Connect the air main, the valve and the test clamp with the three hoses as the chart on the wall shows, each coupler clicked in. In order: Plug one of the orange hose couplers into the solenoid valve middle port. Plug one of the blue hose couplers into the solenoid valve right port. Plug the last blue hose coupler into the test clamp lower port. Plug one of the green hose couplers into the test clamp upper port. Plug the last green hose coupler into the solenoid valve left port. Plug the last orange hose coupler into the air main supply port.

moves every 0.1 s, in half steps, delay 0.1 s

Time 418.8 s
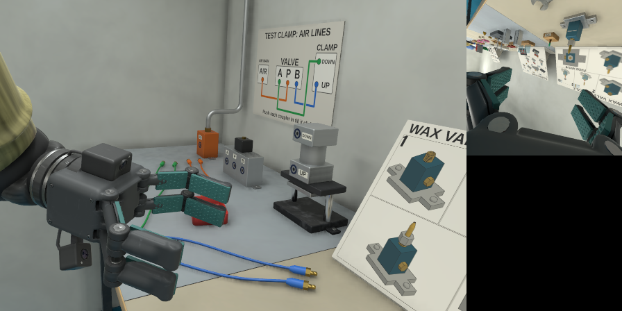C514 R496537326595518473529494596112e448437261

hold
B502500503
B508500512
B515500525
R503504505 B522501536
R503502507 B529501547
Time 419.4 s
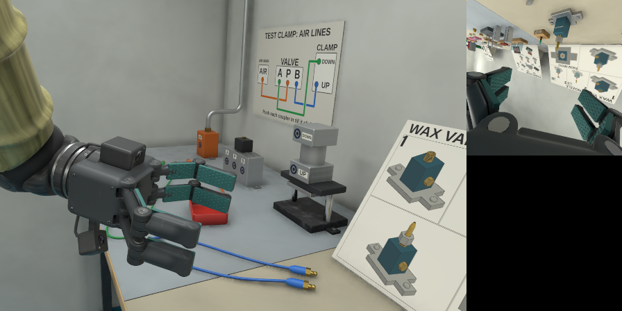C514 R499536337596518478523494597112e453437268

B535502555
B540502563
R499502504 B544503569
B546503574
B547503574
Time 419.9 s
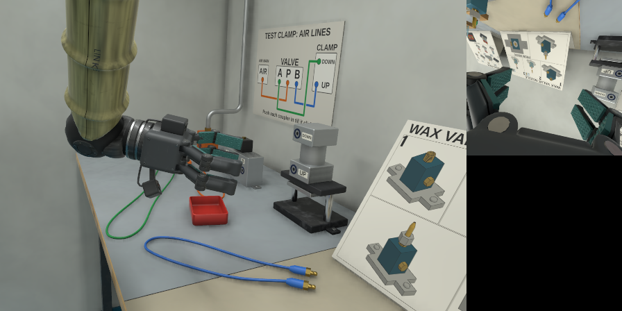C514 R505537392598518501500494600112e475437310

B548503575
B546503573
B544503569
B540503563
B534502554
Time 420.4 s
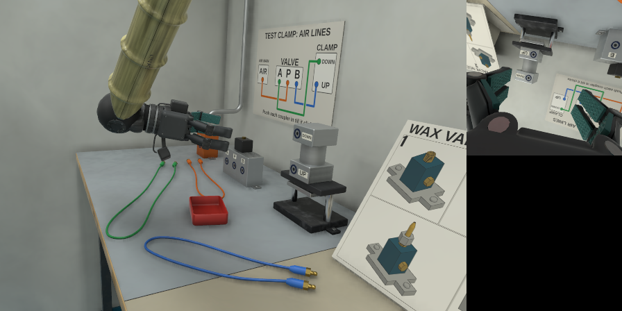C514 R495537455594518528473494596112e489437369

B528502543
R499496494 B522501533
B515501521
R501498496 B507501511
R501496494
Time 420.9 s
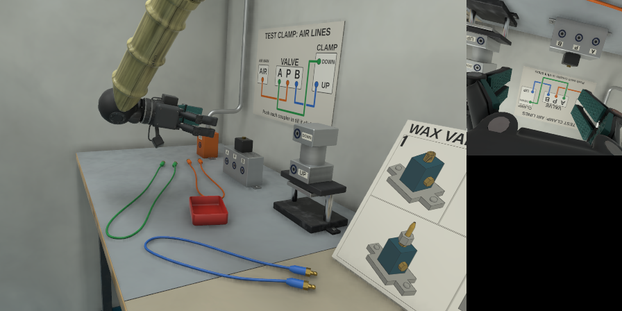C514 R485537484590518540460494592112e490437402

hold
hold
hold
R497500512491488502500 B500500500
R495500523483476504500
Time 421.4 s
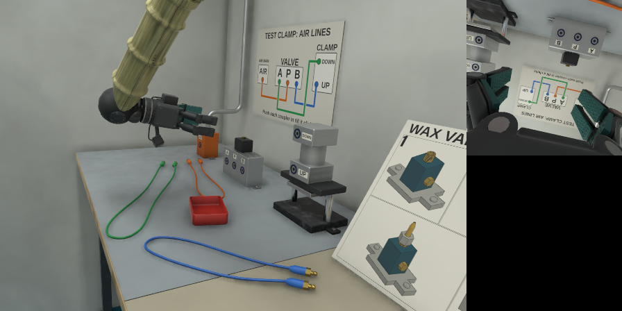C514 R485537484589519541459495591112e490437403

R494502536476464505500
R494504544470454503500
R492502545469446501500e505454458
R490500545470444497500
R490502543471442491500
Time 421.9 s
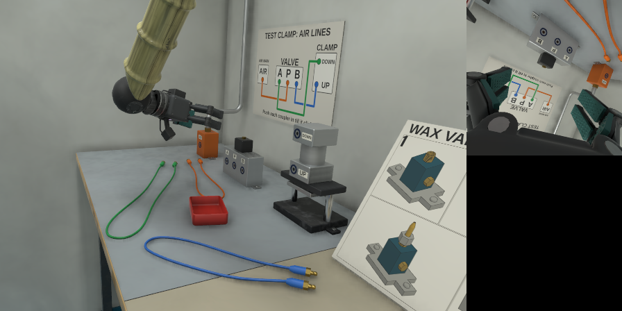C514 R483537494567533566427515567112e491428395

R492504543474440488500
R493502541477440482500e505476470
R493500539480442479500e503482478
R491498537483442476500e506490481
R492500535484442472500e512500482
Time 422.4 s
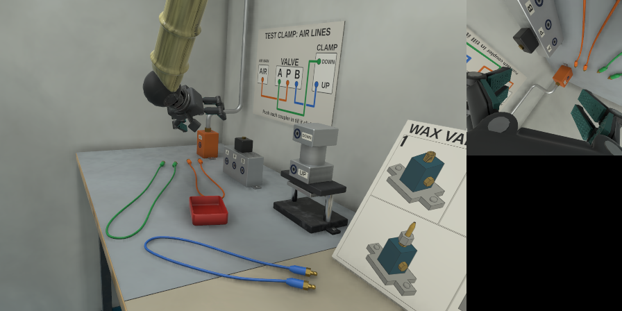C514 R481538506532542585409539515112e492421388

R492502533487444468500e518508486
R494502534489446467500e522516486
R493502531492446465500e525522487
R493502529492446463500e530528486
R493502529492448461500
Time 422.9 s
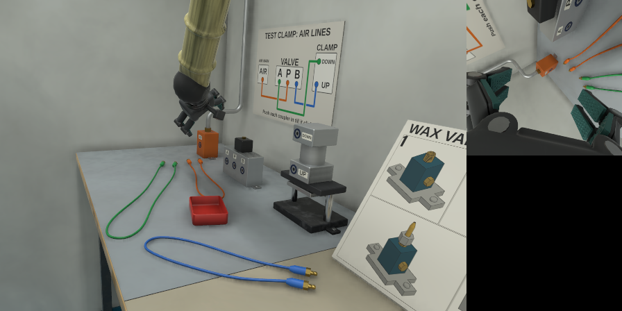C514 R479539515501547588432565466112e496422385

R493502529495448460495
R492502527495448460500
R494502525495450460490
R494502525495450460500
R494504525495450460493
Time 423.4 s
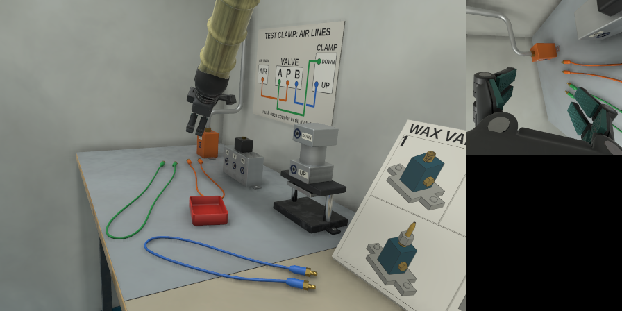C514 R477540522480556580484579441102e505434381

R499504524495450460500
R500504525495450460493
R499504524495450460500
R493506523494452462493
R490506524492450461500
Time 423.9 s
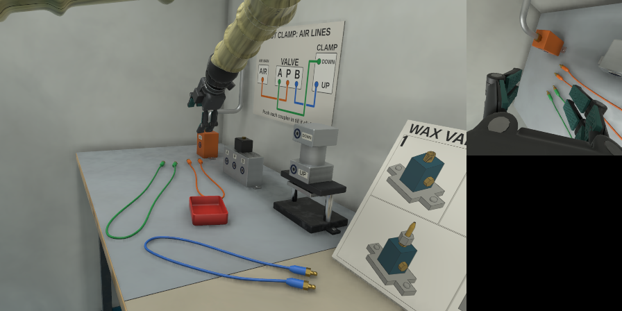C514 R476541529469572562548568445079e516462382

R494508525492450461493
R494510525491452461500e469516554
R494510525489452460494e462510559
R494510525486450462500e452502567
R495512523484450463496
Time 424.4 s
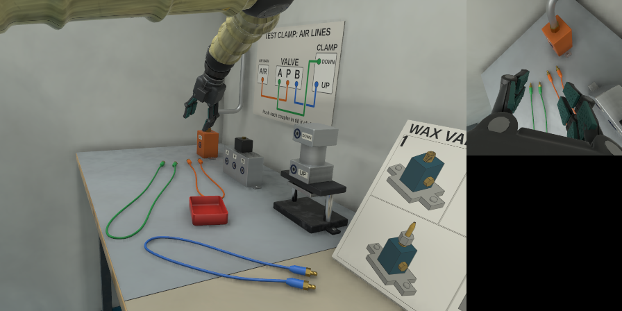C514 R475544535473587542586541470066e509466394

R497514524482450463500
R499518524482450463500
R497522524479450464500
R497524524477452468500
R497532520475460474500e422530570
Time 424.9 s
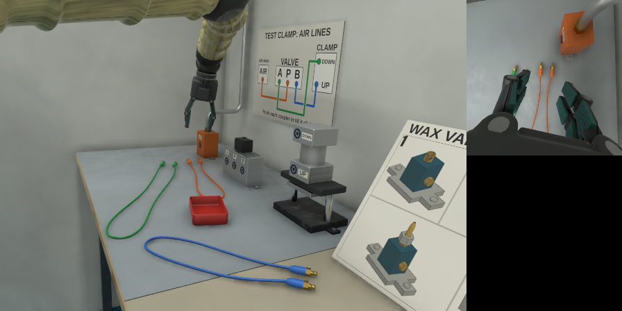C514 R475549542489598515599509512061e492466413

R497540514478470479500
R498544508486484489500
R499538504495494495500
R502524498498500498500
R502506500
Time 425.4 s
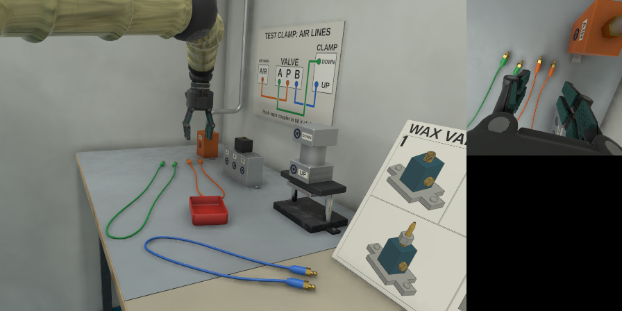C514 R474559544500600500595500531061e477475426

hold
hold
R503524503500500500469
R511546505
R511556505
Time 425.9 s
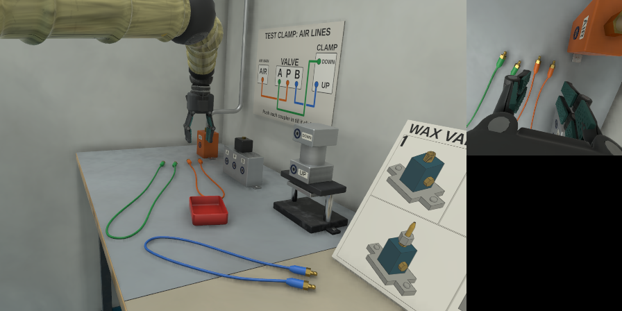C514 R475562545500600500595500530051e476476427

R511552505e494540509
R508552502500502498500e494542507
R508552502
R503544503
R500532502
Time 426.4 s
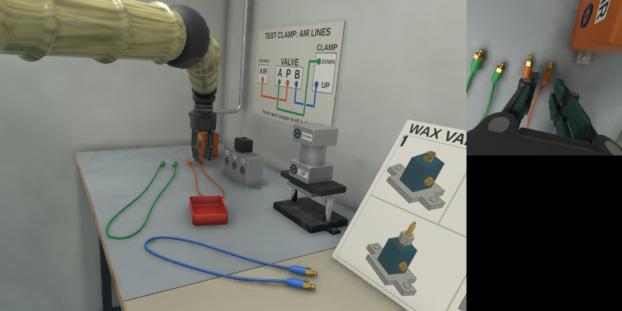C514 R478578546500600500596500529030e473489430

R498520500
R500514498
R500508500
hold
hold
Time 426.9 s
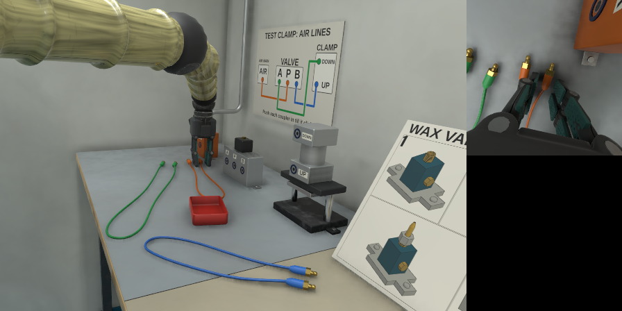C514 R478581546500600500596500529030e473490430

R500504500500500502470
hold
hold
hold
R498500500
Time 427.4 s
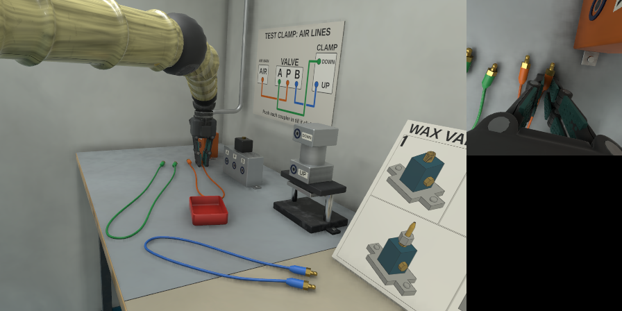C514 R478582546500600499596500529012e472491430

R498486500
R500468500
R500448500
R498444500
R498462500
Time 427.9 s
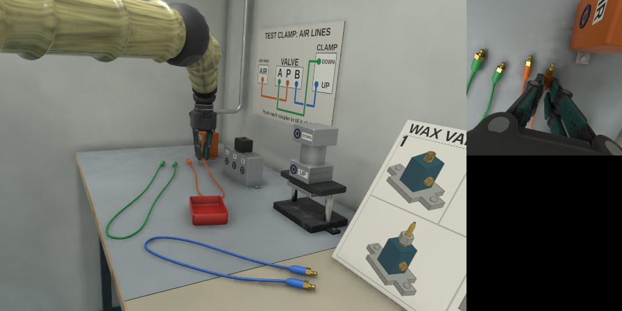C514 R478574546500600500596500529012e474486430

R500488500500500500500
hold
hold
R498498500
R499492496502502498500
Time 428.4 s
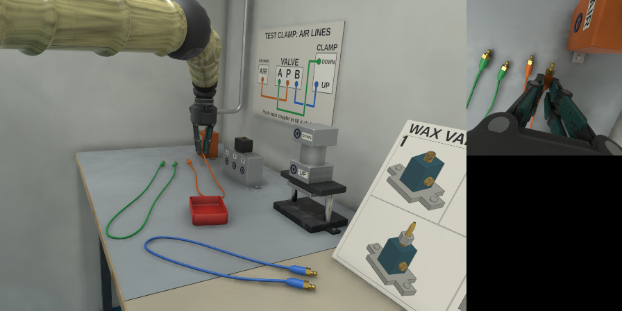C514 R478571546500600500596500529012e474483429

R501476486504510499500e532474479
R501460476511518498500e553448457
R504458466522526495500e570426438
R503464460530530493500e575418423
R502470453538536496500e572418418
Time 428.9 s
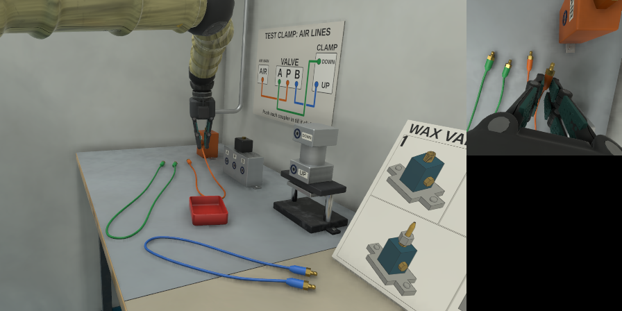C514 R478563540505599513599493513012e485472421

R503478451541540499500e555414422
R501486449538538503500e530414439
R499492452532536505500e498408463
R501496449524540510500e495422468
R501498441516546520500
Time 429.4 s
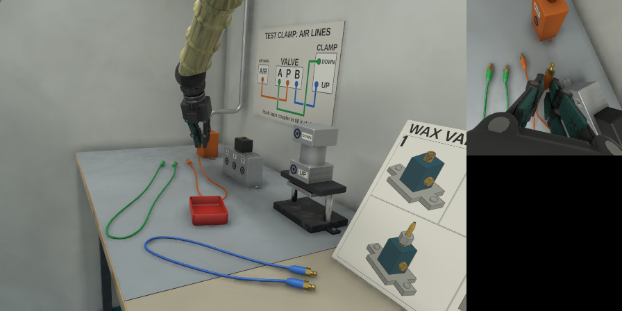C514 R479559527515589543597496475012e496448403

R505502435507548530500
R506504438499544539500
R505508444494538546500e561532438
R506510448492534552500e571554430
R510514447490532553500e572566428
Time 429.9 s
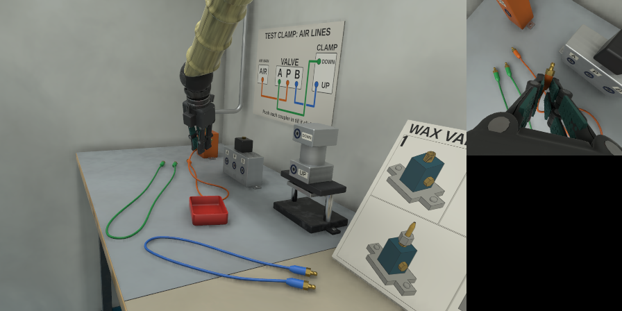C514 R480560510503591541575526439012e504443390

R518520449488530551500e570580428
R527532461488526542500
R538546478491522531500
R540546497496514518500
R533536508498506508500
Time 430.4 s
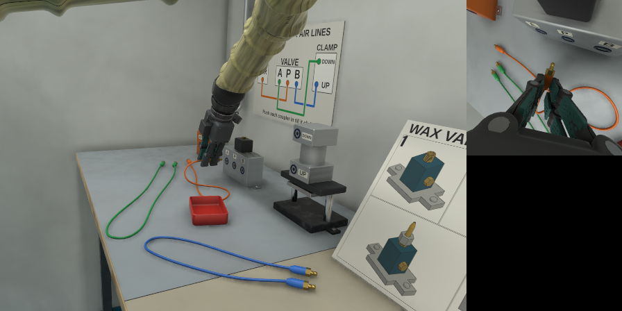C514 R487569500477591535544542420012e520461374

R521522509
R507510504
hold
hold
R500498500
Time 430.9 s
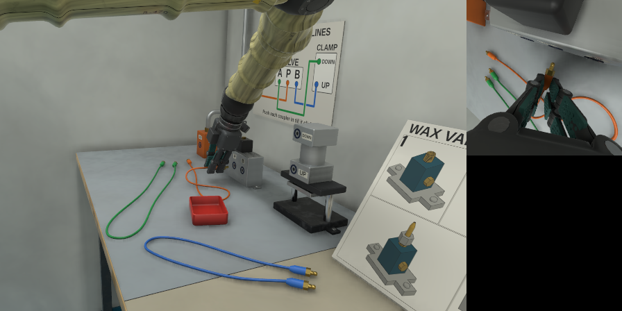C514 R491573501476590535542542420012e521467375

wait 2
R505498507
R511498513
R513498513
R514498509
R513498507
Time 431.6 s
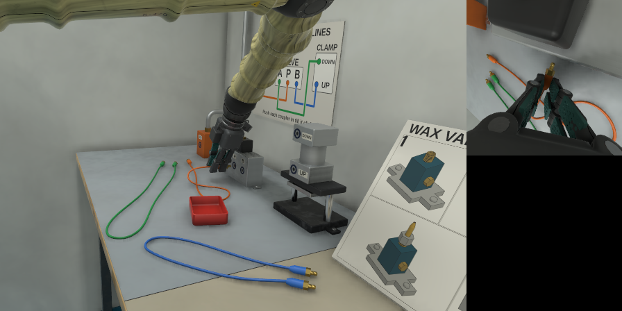C514 R493573503476591535542542420012e520468376

R511498507e502512502
R509500506
R511502507
R513498507
R514500509
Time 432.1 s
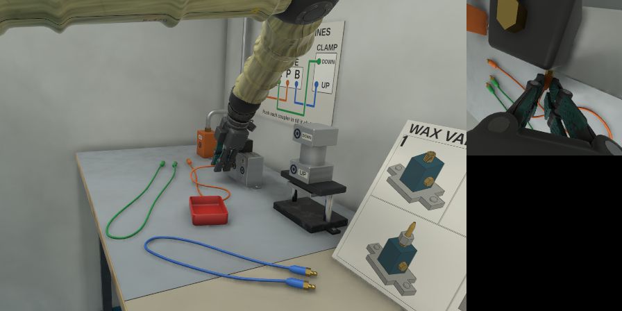C514 R496572505476591535542542420012e520470376

R518500510
R520500513
hold
R512500509
hold
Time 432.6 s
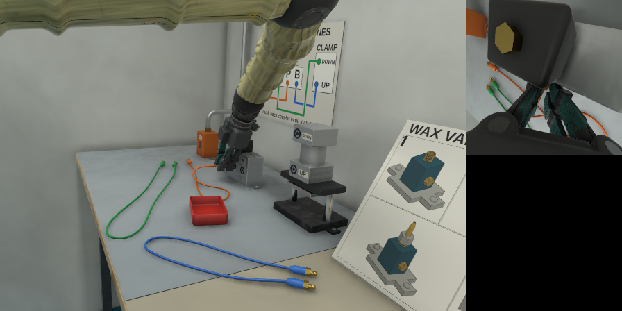C514 R498572506475591534542542419012e520471377

hold
hold
hold
hold
R503500503
R496500499
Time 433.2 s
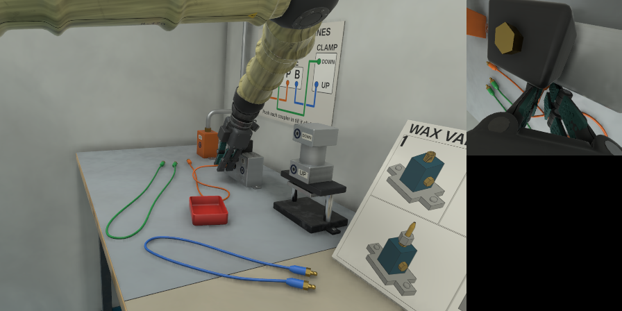C514 R498572506475591534542542419012e520471377

R494498499
hold
hold
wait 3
R495498497
hold
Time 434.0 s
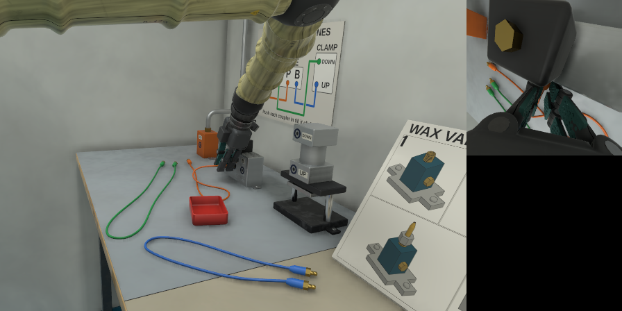C514 R498573506476590535542542420012e520470377

hold
hold
hold
hold
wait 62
R494498499500500500515
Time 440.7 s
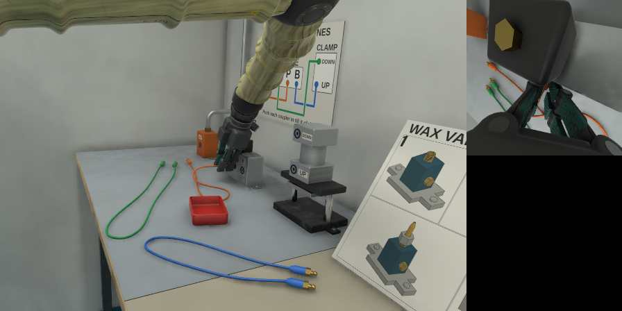C514 R498573506476590536542542420012e520470377

hold
hold
hold
R499494496
R493474484e506484481
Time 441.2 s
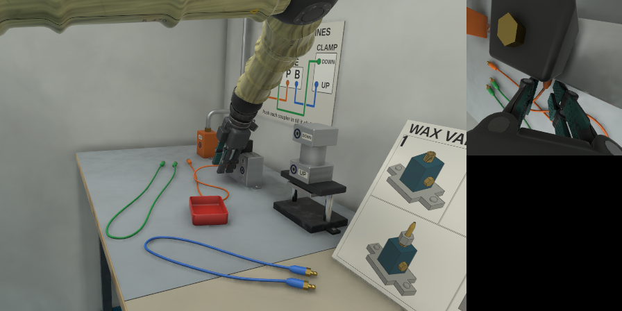C514 R497572506476590536542542420027e520470377

R482450471498502498500e507462471
R464434461500506490500
R456432451500510482500e483392474
R471448438500514471500e480394469
R494468427503518462500e471394475
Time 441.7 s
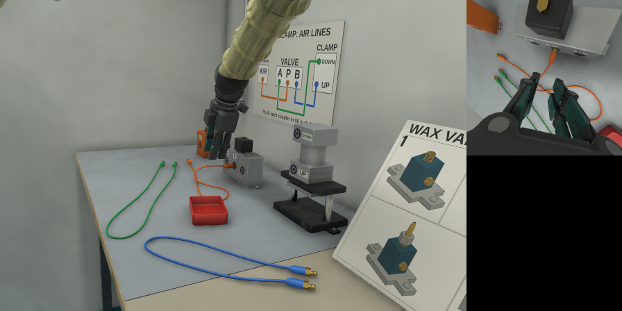C514 R491558496488592537541539418027e520453370

R515484415503522462500e464396477
R528492404500524463500e462402479
R538496396497524477500e480430461
R546498389497524493500
R550502388498524502500
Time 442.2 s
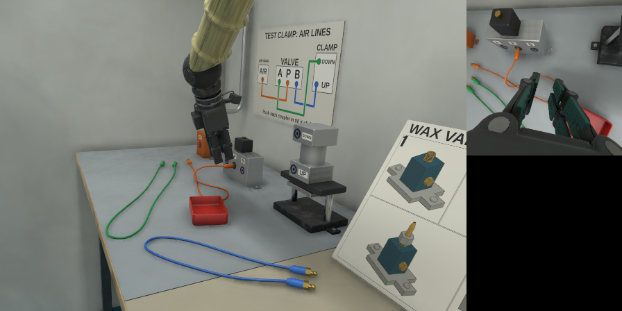C514 R497554470522590538533530410027e513428361

R551502386497524503506
R546500389497524503500e524504397
R544500391497524503515e523510392
R546500389497526503500e519512391
R548502388497526503510e513516388
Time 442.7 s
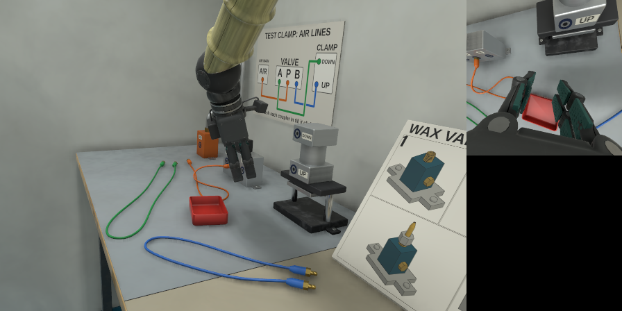C514 R510554440527591532511530405043e519428332

R548502390498524502500
R546500389498524502506
R545500391490522508500
R544504391481522518500e493518404
R542512399475520529500e496524421
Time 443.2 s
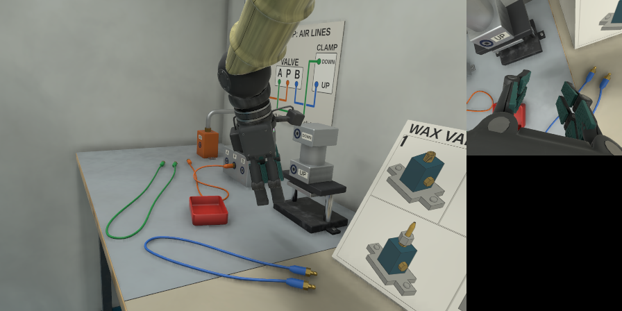C514 R523554409528593523489526404060e521433300

R538522408471516536500e500528445
R529538427475512535500
R523554446481510529500
R513554468488506516500
R505546489e511518515
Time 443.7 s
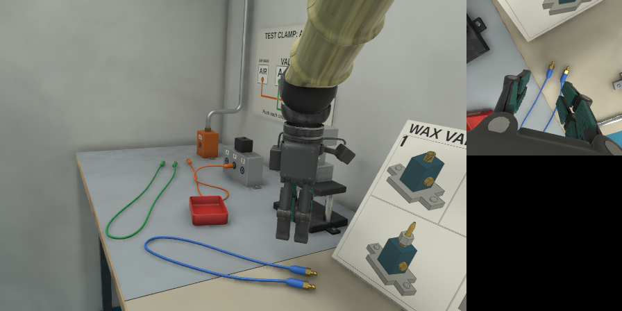C514 R531564388501600501473501404060e522442286

R498528498
R498508500500502500500
hold
R500498500500500500500
hold
R498502500500500500470
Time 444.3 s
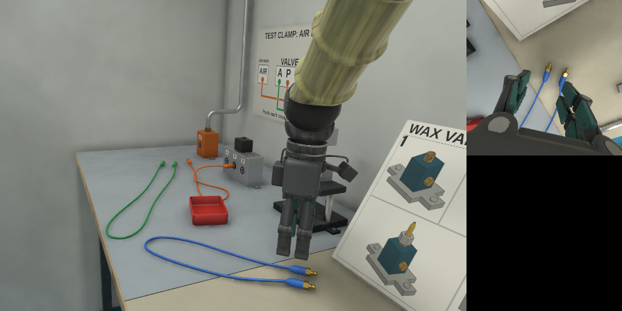C514 R532569388500600500472500404060e524444288

R496520501
R492542500500502500500
R494548501e511514523
R498540502e510516519
R498526500e507512516
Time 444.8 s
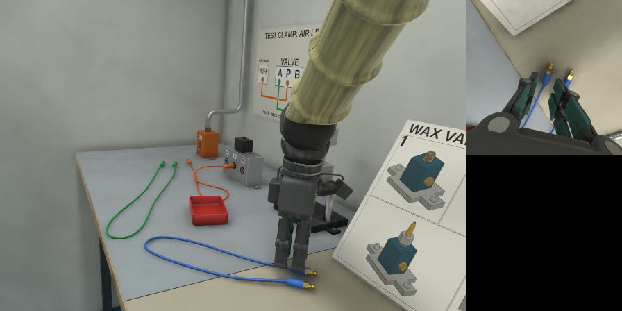C514 R531578388500600500471500404030e525446292

R498516500e504508509
R498508502e502502502
R498504500e501504504
Re500502500
R500502500
R500502500500500500470
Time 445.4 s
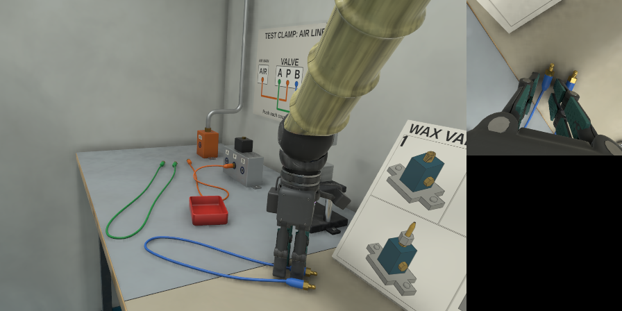C514 R530581388500600500471500404030e526448295

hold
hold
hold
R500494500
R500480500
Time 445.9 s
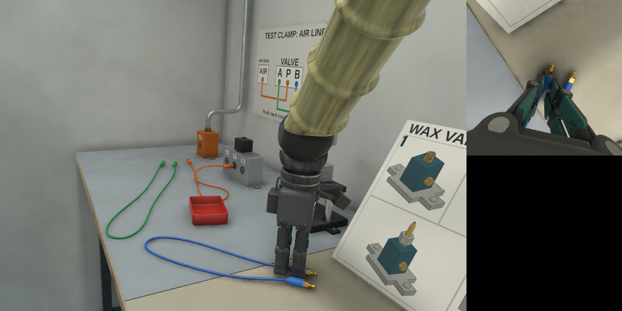C514 R530582388500600500471500404012e526448295

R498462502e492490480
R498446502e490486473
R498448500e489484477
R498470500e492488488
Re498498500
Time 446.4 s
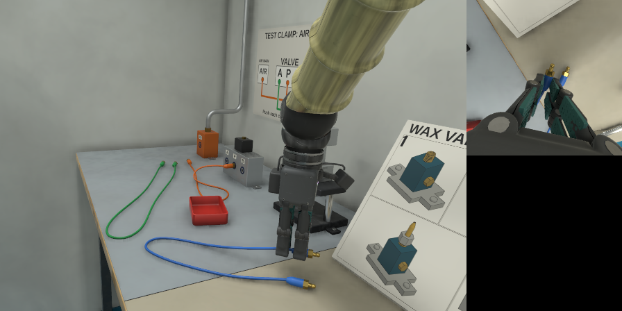C514 R531571388500600501471501404014e524445289

R500500502
hold
hold
hold
hold
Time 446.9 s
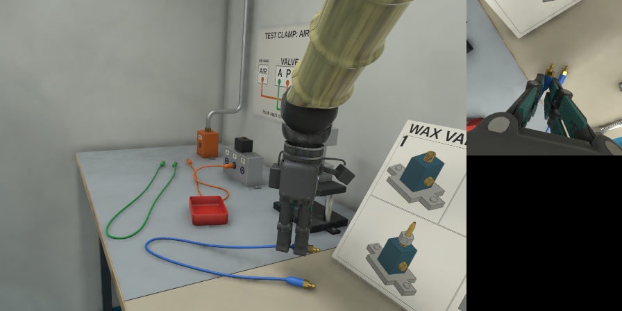C514 R530571388500600500471500404012e524444289

R498498502
hold
hold
hold
R495476513501498496500
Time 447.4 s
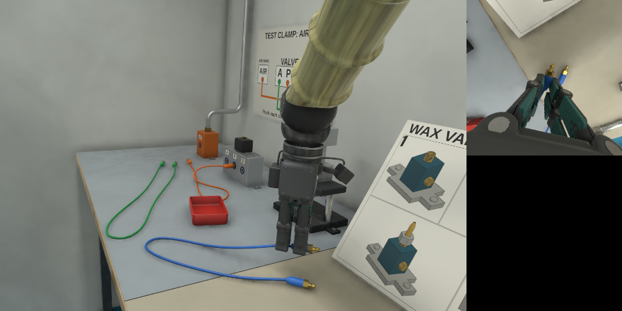C514 R530570388500600500471500404012e524444289

R487454530504494491500e491474504
R475446554513490478500e488462516
R467452574520486466500e489454539
R461464590525482461500e493458556
R457482597527480463500e500476570
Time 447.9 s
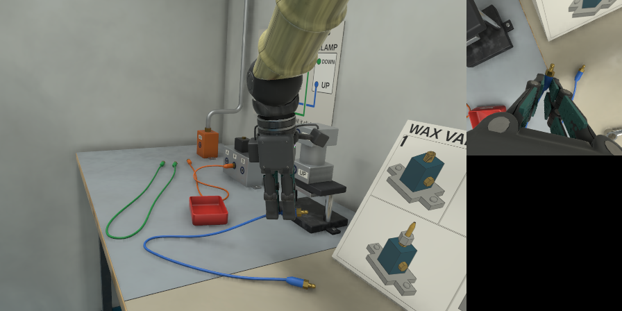C514 R525559401519597512481515403012e521436294

R453494606520476476500
R450500610509472490500
R447504615503470497500
R447504615501470496500
R450504612501470496500
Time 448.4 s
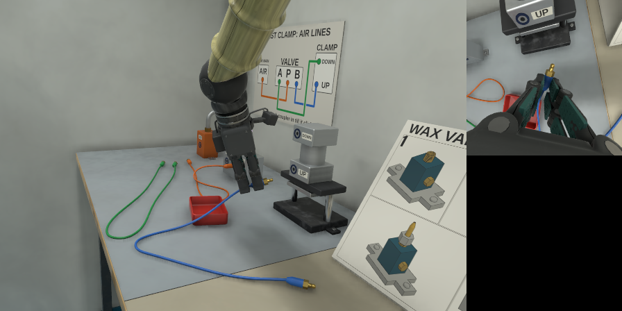C514 R512558431529591529508527404012e521429322

R450504612501470496500
R447506613500470498500e482502607
R448506611502472500500
R454506600503472515500
R461506590501474531500e508540537
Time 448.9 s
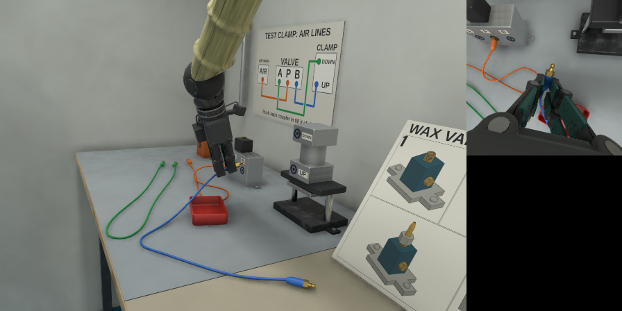C514 R497560462521591535534527410012e515427353

R471506584501476539500e534576512
R483514576501478541500e549608499
R492520572501480539500e544612506
R509534568503484531500e528602523
R523544561504490519500e518594529
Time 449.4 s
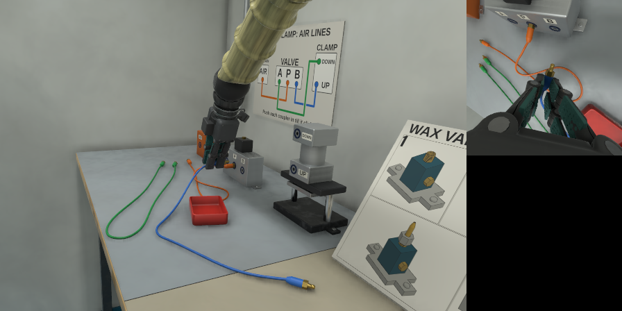C514 R491564483481592534541539417012e521447361

R529544542502494509500e512572521
R528534521
R517516508
hold
hold
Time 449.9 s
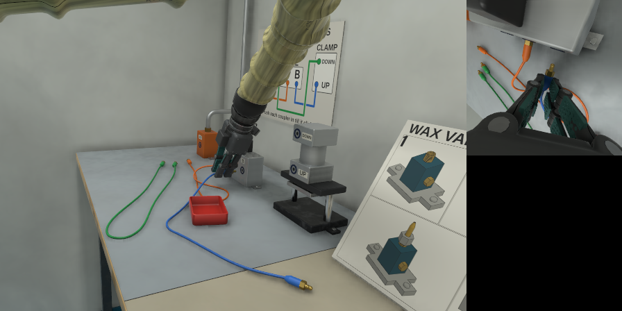C514 R497572491474590534542542420012e524463366

hold
R500502500
hold
R500502500
hold
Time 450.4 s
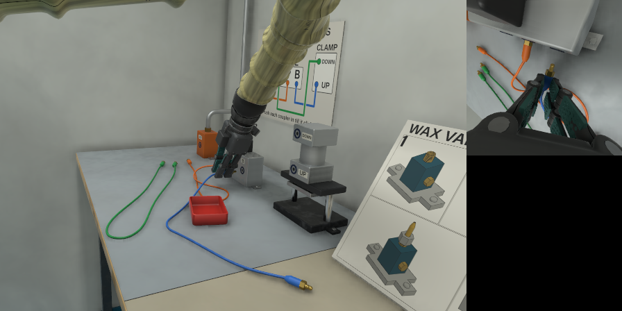C514 R497572491474591534542542419012e524463366

hold
R502500500
R507498506
R512496509500500502500
R512498509
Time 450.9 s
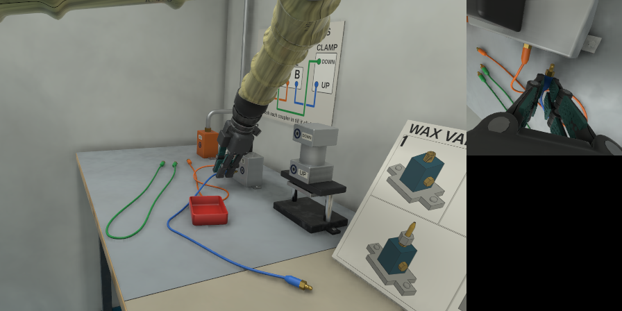C514 R498572491474590534542542419012e524463366

R513500507
R513498507
R511496507
R511498507
R511500507
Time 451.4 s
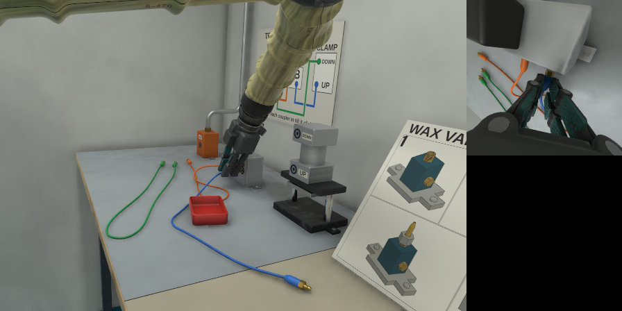C514 R502572493473590533541542419012e524465367

R513500507
R514500509
R518502510
R520502511
R520502511
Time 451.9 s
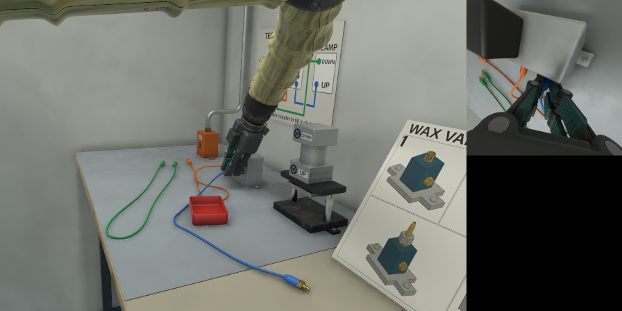C514 R504572494473590533541542419012e524467368

hold
hold
R503500503
R496500499e502496492
R494500499
hold
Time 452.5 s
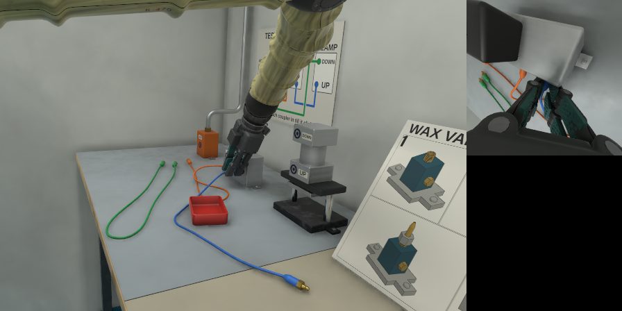C514 R504572495473590533541542419012e524467368

hold
R497500497500500500515
hold
hold
hold
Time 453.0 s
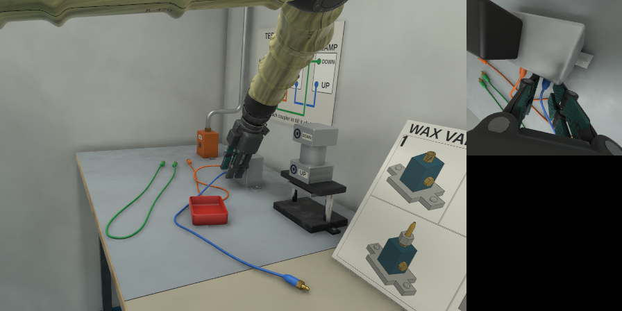C514 R504572494473590534542542419027e524467367

R497488495
R494468482
R479446468501504496500
R458432460500510490500e489412469
R456438451498516481500e480398473
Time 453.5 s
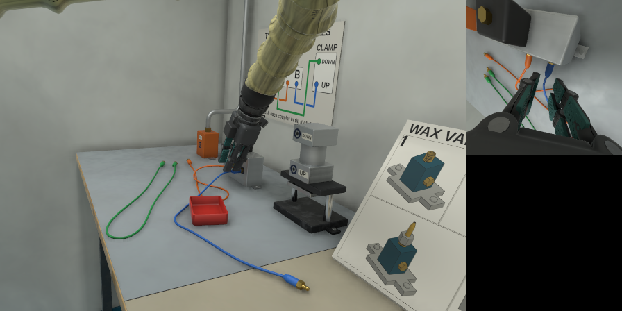C514 R501564489476591535540542419027e524460363

R475458441498520471500e475402474
R492476435500522463500e475416476
R506486428500526463500e469420483
R516492422500530465500e465422490
R524496413500532475500e475434476
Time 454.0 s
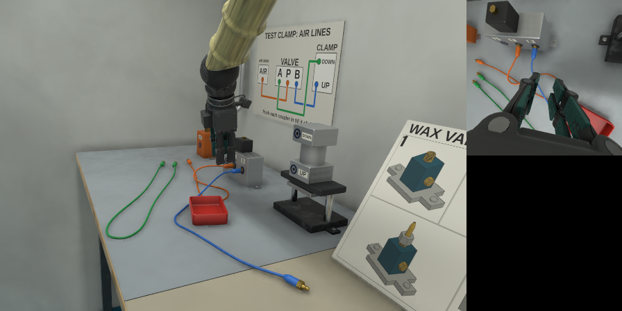C514 R498555472512592538533532411027e518435356

R531498400500534492500e496462446
R537500392501536504500
R540502388502538509505
R538502390502540509500
R534500395502538509516
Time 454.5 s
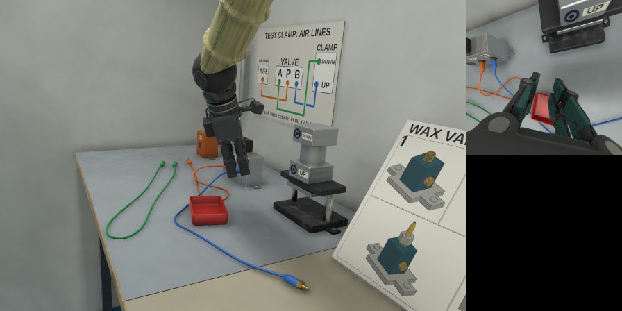C514 R507555443526591534502534406027e518427337

R534500395502538509500e515522389
R537502392501540506526e514532384
R538502390501540506500e509536379
R537500392501538506509
R535500393495536511500
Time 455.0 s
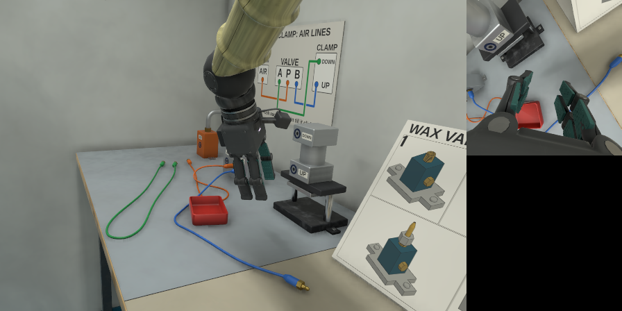C514 R517555414530592527467536413057e522434305

R534504395487532522500
R533512403478528532500e490532420
R529522408475526539500e495538443
R523536425477522536500e501536467
R517552444484516527500e507532487
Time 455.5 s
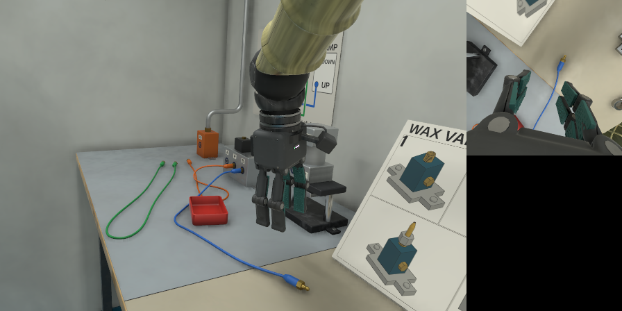C514 R526559386507600505436508424060e521447276

R508556467488510516500e511522507
R503546488495506505500e511512517
R500528498
hold
R498500500500500500500
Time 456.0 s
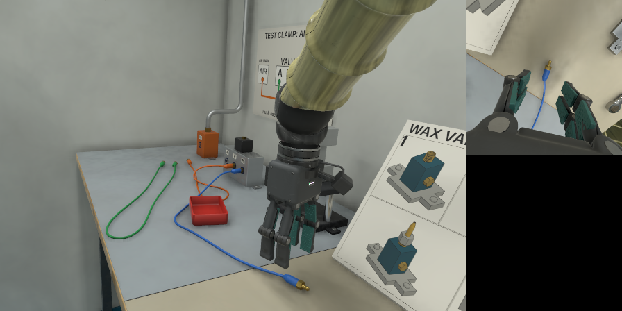C514 R527570381500600500432500427060e523450278

hold
hold
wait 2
R500496502
hold
hold
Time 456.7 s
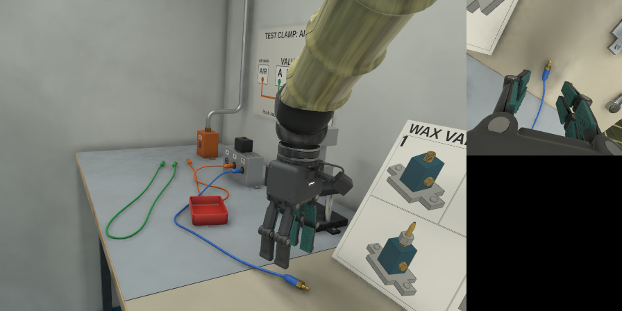C514 R527569381500600500432500427060e523450278

R498524500500500500470
R498546502e511510523
R498550502e513514525
R500540500500502500500e510512521
R498524500e506508512
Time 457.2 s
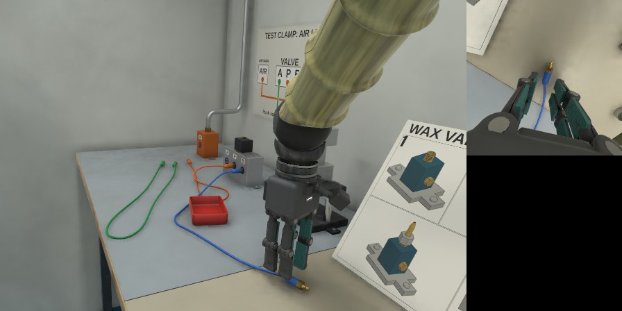C514 R527577381500600500432500427029e524452282

R498514502e503504505
R500506502e502500502
R500504500e502504502
hold
hold
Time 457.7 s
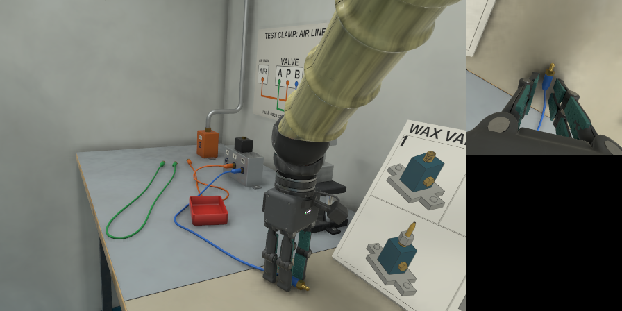C514 R527581381500600500431500428030e525453284

R498500500500500500470
hold
hold
hold
R500496500
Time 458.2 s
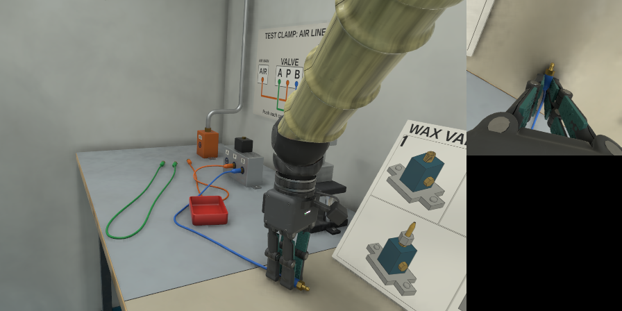C514 R527582381500600500431500428012e525453284

R500484500
R498468500
R498450502e489488477
R500442502e487488475
R498462500e491492484
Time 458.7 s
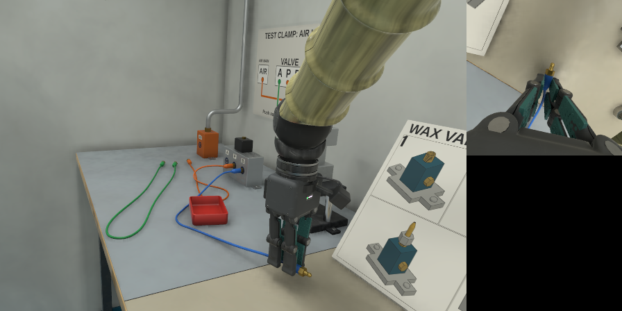C514 R527573381500600500431500428012e524451280

R498488500
hold
hold
hold
R495478513501492496500
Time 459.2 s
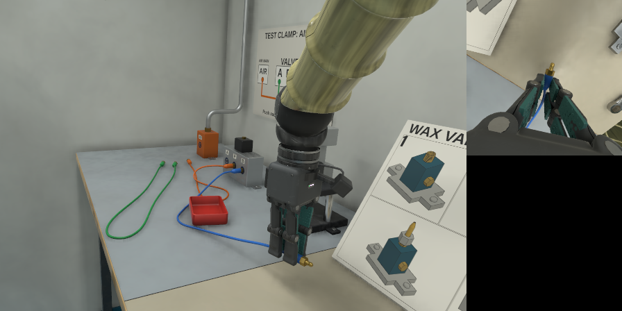C514 R527570381500600500431500428012e523450279

R491458529504484493500
R488450544508474481500e494470515
R485452558513464470500e496468519
R481460565516458465500e495462532
R480472567514454464500e499466541
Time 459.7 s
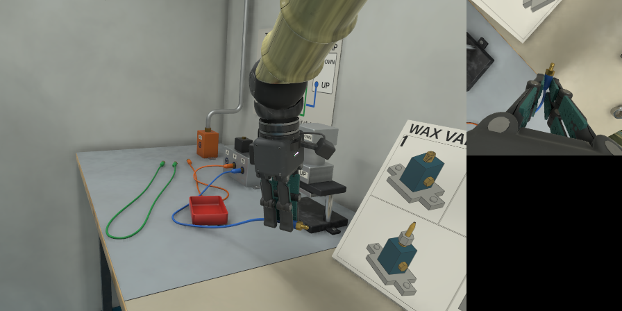C514 R525560392516598509451516414012e522443282

R479480573510450467500e502468556
R479486573502448474500e502470570
R482490570485452484500e501464593
R484494562471458493500
R484498554459466499500
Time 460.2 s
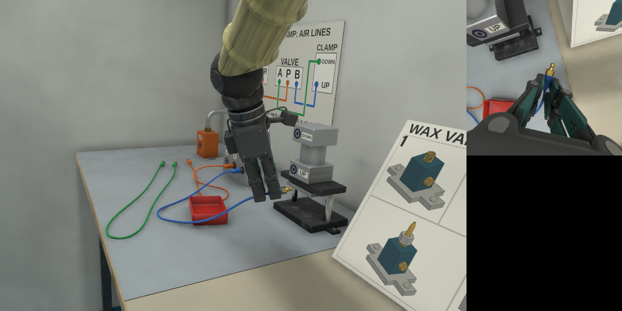C514 R519555411530594518499519402012e522433302

R485496548451472501500e473446654
R488496544446476504500e470466655
R490498543443480505500e469486653
R494496546440480509500e469504653
R497496551440480511500e467520651
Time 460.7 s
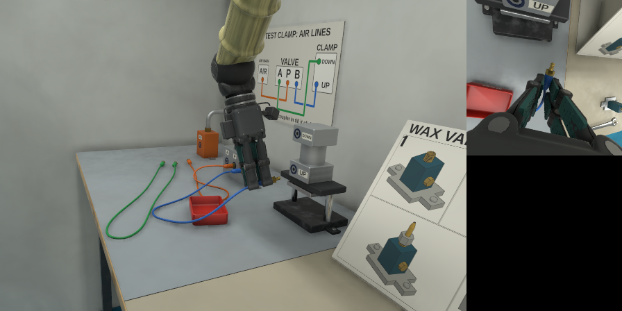C514 R516555424527594478524471407012e514422343

R505496559451484509500e470532631
R516496563465486508500e477538601
R529496552480490506500e487530565
R538500533e497520530
R529500515500498500500
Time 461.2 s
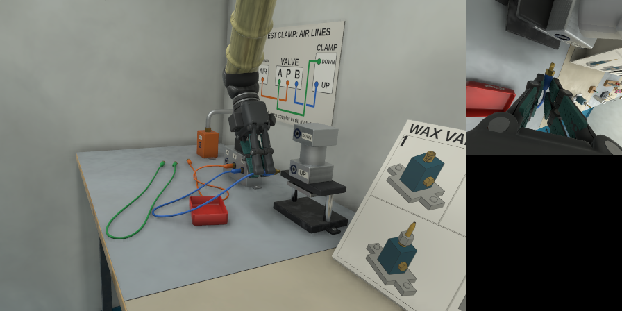C514 R520554439524583450538444426012e507430374

hold
hold
hold
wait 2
R500500500
R500500500
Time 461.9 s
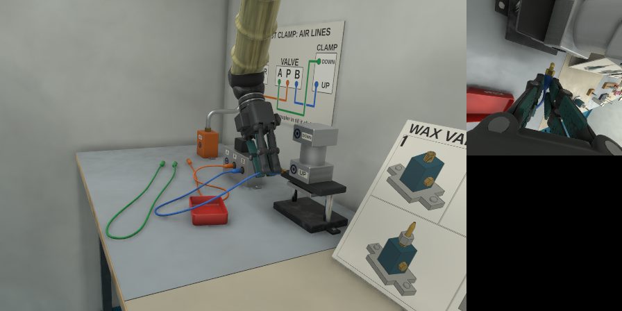C514 R523554440525583450538444426012e508431375

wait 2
R508498502
R513498505
R515498507
R515498507
R513498507
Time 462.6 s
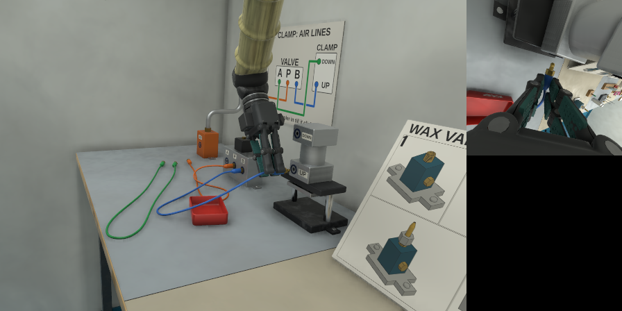C514 R526553441525583450538444426012e508432375

R511498507500500498500
R509500506
R511500507
R513500505
R517500506
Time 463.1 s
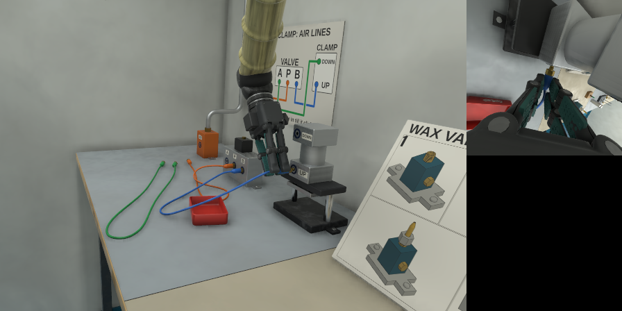C514 R528553443525583450538444426012e507432376

R519500508e506512501
R521500509
R521500509
hold
hold
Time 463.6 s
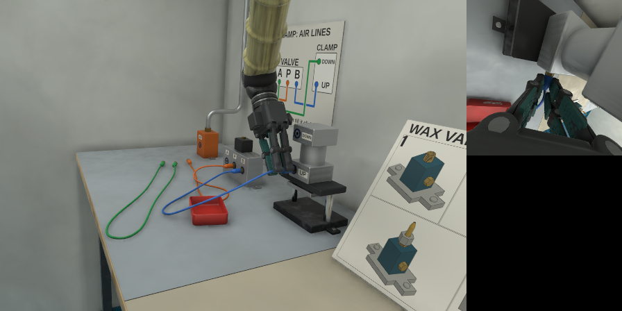C514 R530553444524583449538444426012e508434377

R504500501
R497500497
R495500495
hold
hold
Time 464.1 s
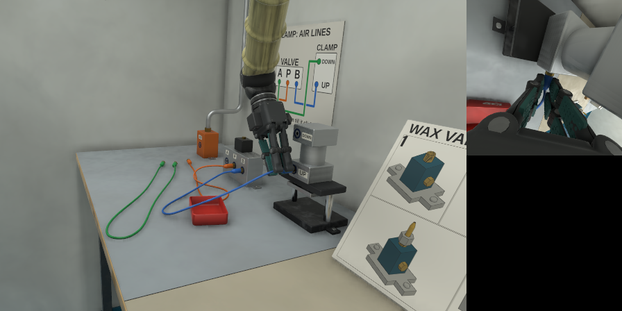C514 R530553444526583450538444426012e508433376

R495500497498502502515
hold
R495500497500500500500
hold
R491488504
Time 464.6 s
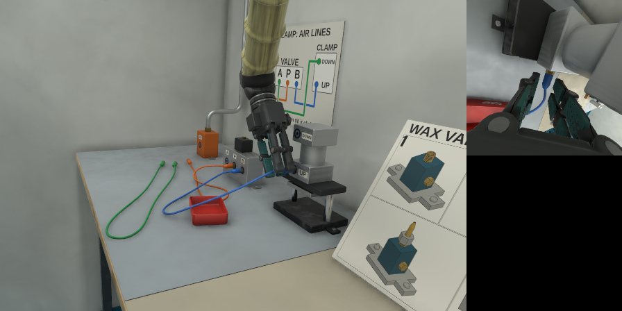C514 R530553443525583450538444426027e508433376

R477470509
R455456506506498501500e492468482
R431452496518492502500e499454449
R429464498532486503500e506452428
R438482519546484504500e517466418
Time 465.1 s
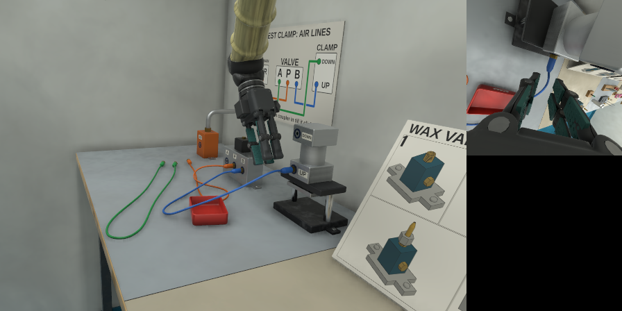C514 R521546444526586456541449424027e506426371

R453496536556482505500e526486416
R461502544561482504500e527498416
R464502549561480504500e527508426
R463502555559476501500e528516439
R456506566549474501500e520520476
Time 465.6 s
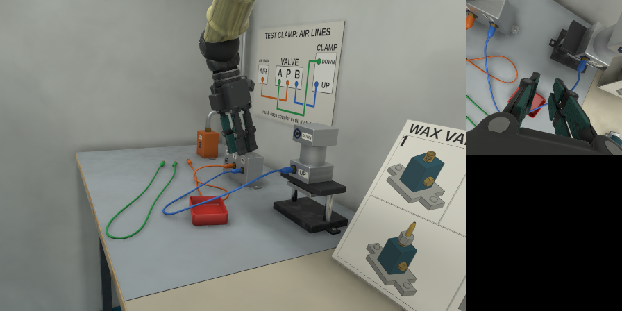C514 R507544453527596508556491418027e512422351

R446512582529470498500e504518528
R439514595513466495500e488516569
R436514600506466493500e478512587
R436512600502466492505e470512594
R438514599500464492500e466516593
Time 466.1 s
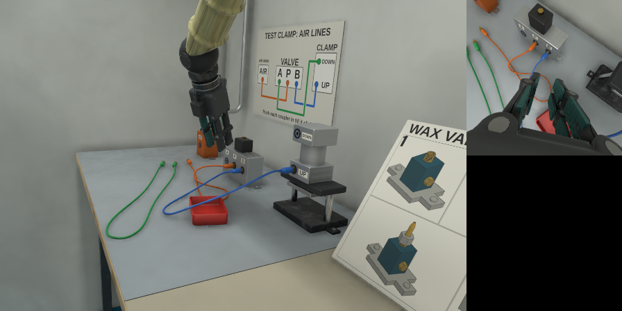C514 R492546476522590538577508437027e511425360

R440514599498464489516e465518590
R438514601498464489500e461520590
R438514599500466490511e459524587
R436514598500466490500e460528583
R444514594493470494506e461538581
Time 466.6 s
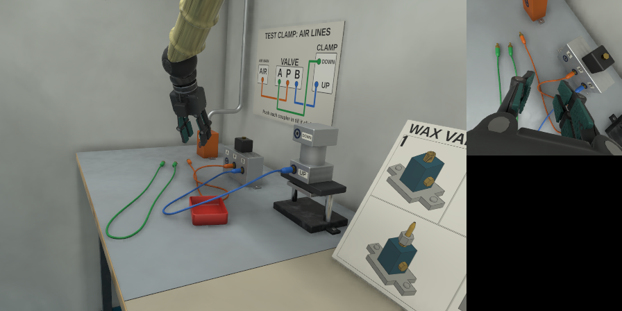C514 R473550505516589543595498469054e498432390

R447516586477474501500e465556582
R451520579464476504500e466576585
R455528572455478508500e458596595
R457540560454482512500e447604597
R465554547463484510500e444598584
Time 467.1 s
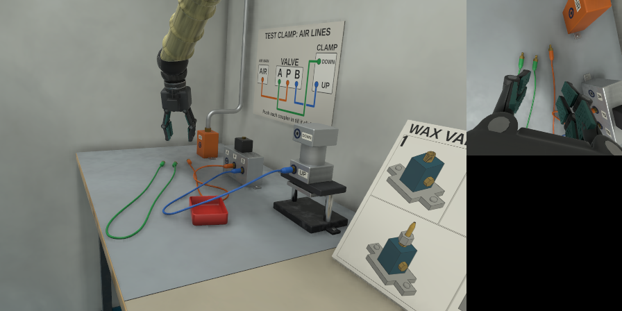C514 R461555525506598521600495491060e489448409

R477560530474488506500
R489552512
R497536503498498500500
R500518498
hold
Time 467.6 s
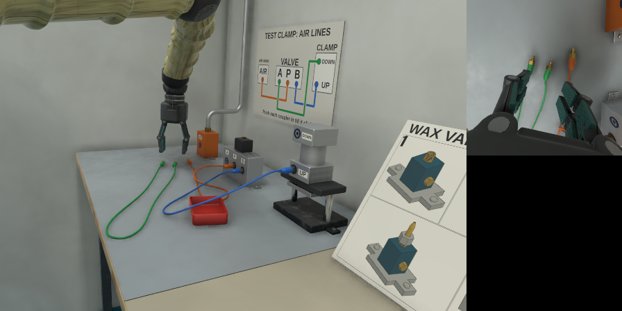C514 R455569533499600499600501501060e479466424

R500498500
hold
R500508500500500500470
R502532498
R504550499500502500500e501530504
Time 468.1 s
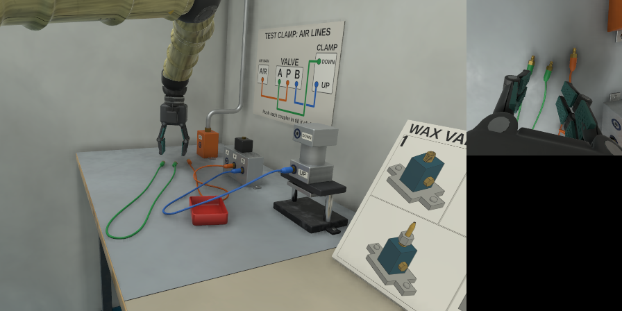C514 R455570533500600500600500501054e479467424

R504548501e501532504
R500536500e500522502
R498522500502500498500e500510500
R498512500e502508500
R500506500e500504502
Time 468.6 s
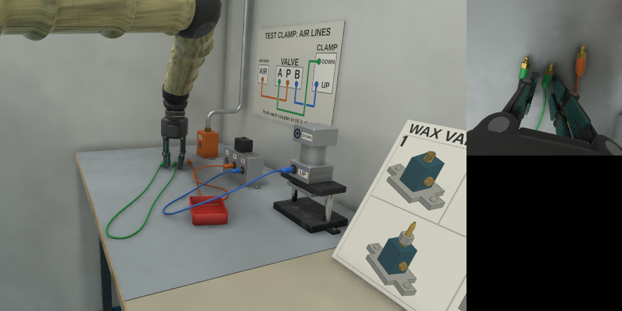C514 R456581532500600500600500500030e479473425

R502504500
hold
R500502500500500500470
hold
hold
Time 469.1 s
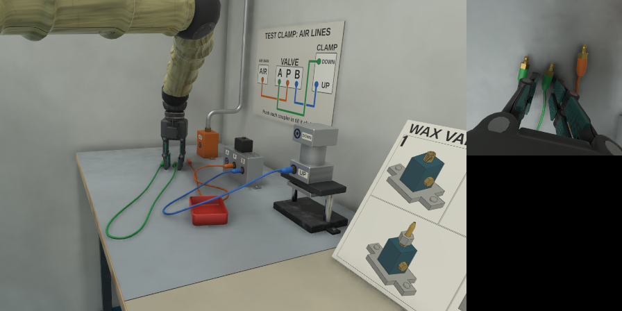C514 R456581532500600500600500500030e479474425

hold
hold
R500488500
R500472500
R500454500
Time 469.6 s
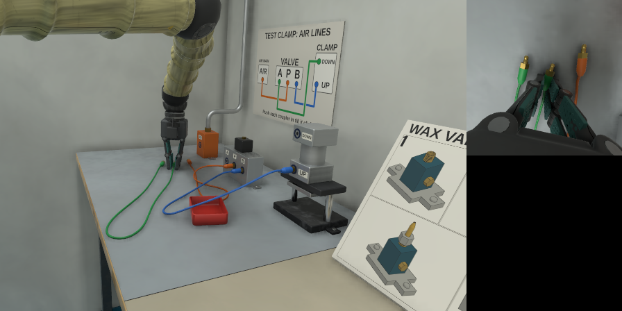C514 R456581532500600500600500500012e479473425

R498442500e507470489
R500456500e506480491
R500484498
hold
hold
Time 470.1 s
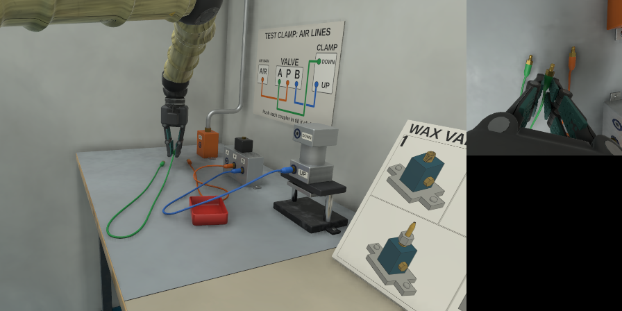C514 R456570532500600500600500500012e480467423

hold
hold
R500496498
R505476489504502499500
R514454476511506496500
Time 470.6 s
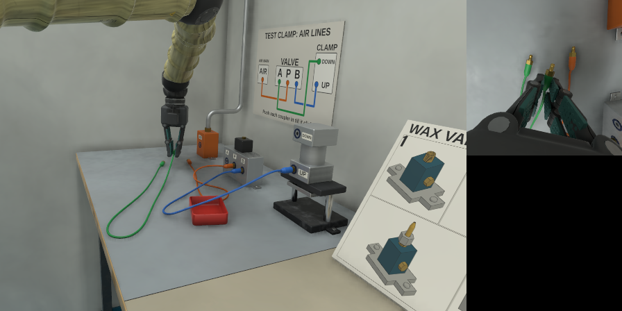C514 R456570532500600500600500500012e480467423

R528442457528512494500
R535442444543516491500e562394408
R537452437547518490500e551392403
R538462435545518492500e529400416
R542468425532522495500e522414421
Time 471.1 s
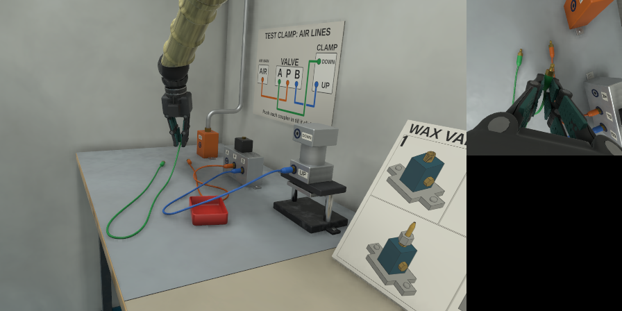C514 R464557521509595530599495487012e492443405

R550470407518528502500e527432416
R557472396506532508500e535450412
R559472396502534511500e539464409
R560474399499536512500e540470407
R560474399500536510500e536474406
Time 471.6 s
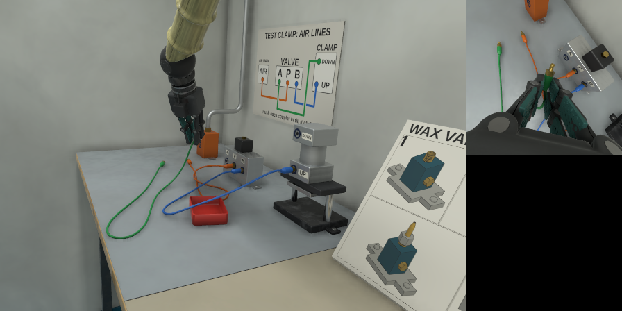C514 R478549495517589543592501461012e501425380

R561474397498536510500e533478403
R559474395498536510500e532482398
R559476396500536510500e528486396
R561474397500536510500e525490391
R557474402497530520500e518488385
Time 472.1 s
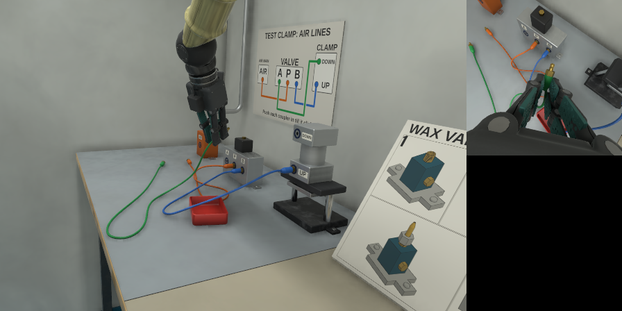C514 R494542467522590538574511433012e510419352

R554476406498522536500e513488380
R551478419499516549500e520512375
R550480434502510552500e535548375
R556482445503508548500e539570386
R568482456502506537500e536576408
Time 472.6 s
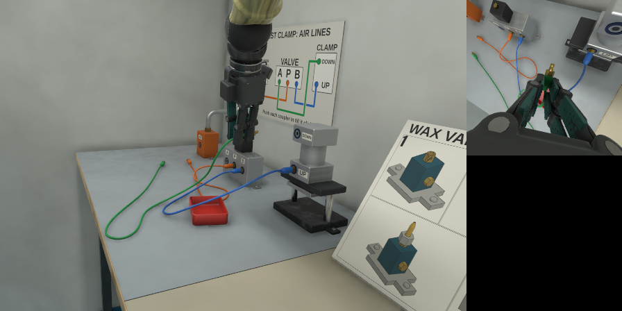C514 R508535443497593536552532421012e517422318

R570484473500504525500
R558492497
R540498513
R518498512
hold
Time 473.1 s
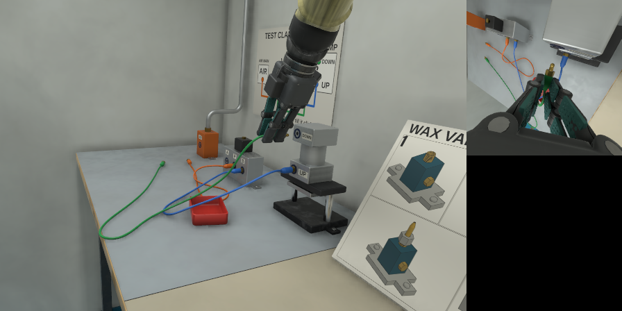C514 R524533437479591537541542419012e523435305

hold
hold
R500500502
R499500504
hold
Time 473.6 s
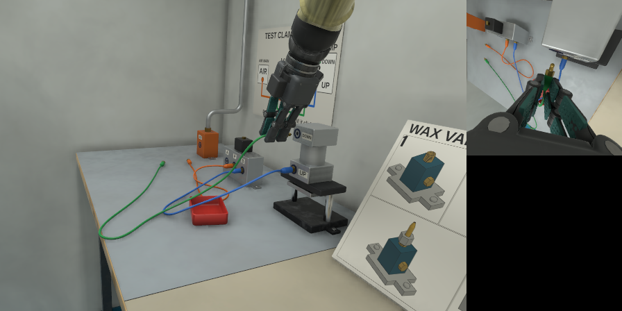C514 R525533438480591537542542419012e523435306

hold
R505498505
R511498507
R513498507
R511498507
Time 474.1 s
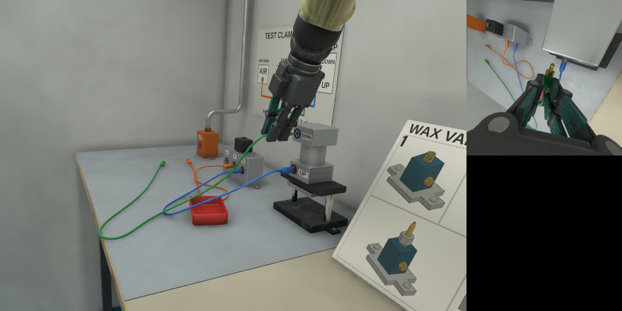C514 R526533439480591537542542419012e523435307

R509498506
R509498506
R510498509
R511498507
R512498509
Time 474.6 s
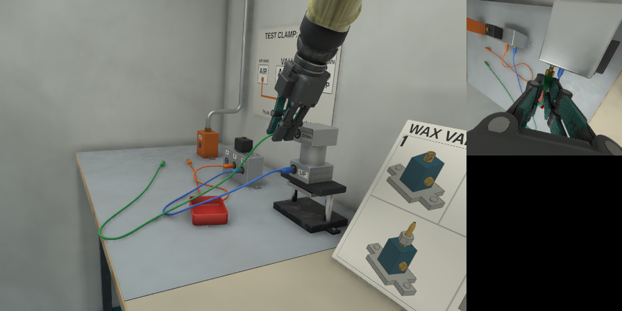C514 R529533440480591537541542419012e524436309

R514500509
R516500512
R520500513
R520500513
hold
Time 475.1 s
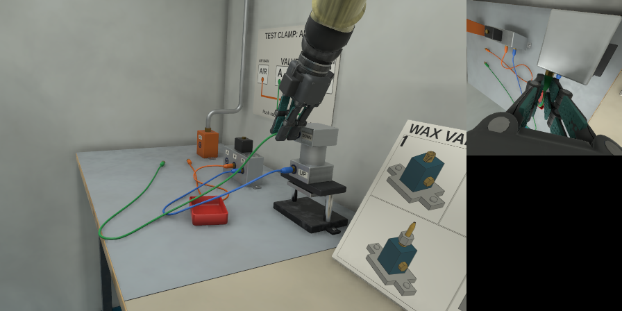C514 R532532441479591536541542419012e524436311

hold
R503500505e502506492
R496500501502502498500e501504488
R494500501
hold
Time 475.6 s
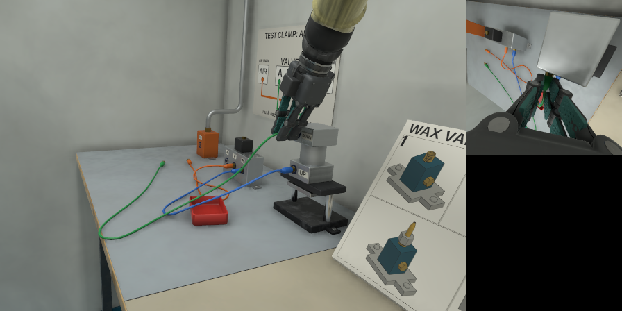C514 R532533441480591537541542419012e524437309

R494498501
hold
R494498501500498500515
hold
hold
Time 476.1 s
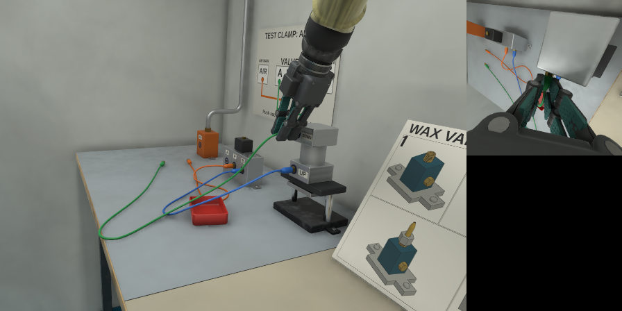C514 R532533441480591537541542419012e524437309

R498500500
R498496498
R493478486
R482458473500500498500
R452450468499498487500
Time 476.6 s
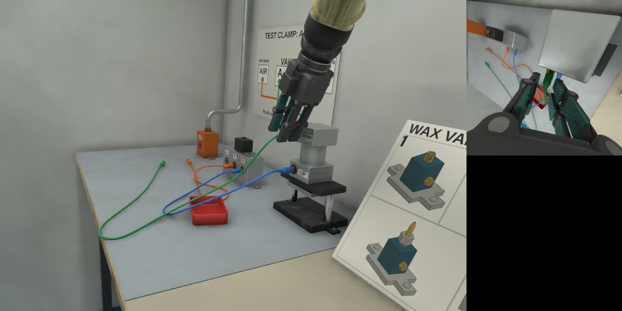C514 R531531440480591537541542419027e524436307

R428456475498496475500e466436480
R424480507495496460500e466430525
R431506542493496449500e470434577
R438520566493492449500e479454608
R442524573494490454500e482470621
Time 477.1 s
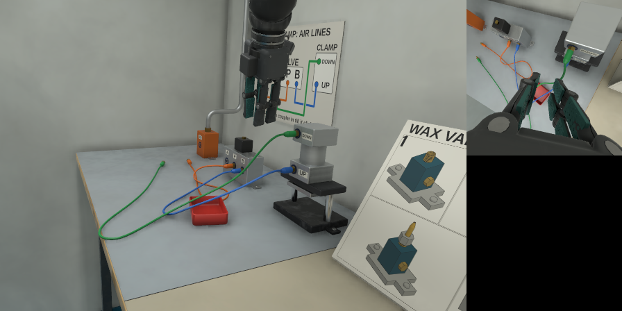C514 R515523439506594535554527420027e516421310

R440526581497484469500e482478623
R432528591500476484500e480488621
R429532596500472492500e482500615
R431532597499472496503e481508609
R431532597501470496500e480514606
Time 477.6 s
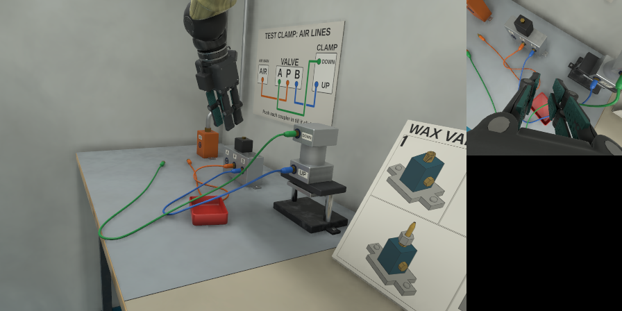C514 R497530462524590536572508431027e510416343

R431532597501468494507e476518605
R429532596499468494500e472522602
R429530596499468494509e471526600
R431532597502468492500e467528597
R431532597502470492509e464532596
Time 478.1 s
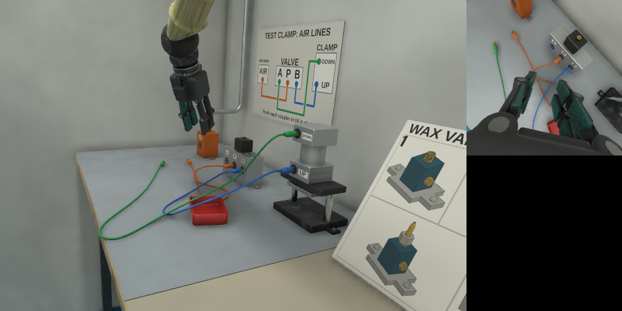C514 R478539489518590540589503455047e502420372

R430530599502470492500e462536592
R430530599501472494503e459538589
R433532595492474498500e461552590
R436534590477476501500e465572590
R442538581462480506500e464594594
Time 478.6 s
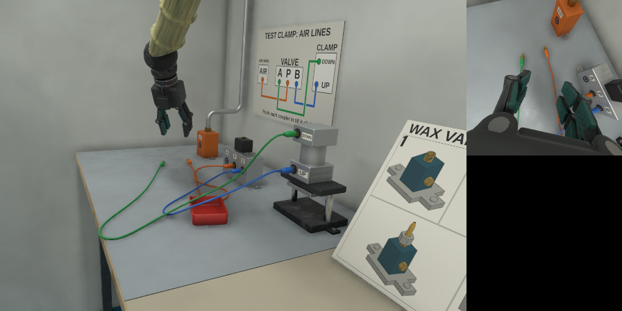C514 R459548515512590542598496480060e491431398

R449544568451482509500e452610600
R457554554452484512500
R464566539463488510500
R479562522479492503500
R492550508494496501500
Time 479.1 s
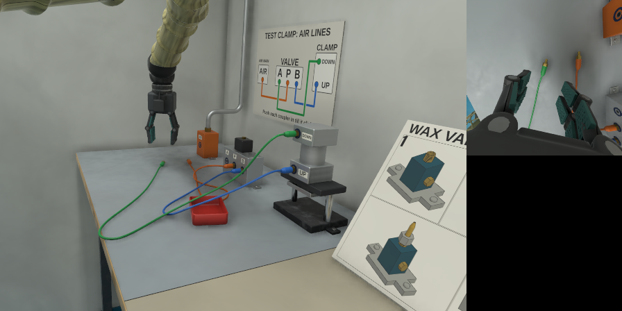C514 R446562532500600503600500497060e477459423

R500530500e501524506
hold
hold
hold
hold
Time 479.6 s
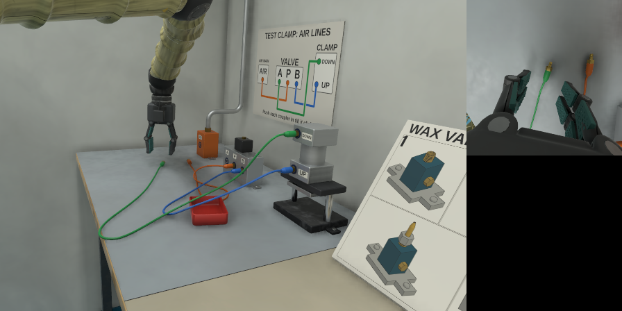C514 R445569533500600500600500499060e475465426

R500500500
hold
R500500498
hold
hold
hold
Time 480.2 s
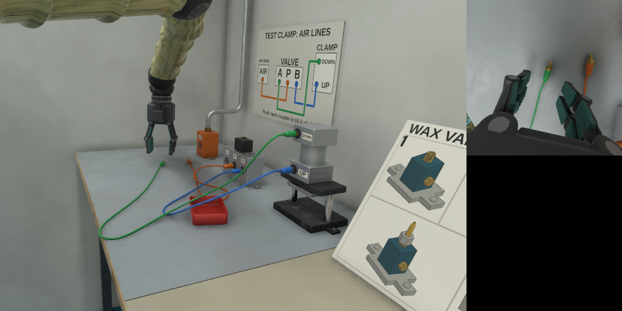C514 R445569533500600500600500499060e476465426

R500526498500500500470
R503550497
R502554498498498500500
R502540500e499528504
R498526500
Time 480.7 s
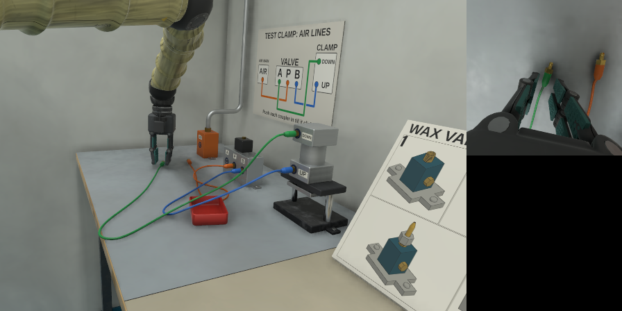C514 R446579533500600499600500500029e475470427

R500514500
R500506500
R498504500
R498504500
R498504500500500500470
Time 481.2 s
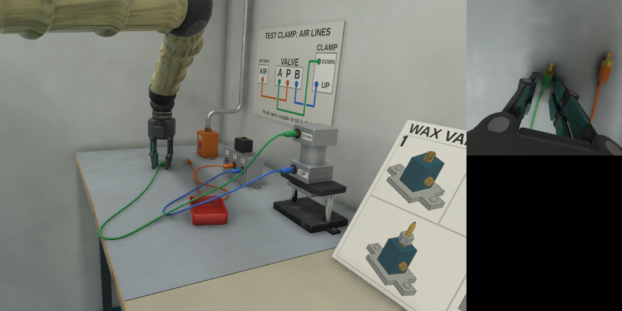C514 R446581532500600500600500500030e475473428

hold
hold
hold
R498500500
R498488500
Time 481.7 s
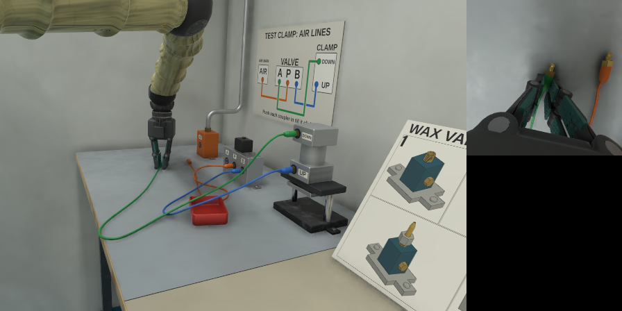C514 R446582532500600500600500500012e475473428

R500470500
R500448498
R500440498e509470490
R500462500e508486492
Re500494498
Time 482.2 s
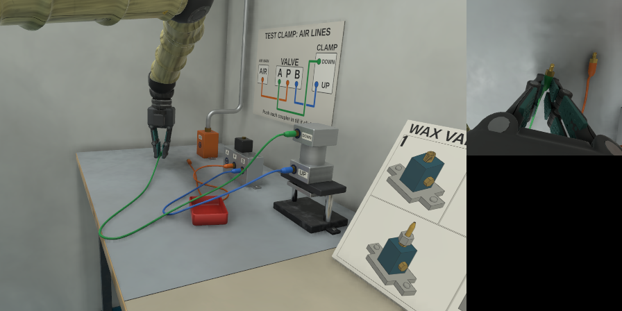C514 R445571532500600500600500500012e476467426

hold
hold
hold
hold
hold
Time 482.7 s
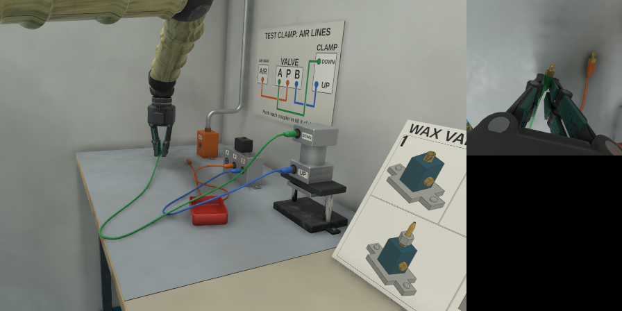C514 R445571532500600500600500500012e476466426

R508478494504508499500
R518458484513516499500
R530450476527528498500
R537456472537536498500e551418432
R540466468541540499500e545418428
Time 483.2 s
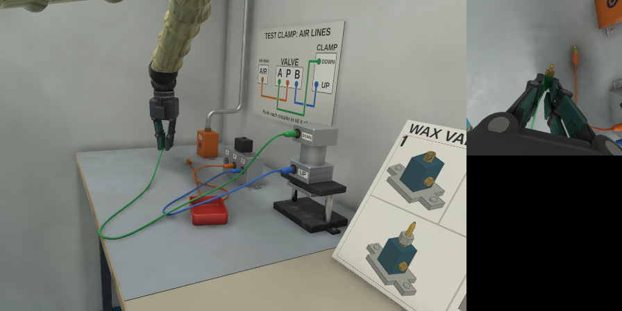C514 R451563529503599515599499484012e481455419

R543478465540542503500
R546488459532546512500
R550496454522552519500e524454450
R553506455509550531500e547492445
R555512459501544541500e574534439
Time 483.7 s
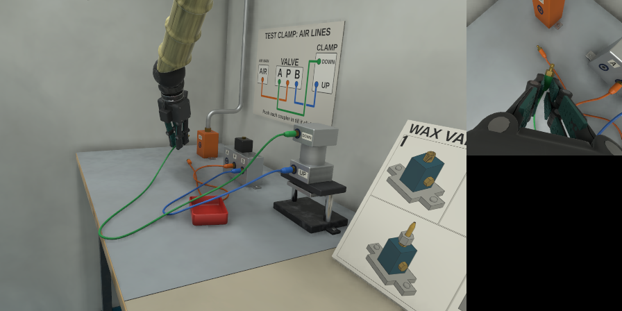C514 R463559518507591541581519445012e489436403

R557522468495540548500e591572435
R561528477493536550500e593598433
R560538489493528541500
R559546503493520529500
R544544512496512516500
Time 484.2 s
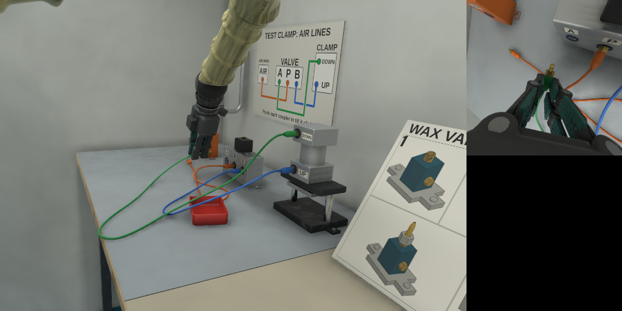C514 R481568512481591537544542420012e512459386

R532534513
R517518508
hold
hold
hold
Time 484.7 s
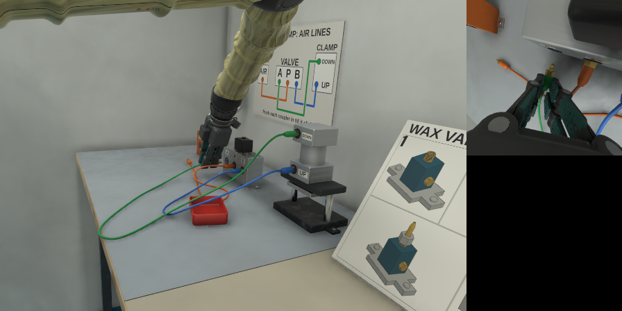C514 R486573514480591537541542419012e513465387

hold
hold
R498498502
hold
hold
hold
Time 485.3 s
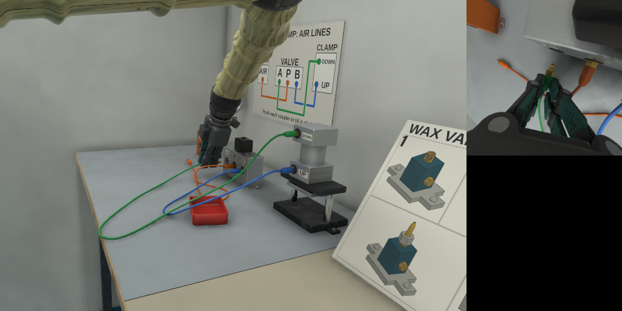C514 R485573514480591537541542419012e513464387

hold
R505498505
R512498509
R514498509
R513498507
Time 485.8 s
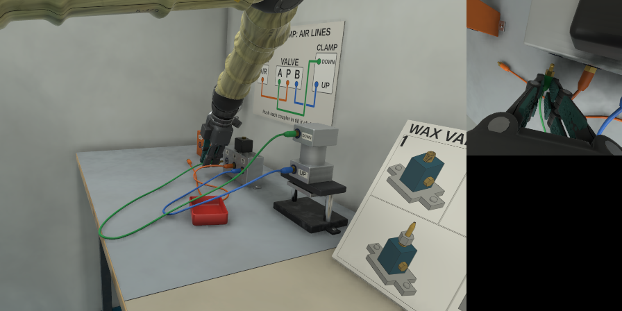C514 R487573515480591537541542419012e513465388

R511498507e502508498
R511498507e503508497
R511500507e502510498
R511500507
R513500507
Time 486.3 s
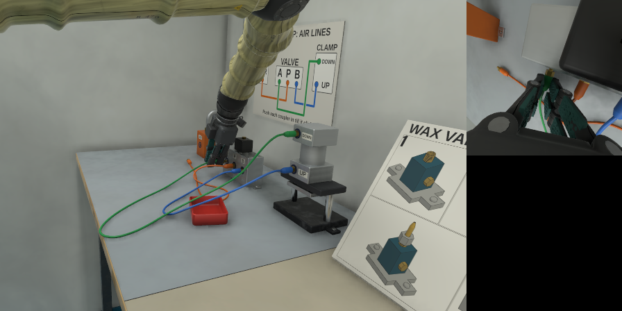C514 R490572517480591537541542419012e514468388

R514500509
R516500510
R520500511502502498500
R518500510
hold
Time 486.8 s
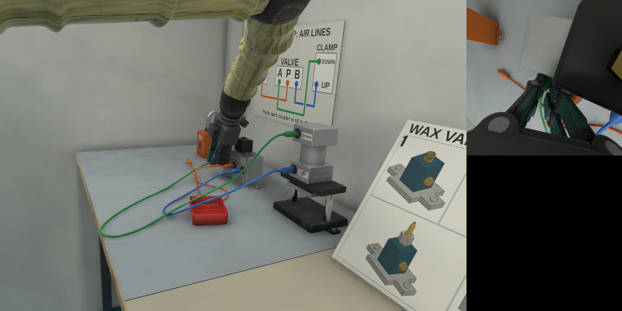C514 R492572518480591537541542419012e514469388

hold
R502498502
R494498499
R495498497
R495498497
hold
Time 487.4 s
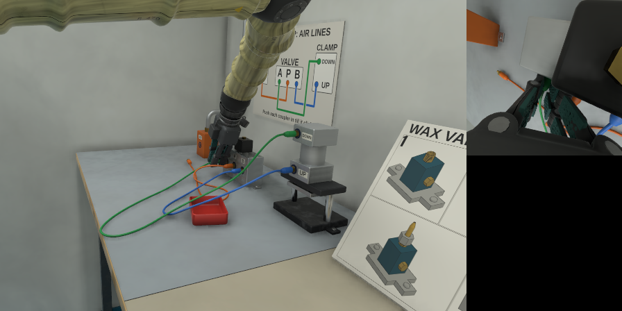C514 R492573518481590538541543419012e514468388

hold
R495498497498500500515
hold
hold
hold
R497490493
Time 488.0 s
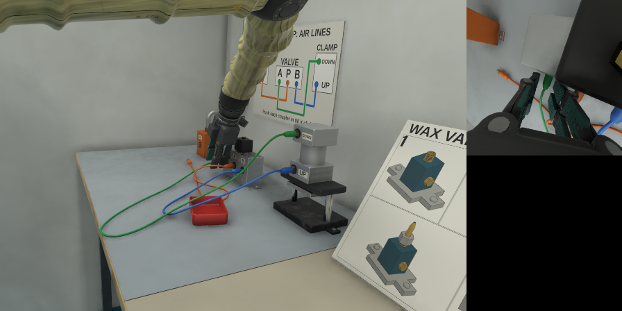C514 R491572518481591538541542419027e513467388

R492470482
R478448470503494495500e507452471
R462434467506484483500e498430473
R454440477507476471500e479418495
R453456499505470458500
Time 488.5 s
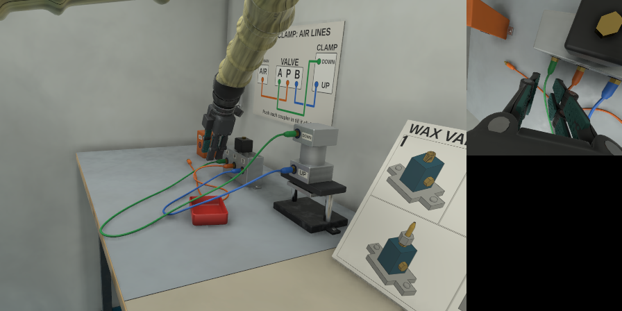C514 R487563512484591539548542423027e514457383

R458472521505466452500
R465482537505462450500
R473490547504460454504e430458564
R477494554502456457500e443484559
R479498557494452466511e459510552
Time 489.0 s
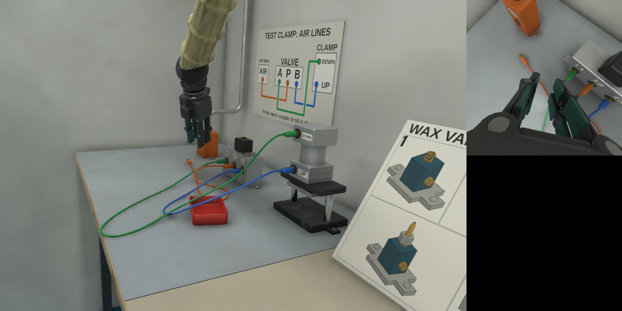C514 R477555518509589544583517447031e497437395

R481500557485452474500e477536546
R481502557477452484511e495566542
R484508554467452492500e493584550
R484516550460454497507e473590564
R483522547459456501500e452592577
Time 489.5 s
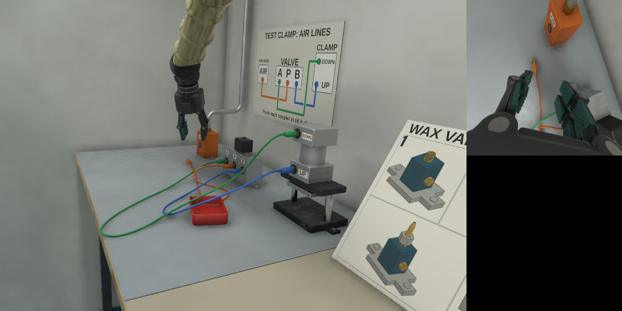C514 R472555533509594532599494490053e491450409

R480532541462460504500e439592578
R487544532468464505500
R493550521479472503500
R496546509491484502500
R498532502
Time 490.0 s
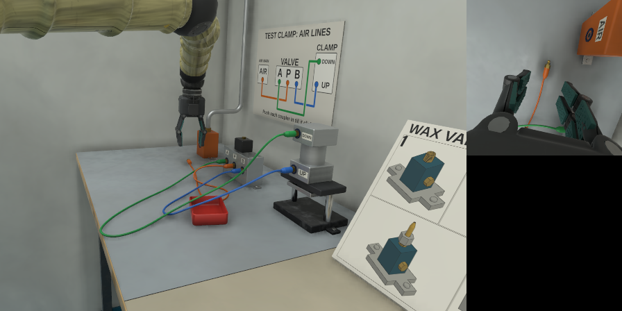C514 R468565543500600501596500527060e476474427

R500514498
R500504500500500498500
R500500500
hold
hold
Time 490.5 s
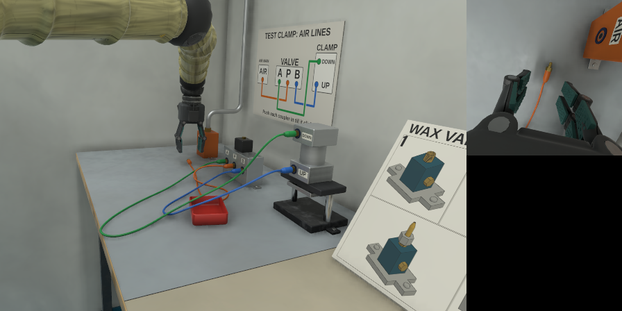C514 R468569543500600500595500530060e474477428

hold
R502500500
hold
R500500498
hold
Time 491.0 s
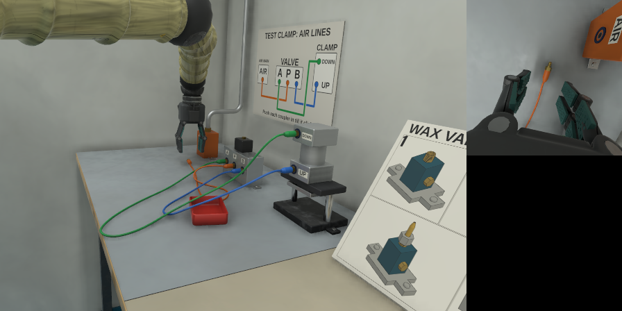C514 R468569543500600500596500530060e475477428

hold
R500524498500500500470
R503548497
R502552498e500534502
R502538500e500528502
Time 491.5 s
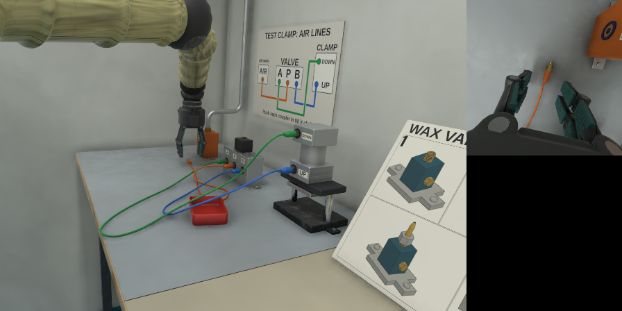C514 R468575543500600500596500530048e475480429

R500526498e500518500
R498514500
R498508500
R498504500
R500502500
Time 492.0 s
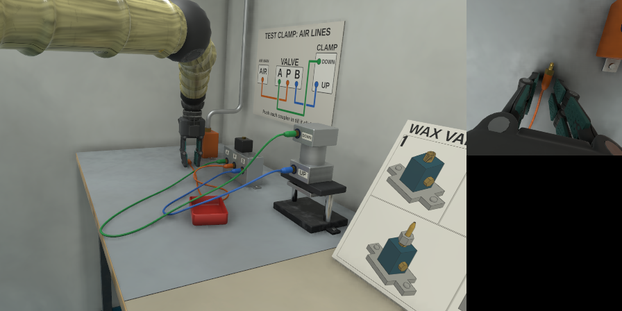C514 R469581543500600500596500530030e474484429

R500502500500500500470
hold
hold
hold
R498498500
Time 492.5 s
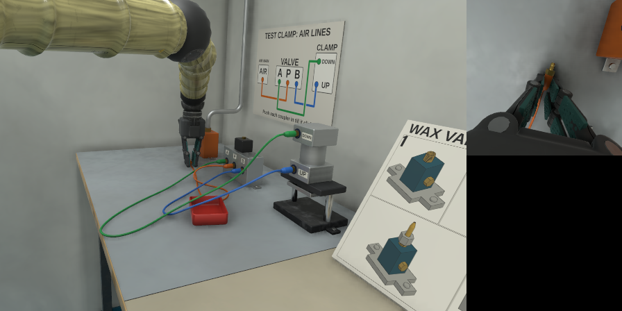C514 R469581543500600500596500530012e474484429

R498486500
R500468500
R500448500
R500442500
R500462500
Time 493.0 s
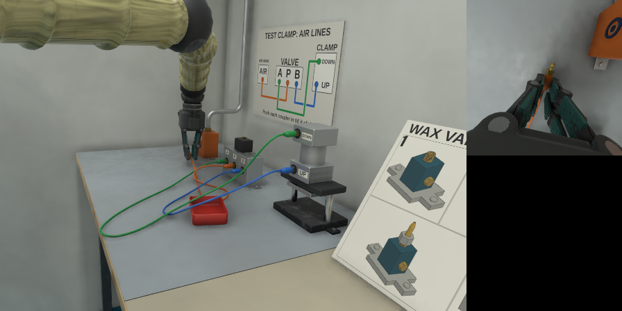C514 R468573543500600500596500530012e475480428

hold
hold
R500500500
hold
hold
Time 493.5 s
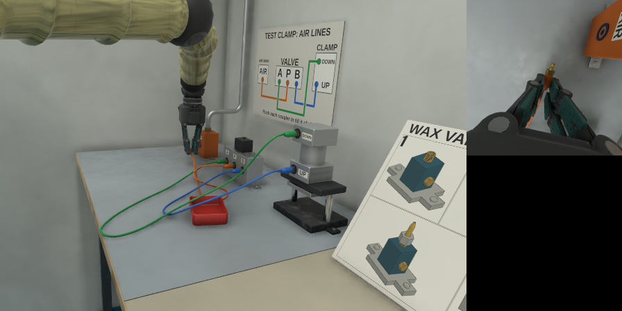C514 R469570543500600500596500530012e475477428

hold
hold
R493482503504508501500e507492497
R488466508508520500500e510478494
R485458511515532499500e514460485
R482460514524542501500e521448478
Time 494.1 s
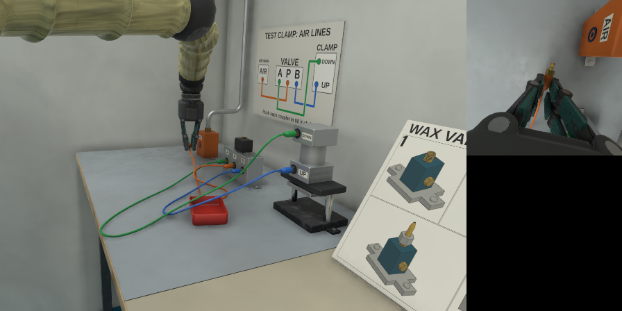C514 R467566544500600504598499519012e476475427

R478466517530548505500e524450475
R475472519529550509500
R472480522527552515500
R468488523522552519500
R468496523517552524500e498492500
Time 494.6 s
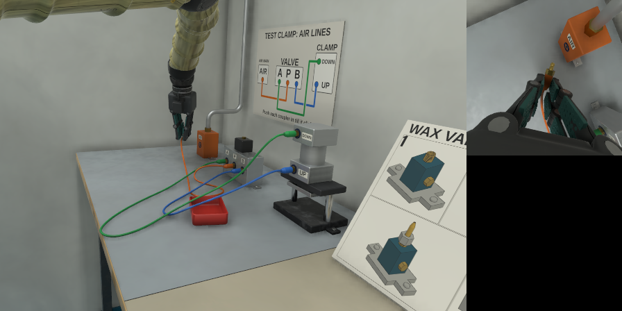C514 R460559549501596529596507473012e480462422

R468504523510550527500e495506505
R471510526505550532500e494520509
R475514527502548535500e495530511
R485524529500546537500e497544512
R499532531498544534500e500556510
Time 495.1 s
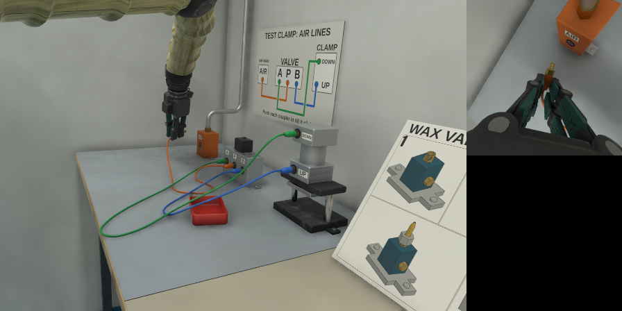C514 R452561557490592537567534434012e478464424

R516540528498536526500
R527544527498526518500
R528536521
R524528514
R513514505
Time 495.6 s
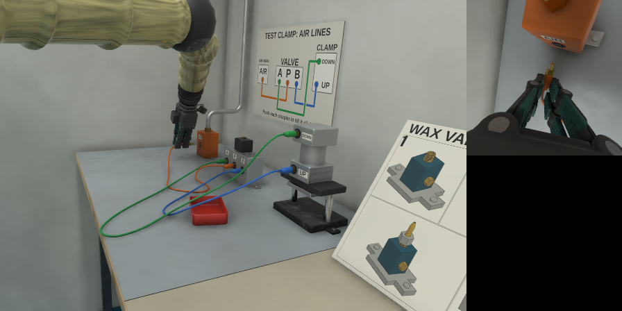C514 R458571564482591538542542419012e476480427

R504504501500502500500
hold
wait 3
R500500500
hold
hold
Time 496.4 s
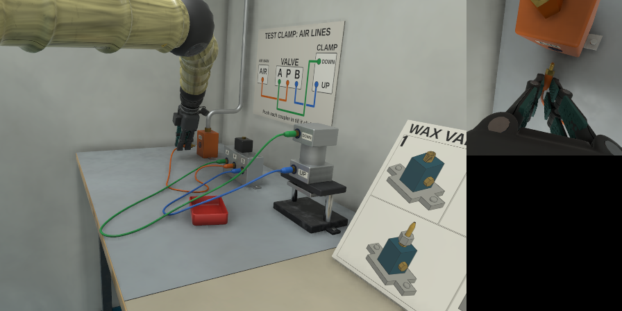C514 R459573564483591538541542419012e476482428

R500500500
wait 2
R505498505
R512498511
R514500511
R512500509502500498500
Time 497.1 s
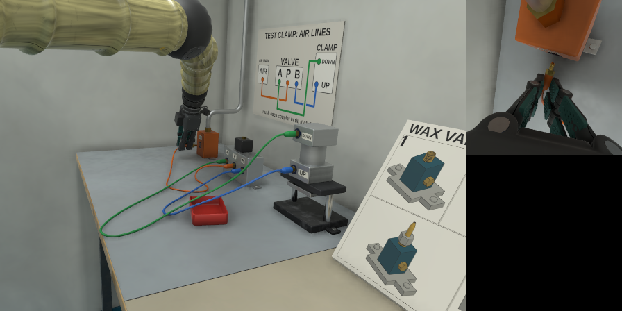C514 R461573566483591538541542419012e475483429

R511498507
R509498506
R509500506
R511500507
R513500507
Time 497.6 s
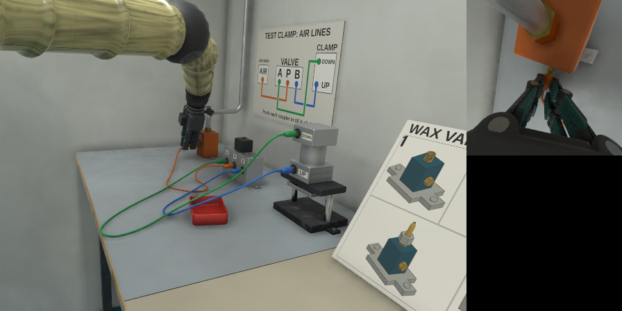C514 R464573567483590539541543419012e474485430

R517500508
R518500510
R520500511
R520500511
hold
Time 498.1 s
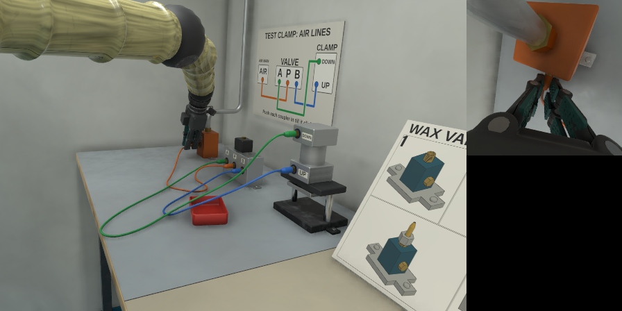C514 R465572568482591538541542419012e472487431

hold
R503500503
R496500499
R495500497
hold
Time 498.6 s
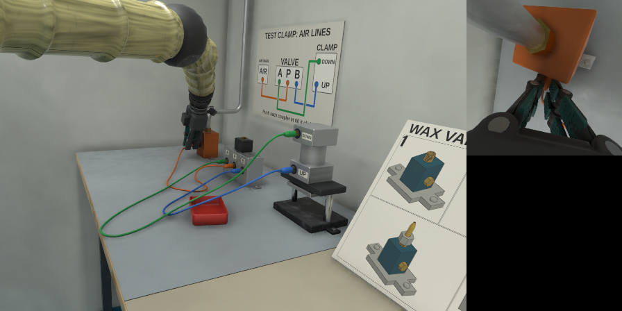C514 R466573568483590539541543420012e472487430

hold
R497498497498500500515
hold
hold
R500500500
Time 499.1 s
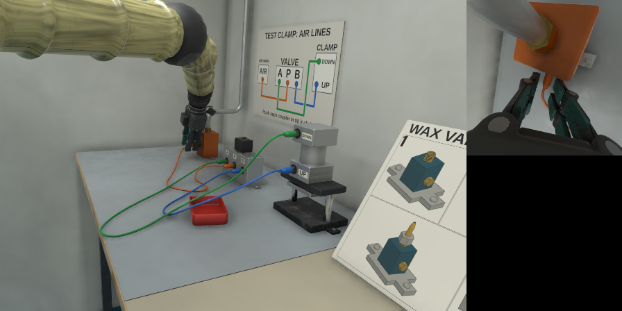C514 R465572568483591539542542420027e472486430

R498498498
R491478486e522478483
R484452472
R466430459504502491500
R451418454508504481503e515364469
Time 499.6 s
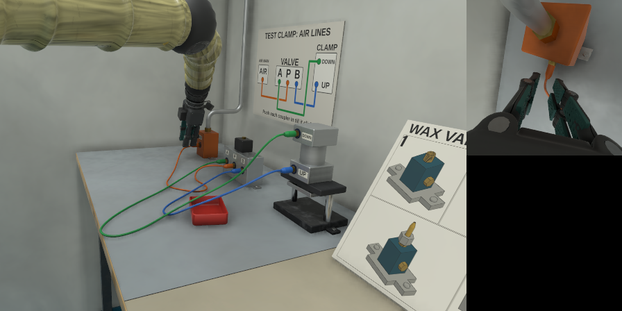C514 R463566564485591540542542420027e477480427

R445420454510506474500e500372471
R448428459513508470500e478378479
R446428459509506478530e461378483
R437418455504502491500e465390475
R433416452500500498525e478410470
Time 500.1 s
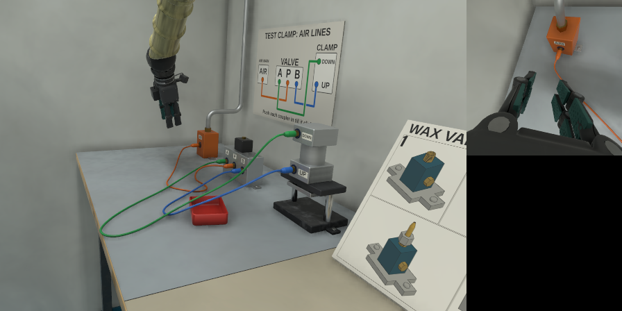C514 R448544552507586550546541422054e474445420

R438424455e484428470
R450438466
R460456477
R475472486498498502500
R489488493
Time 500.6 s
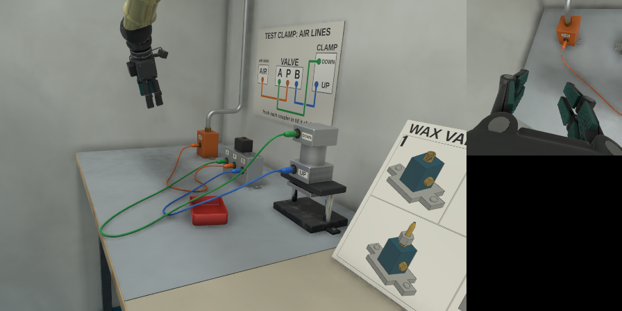C514 R434527542507586550547542422067e469425413

hold
hold
hold
hold
hold
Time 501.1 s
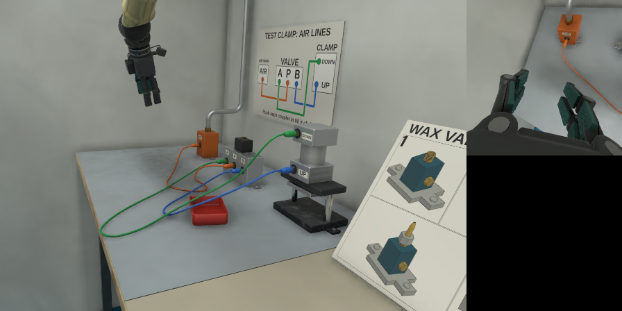C514 R433527542506587549547541422067e469424412

hold
hold
hold
hold
hold
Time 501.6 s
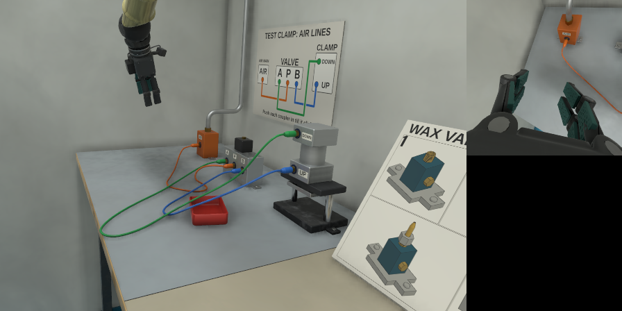C514 R434527542506587549547541422067e469424412

hold
hold
hold
hold
hold
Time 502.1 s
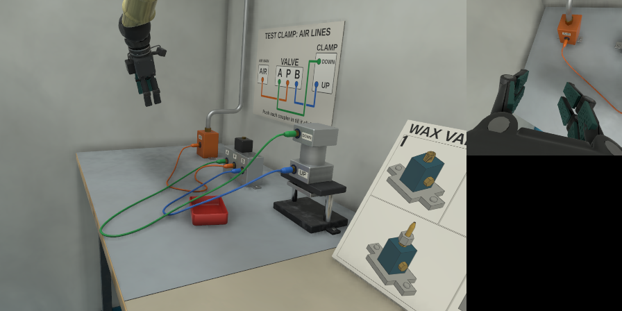C514 R434527542506587549547541422067e469424412

done
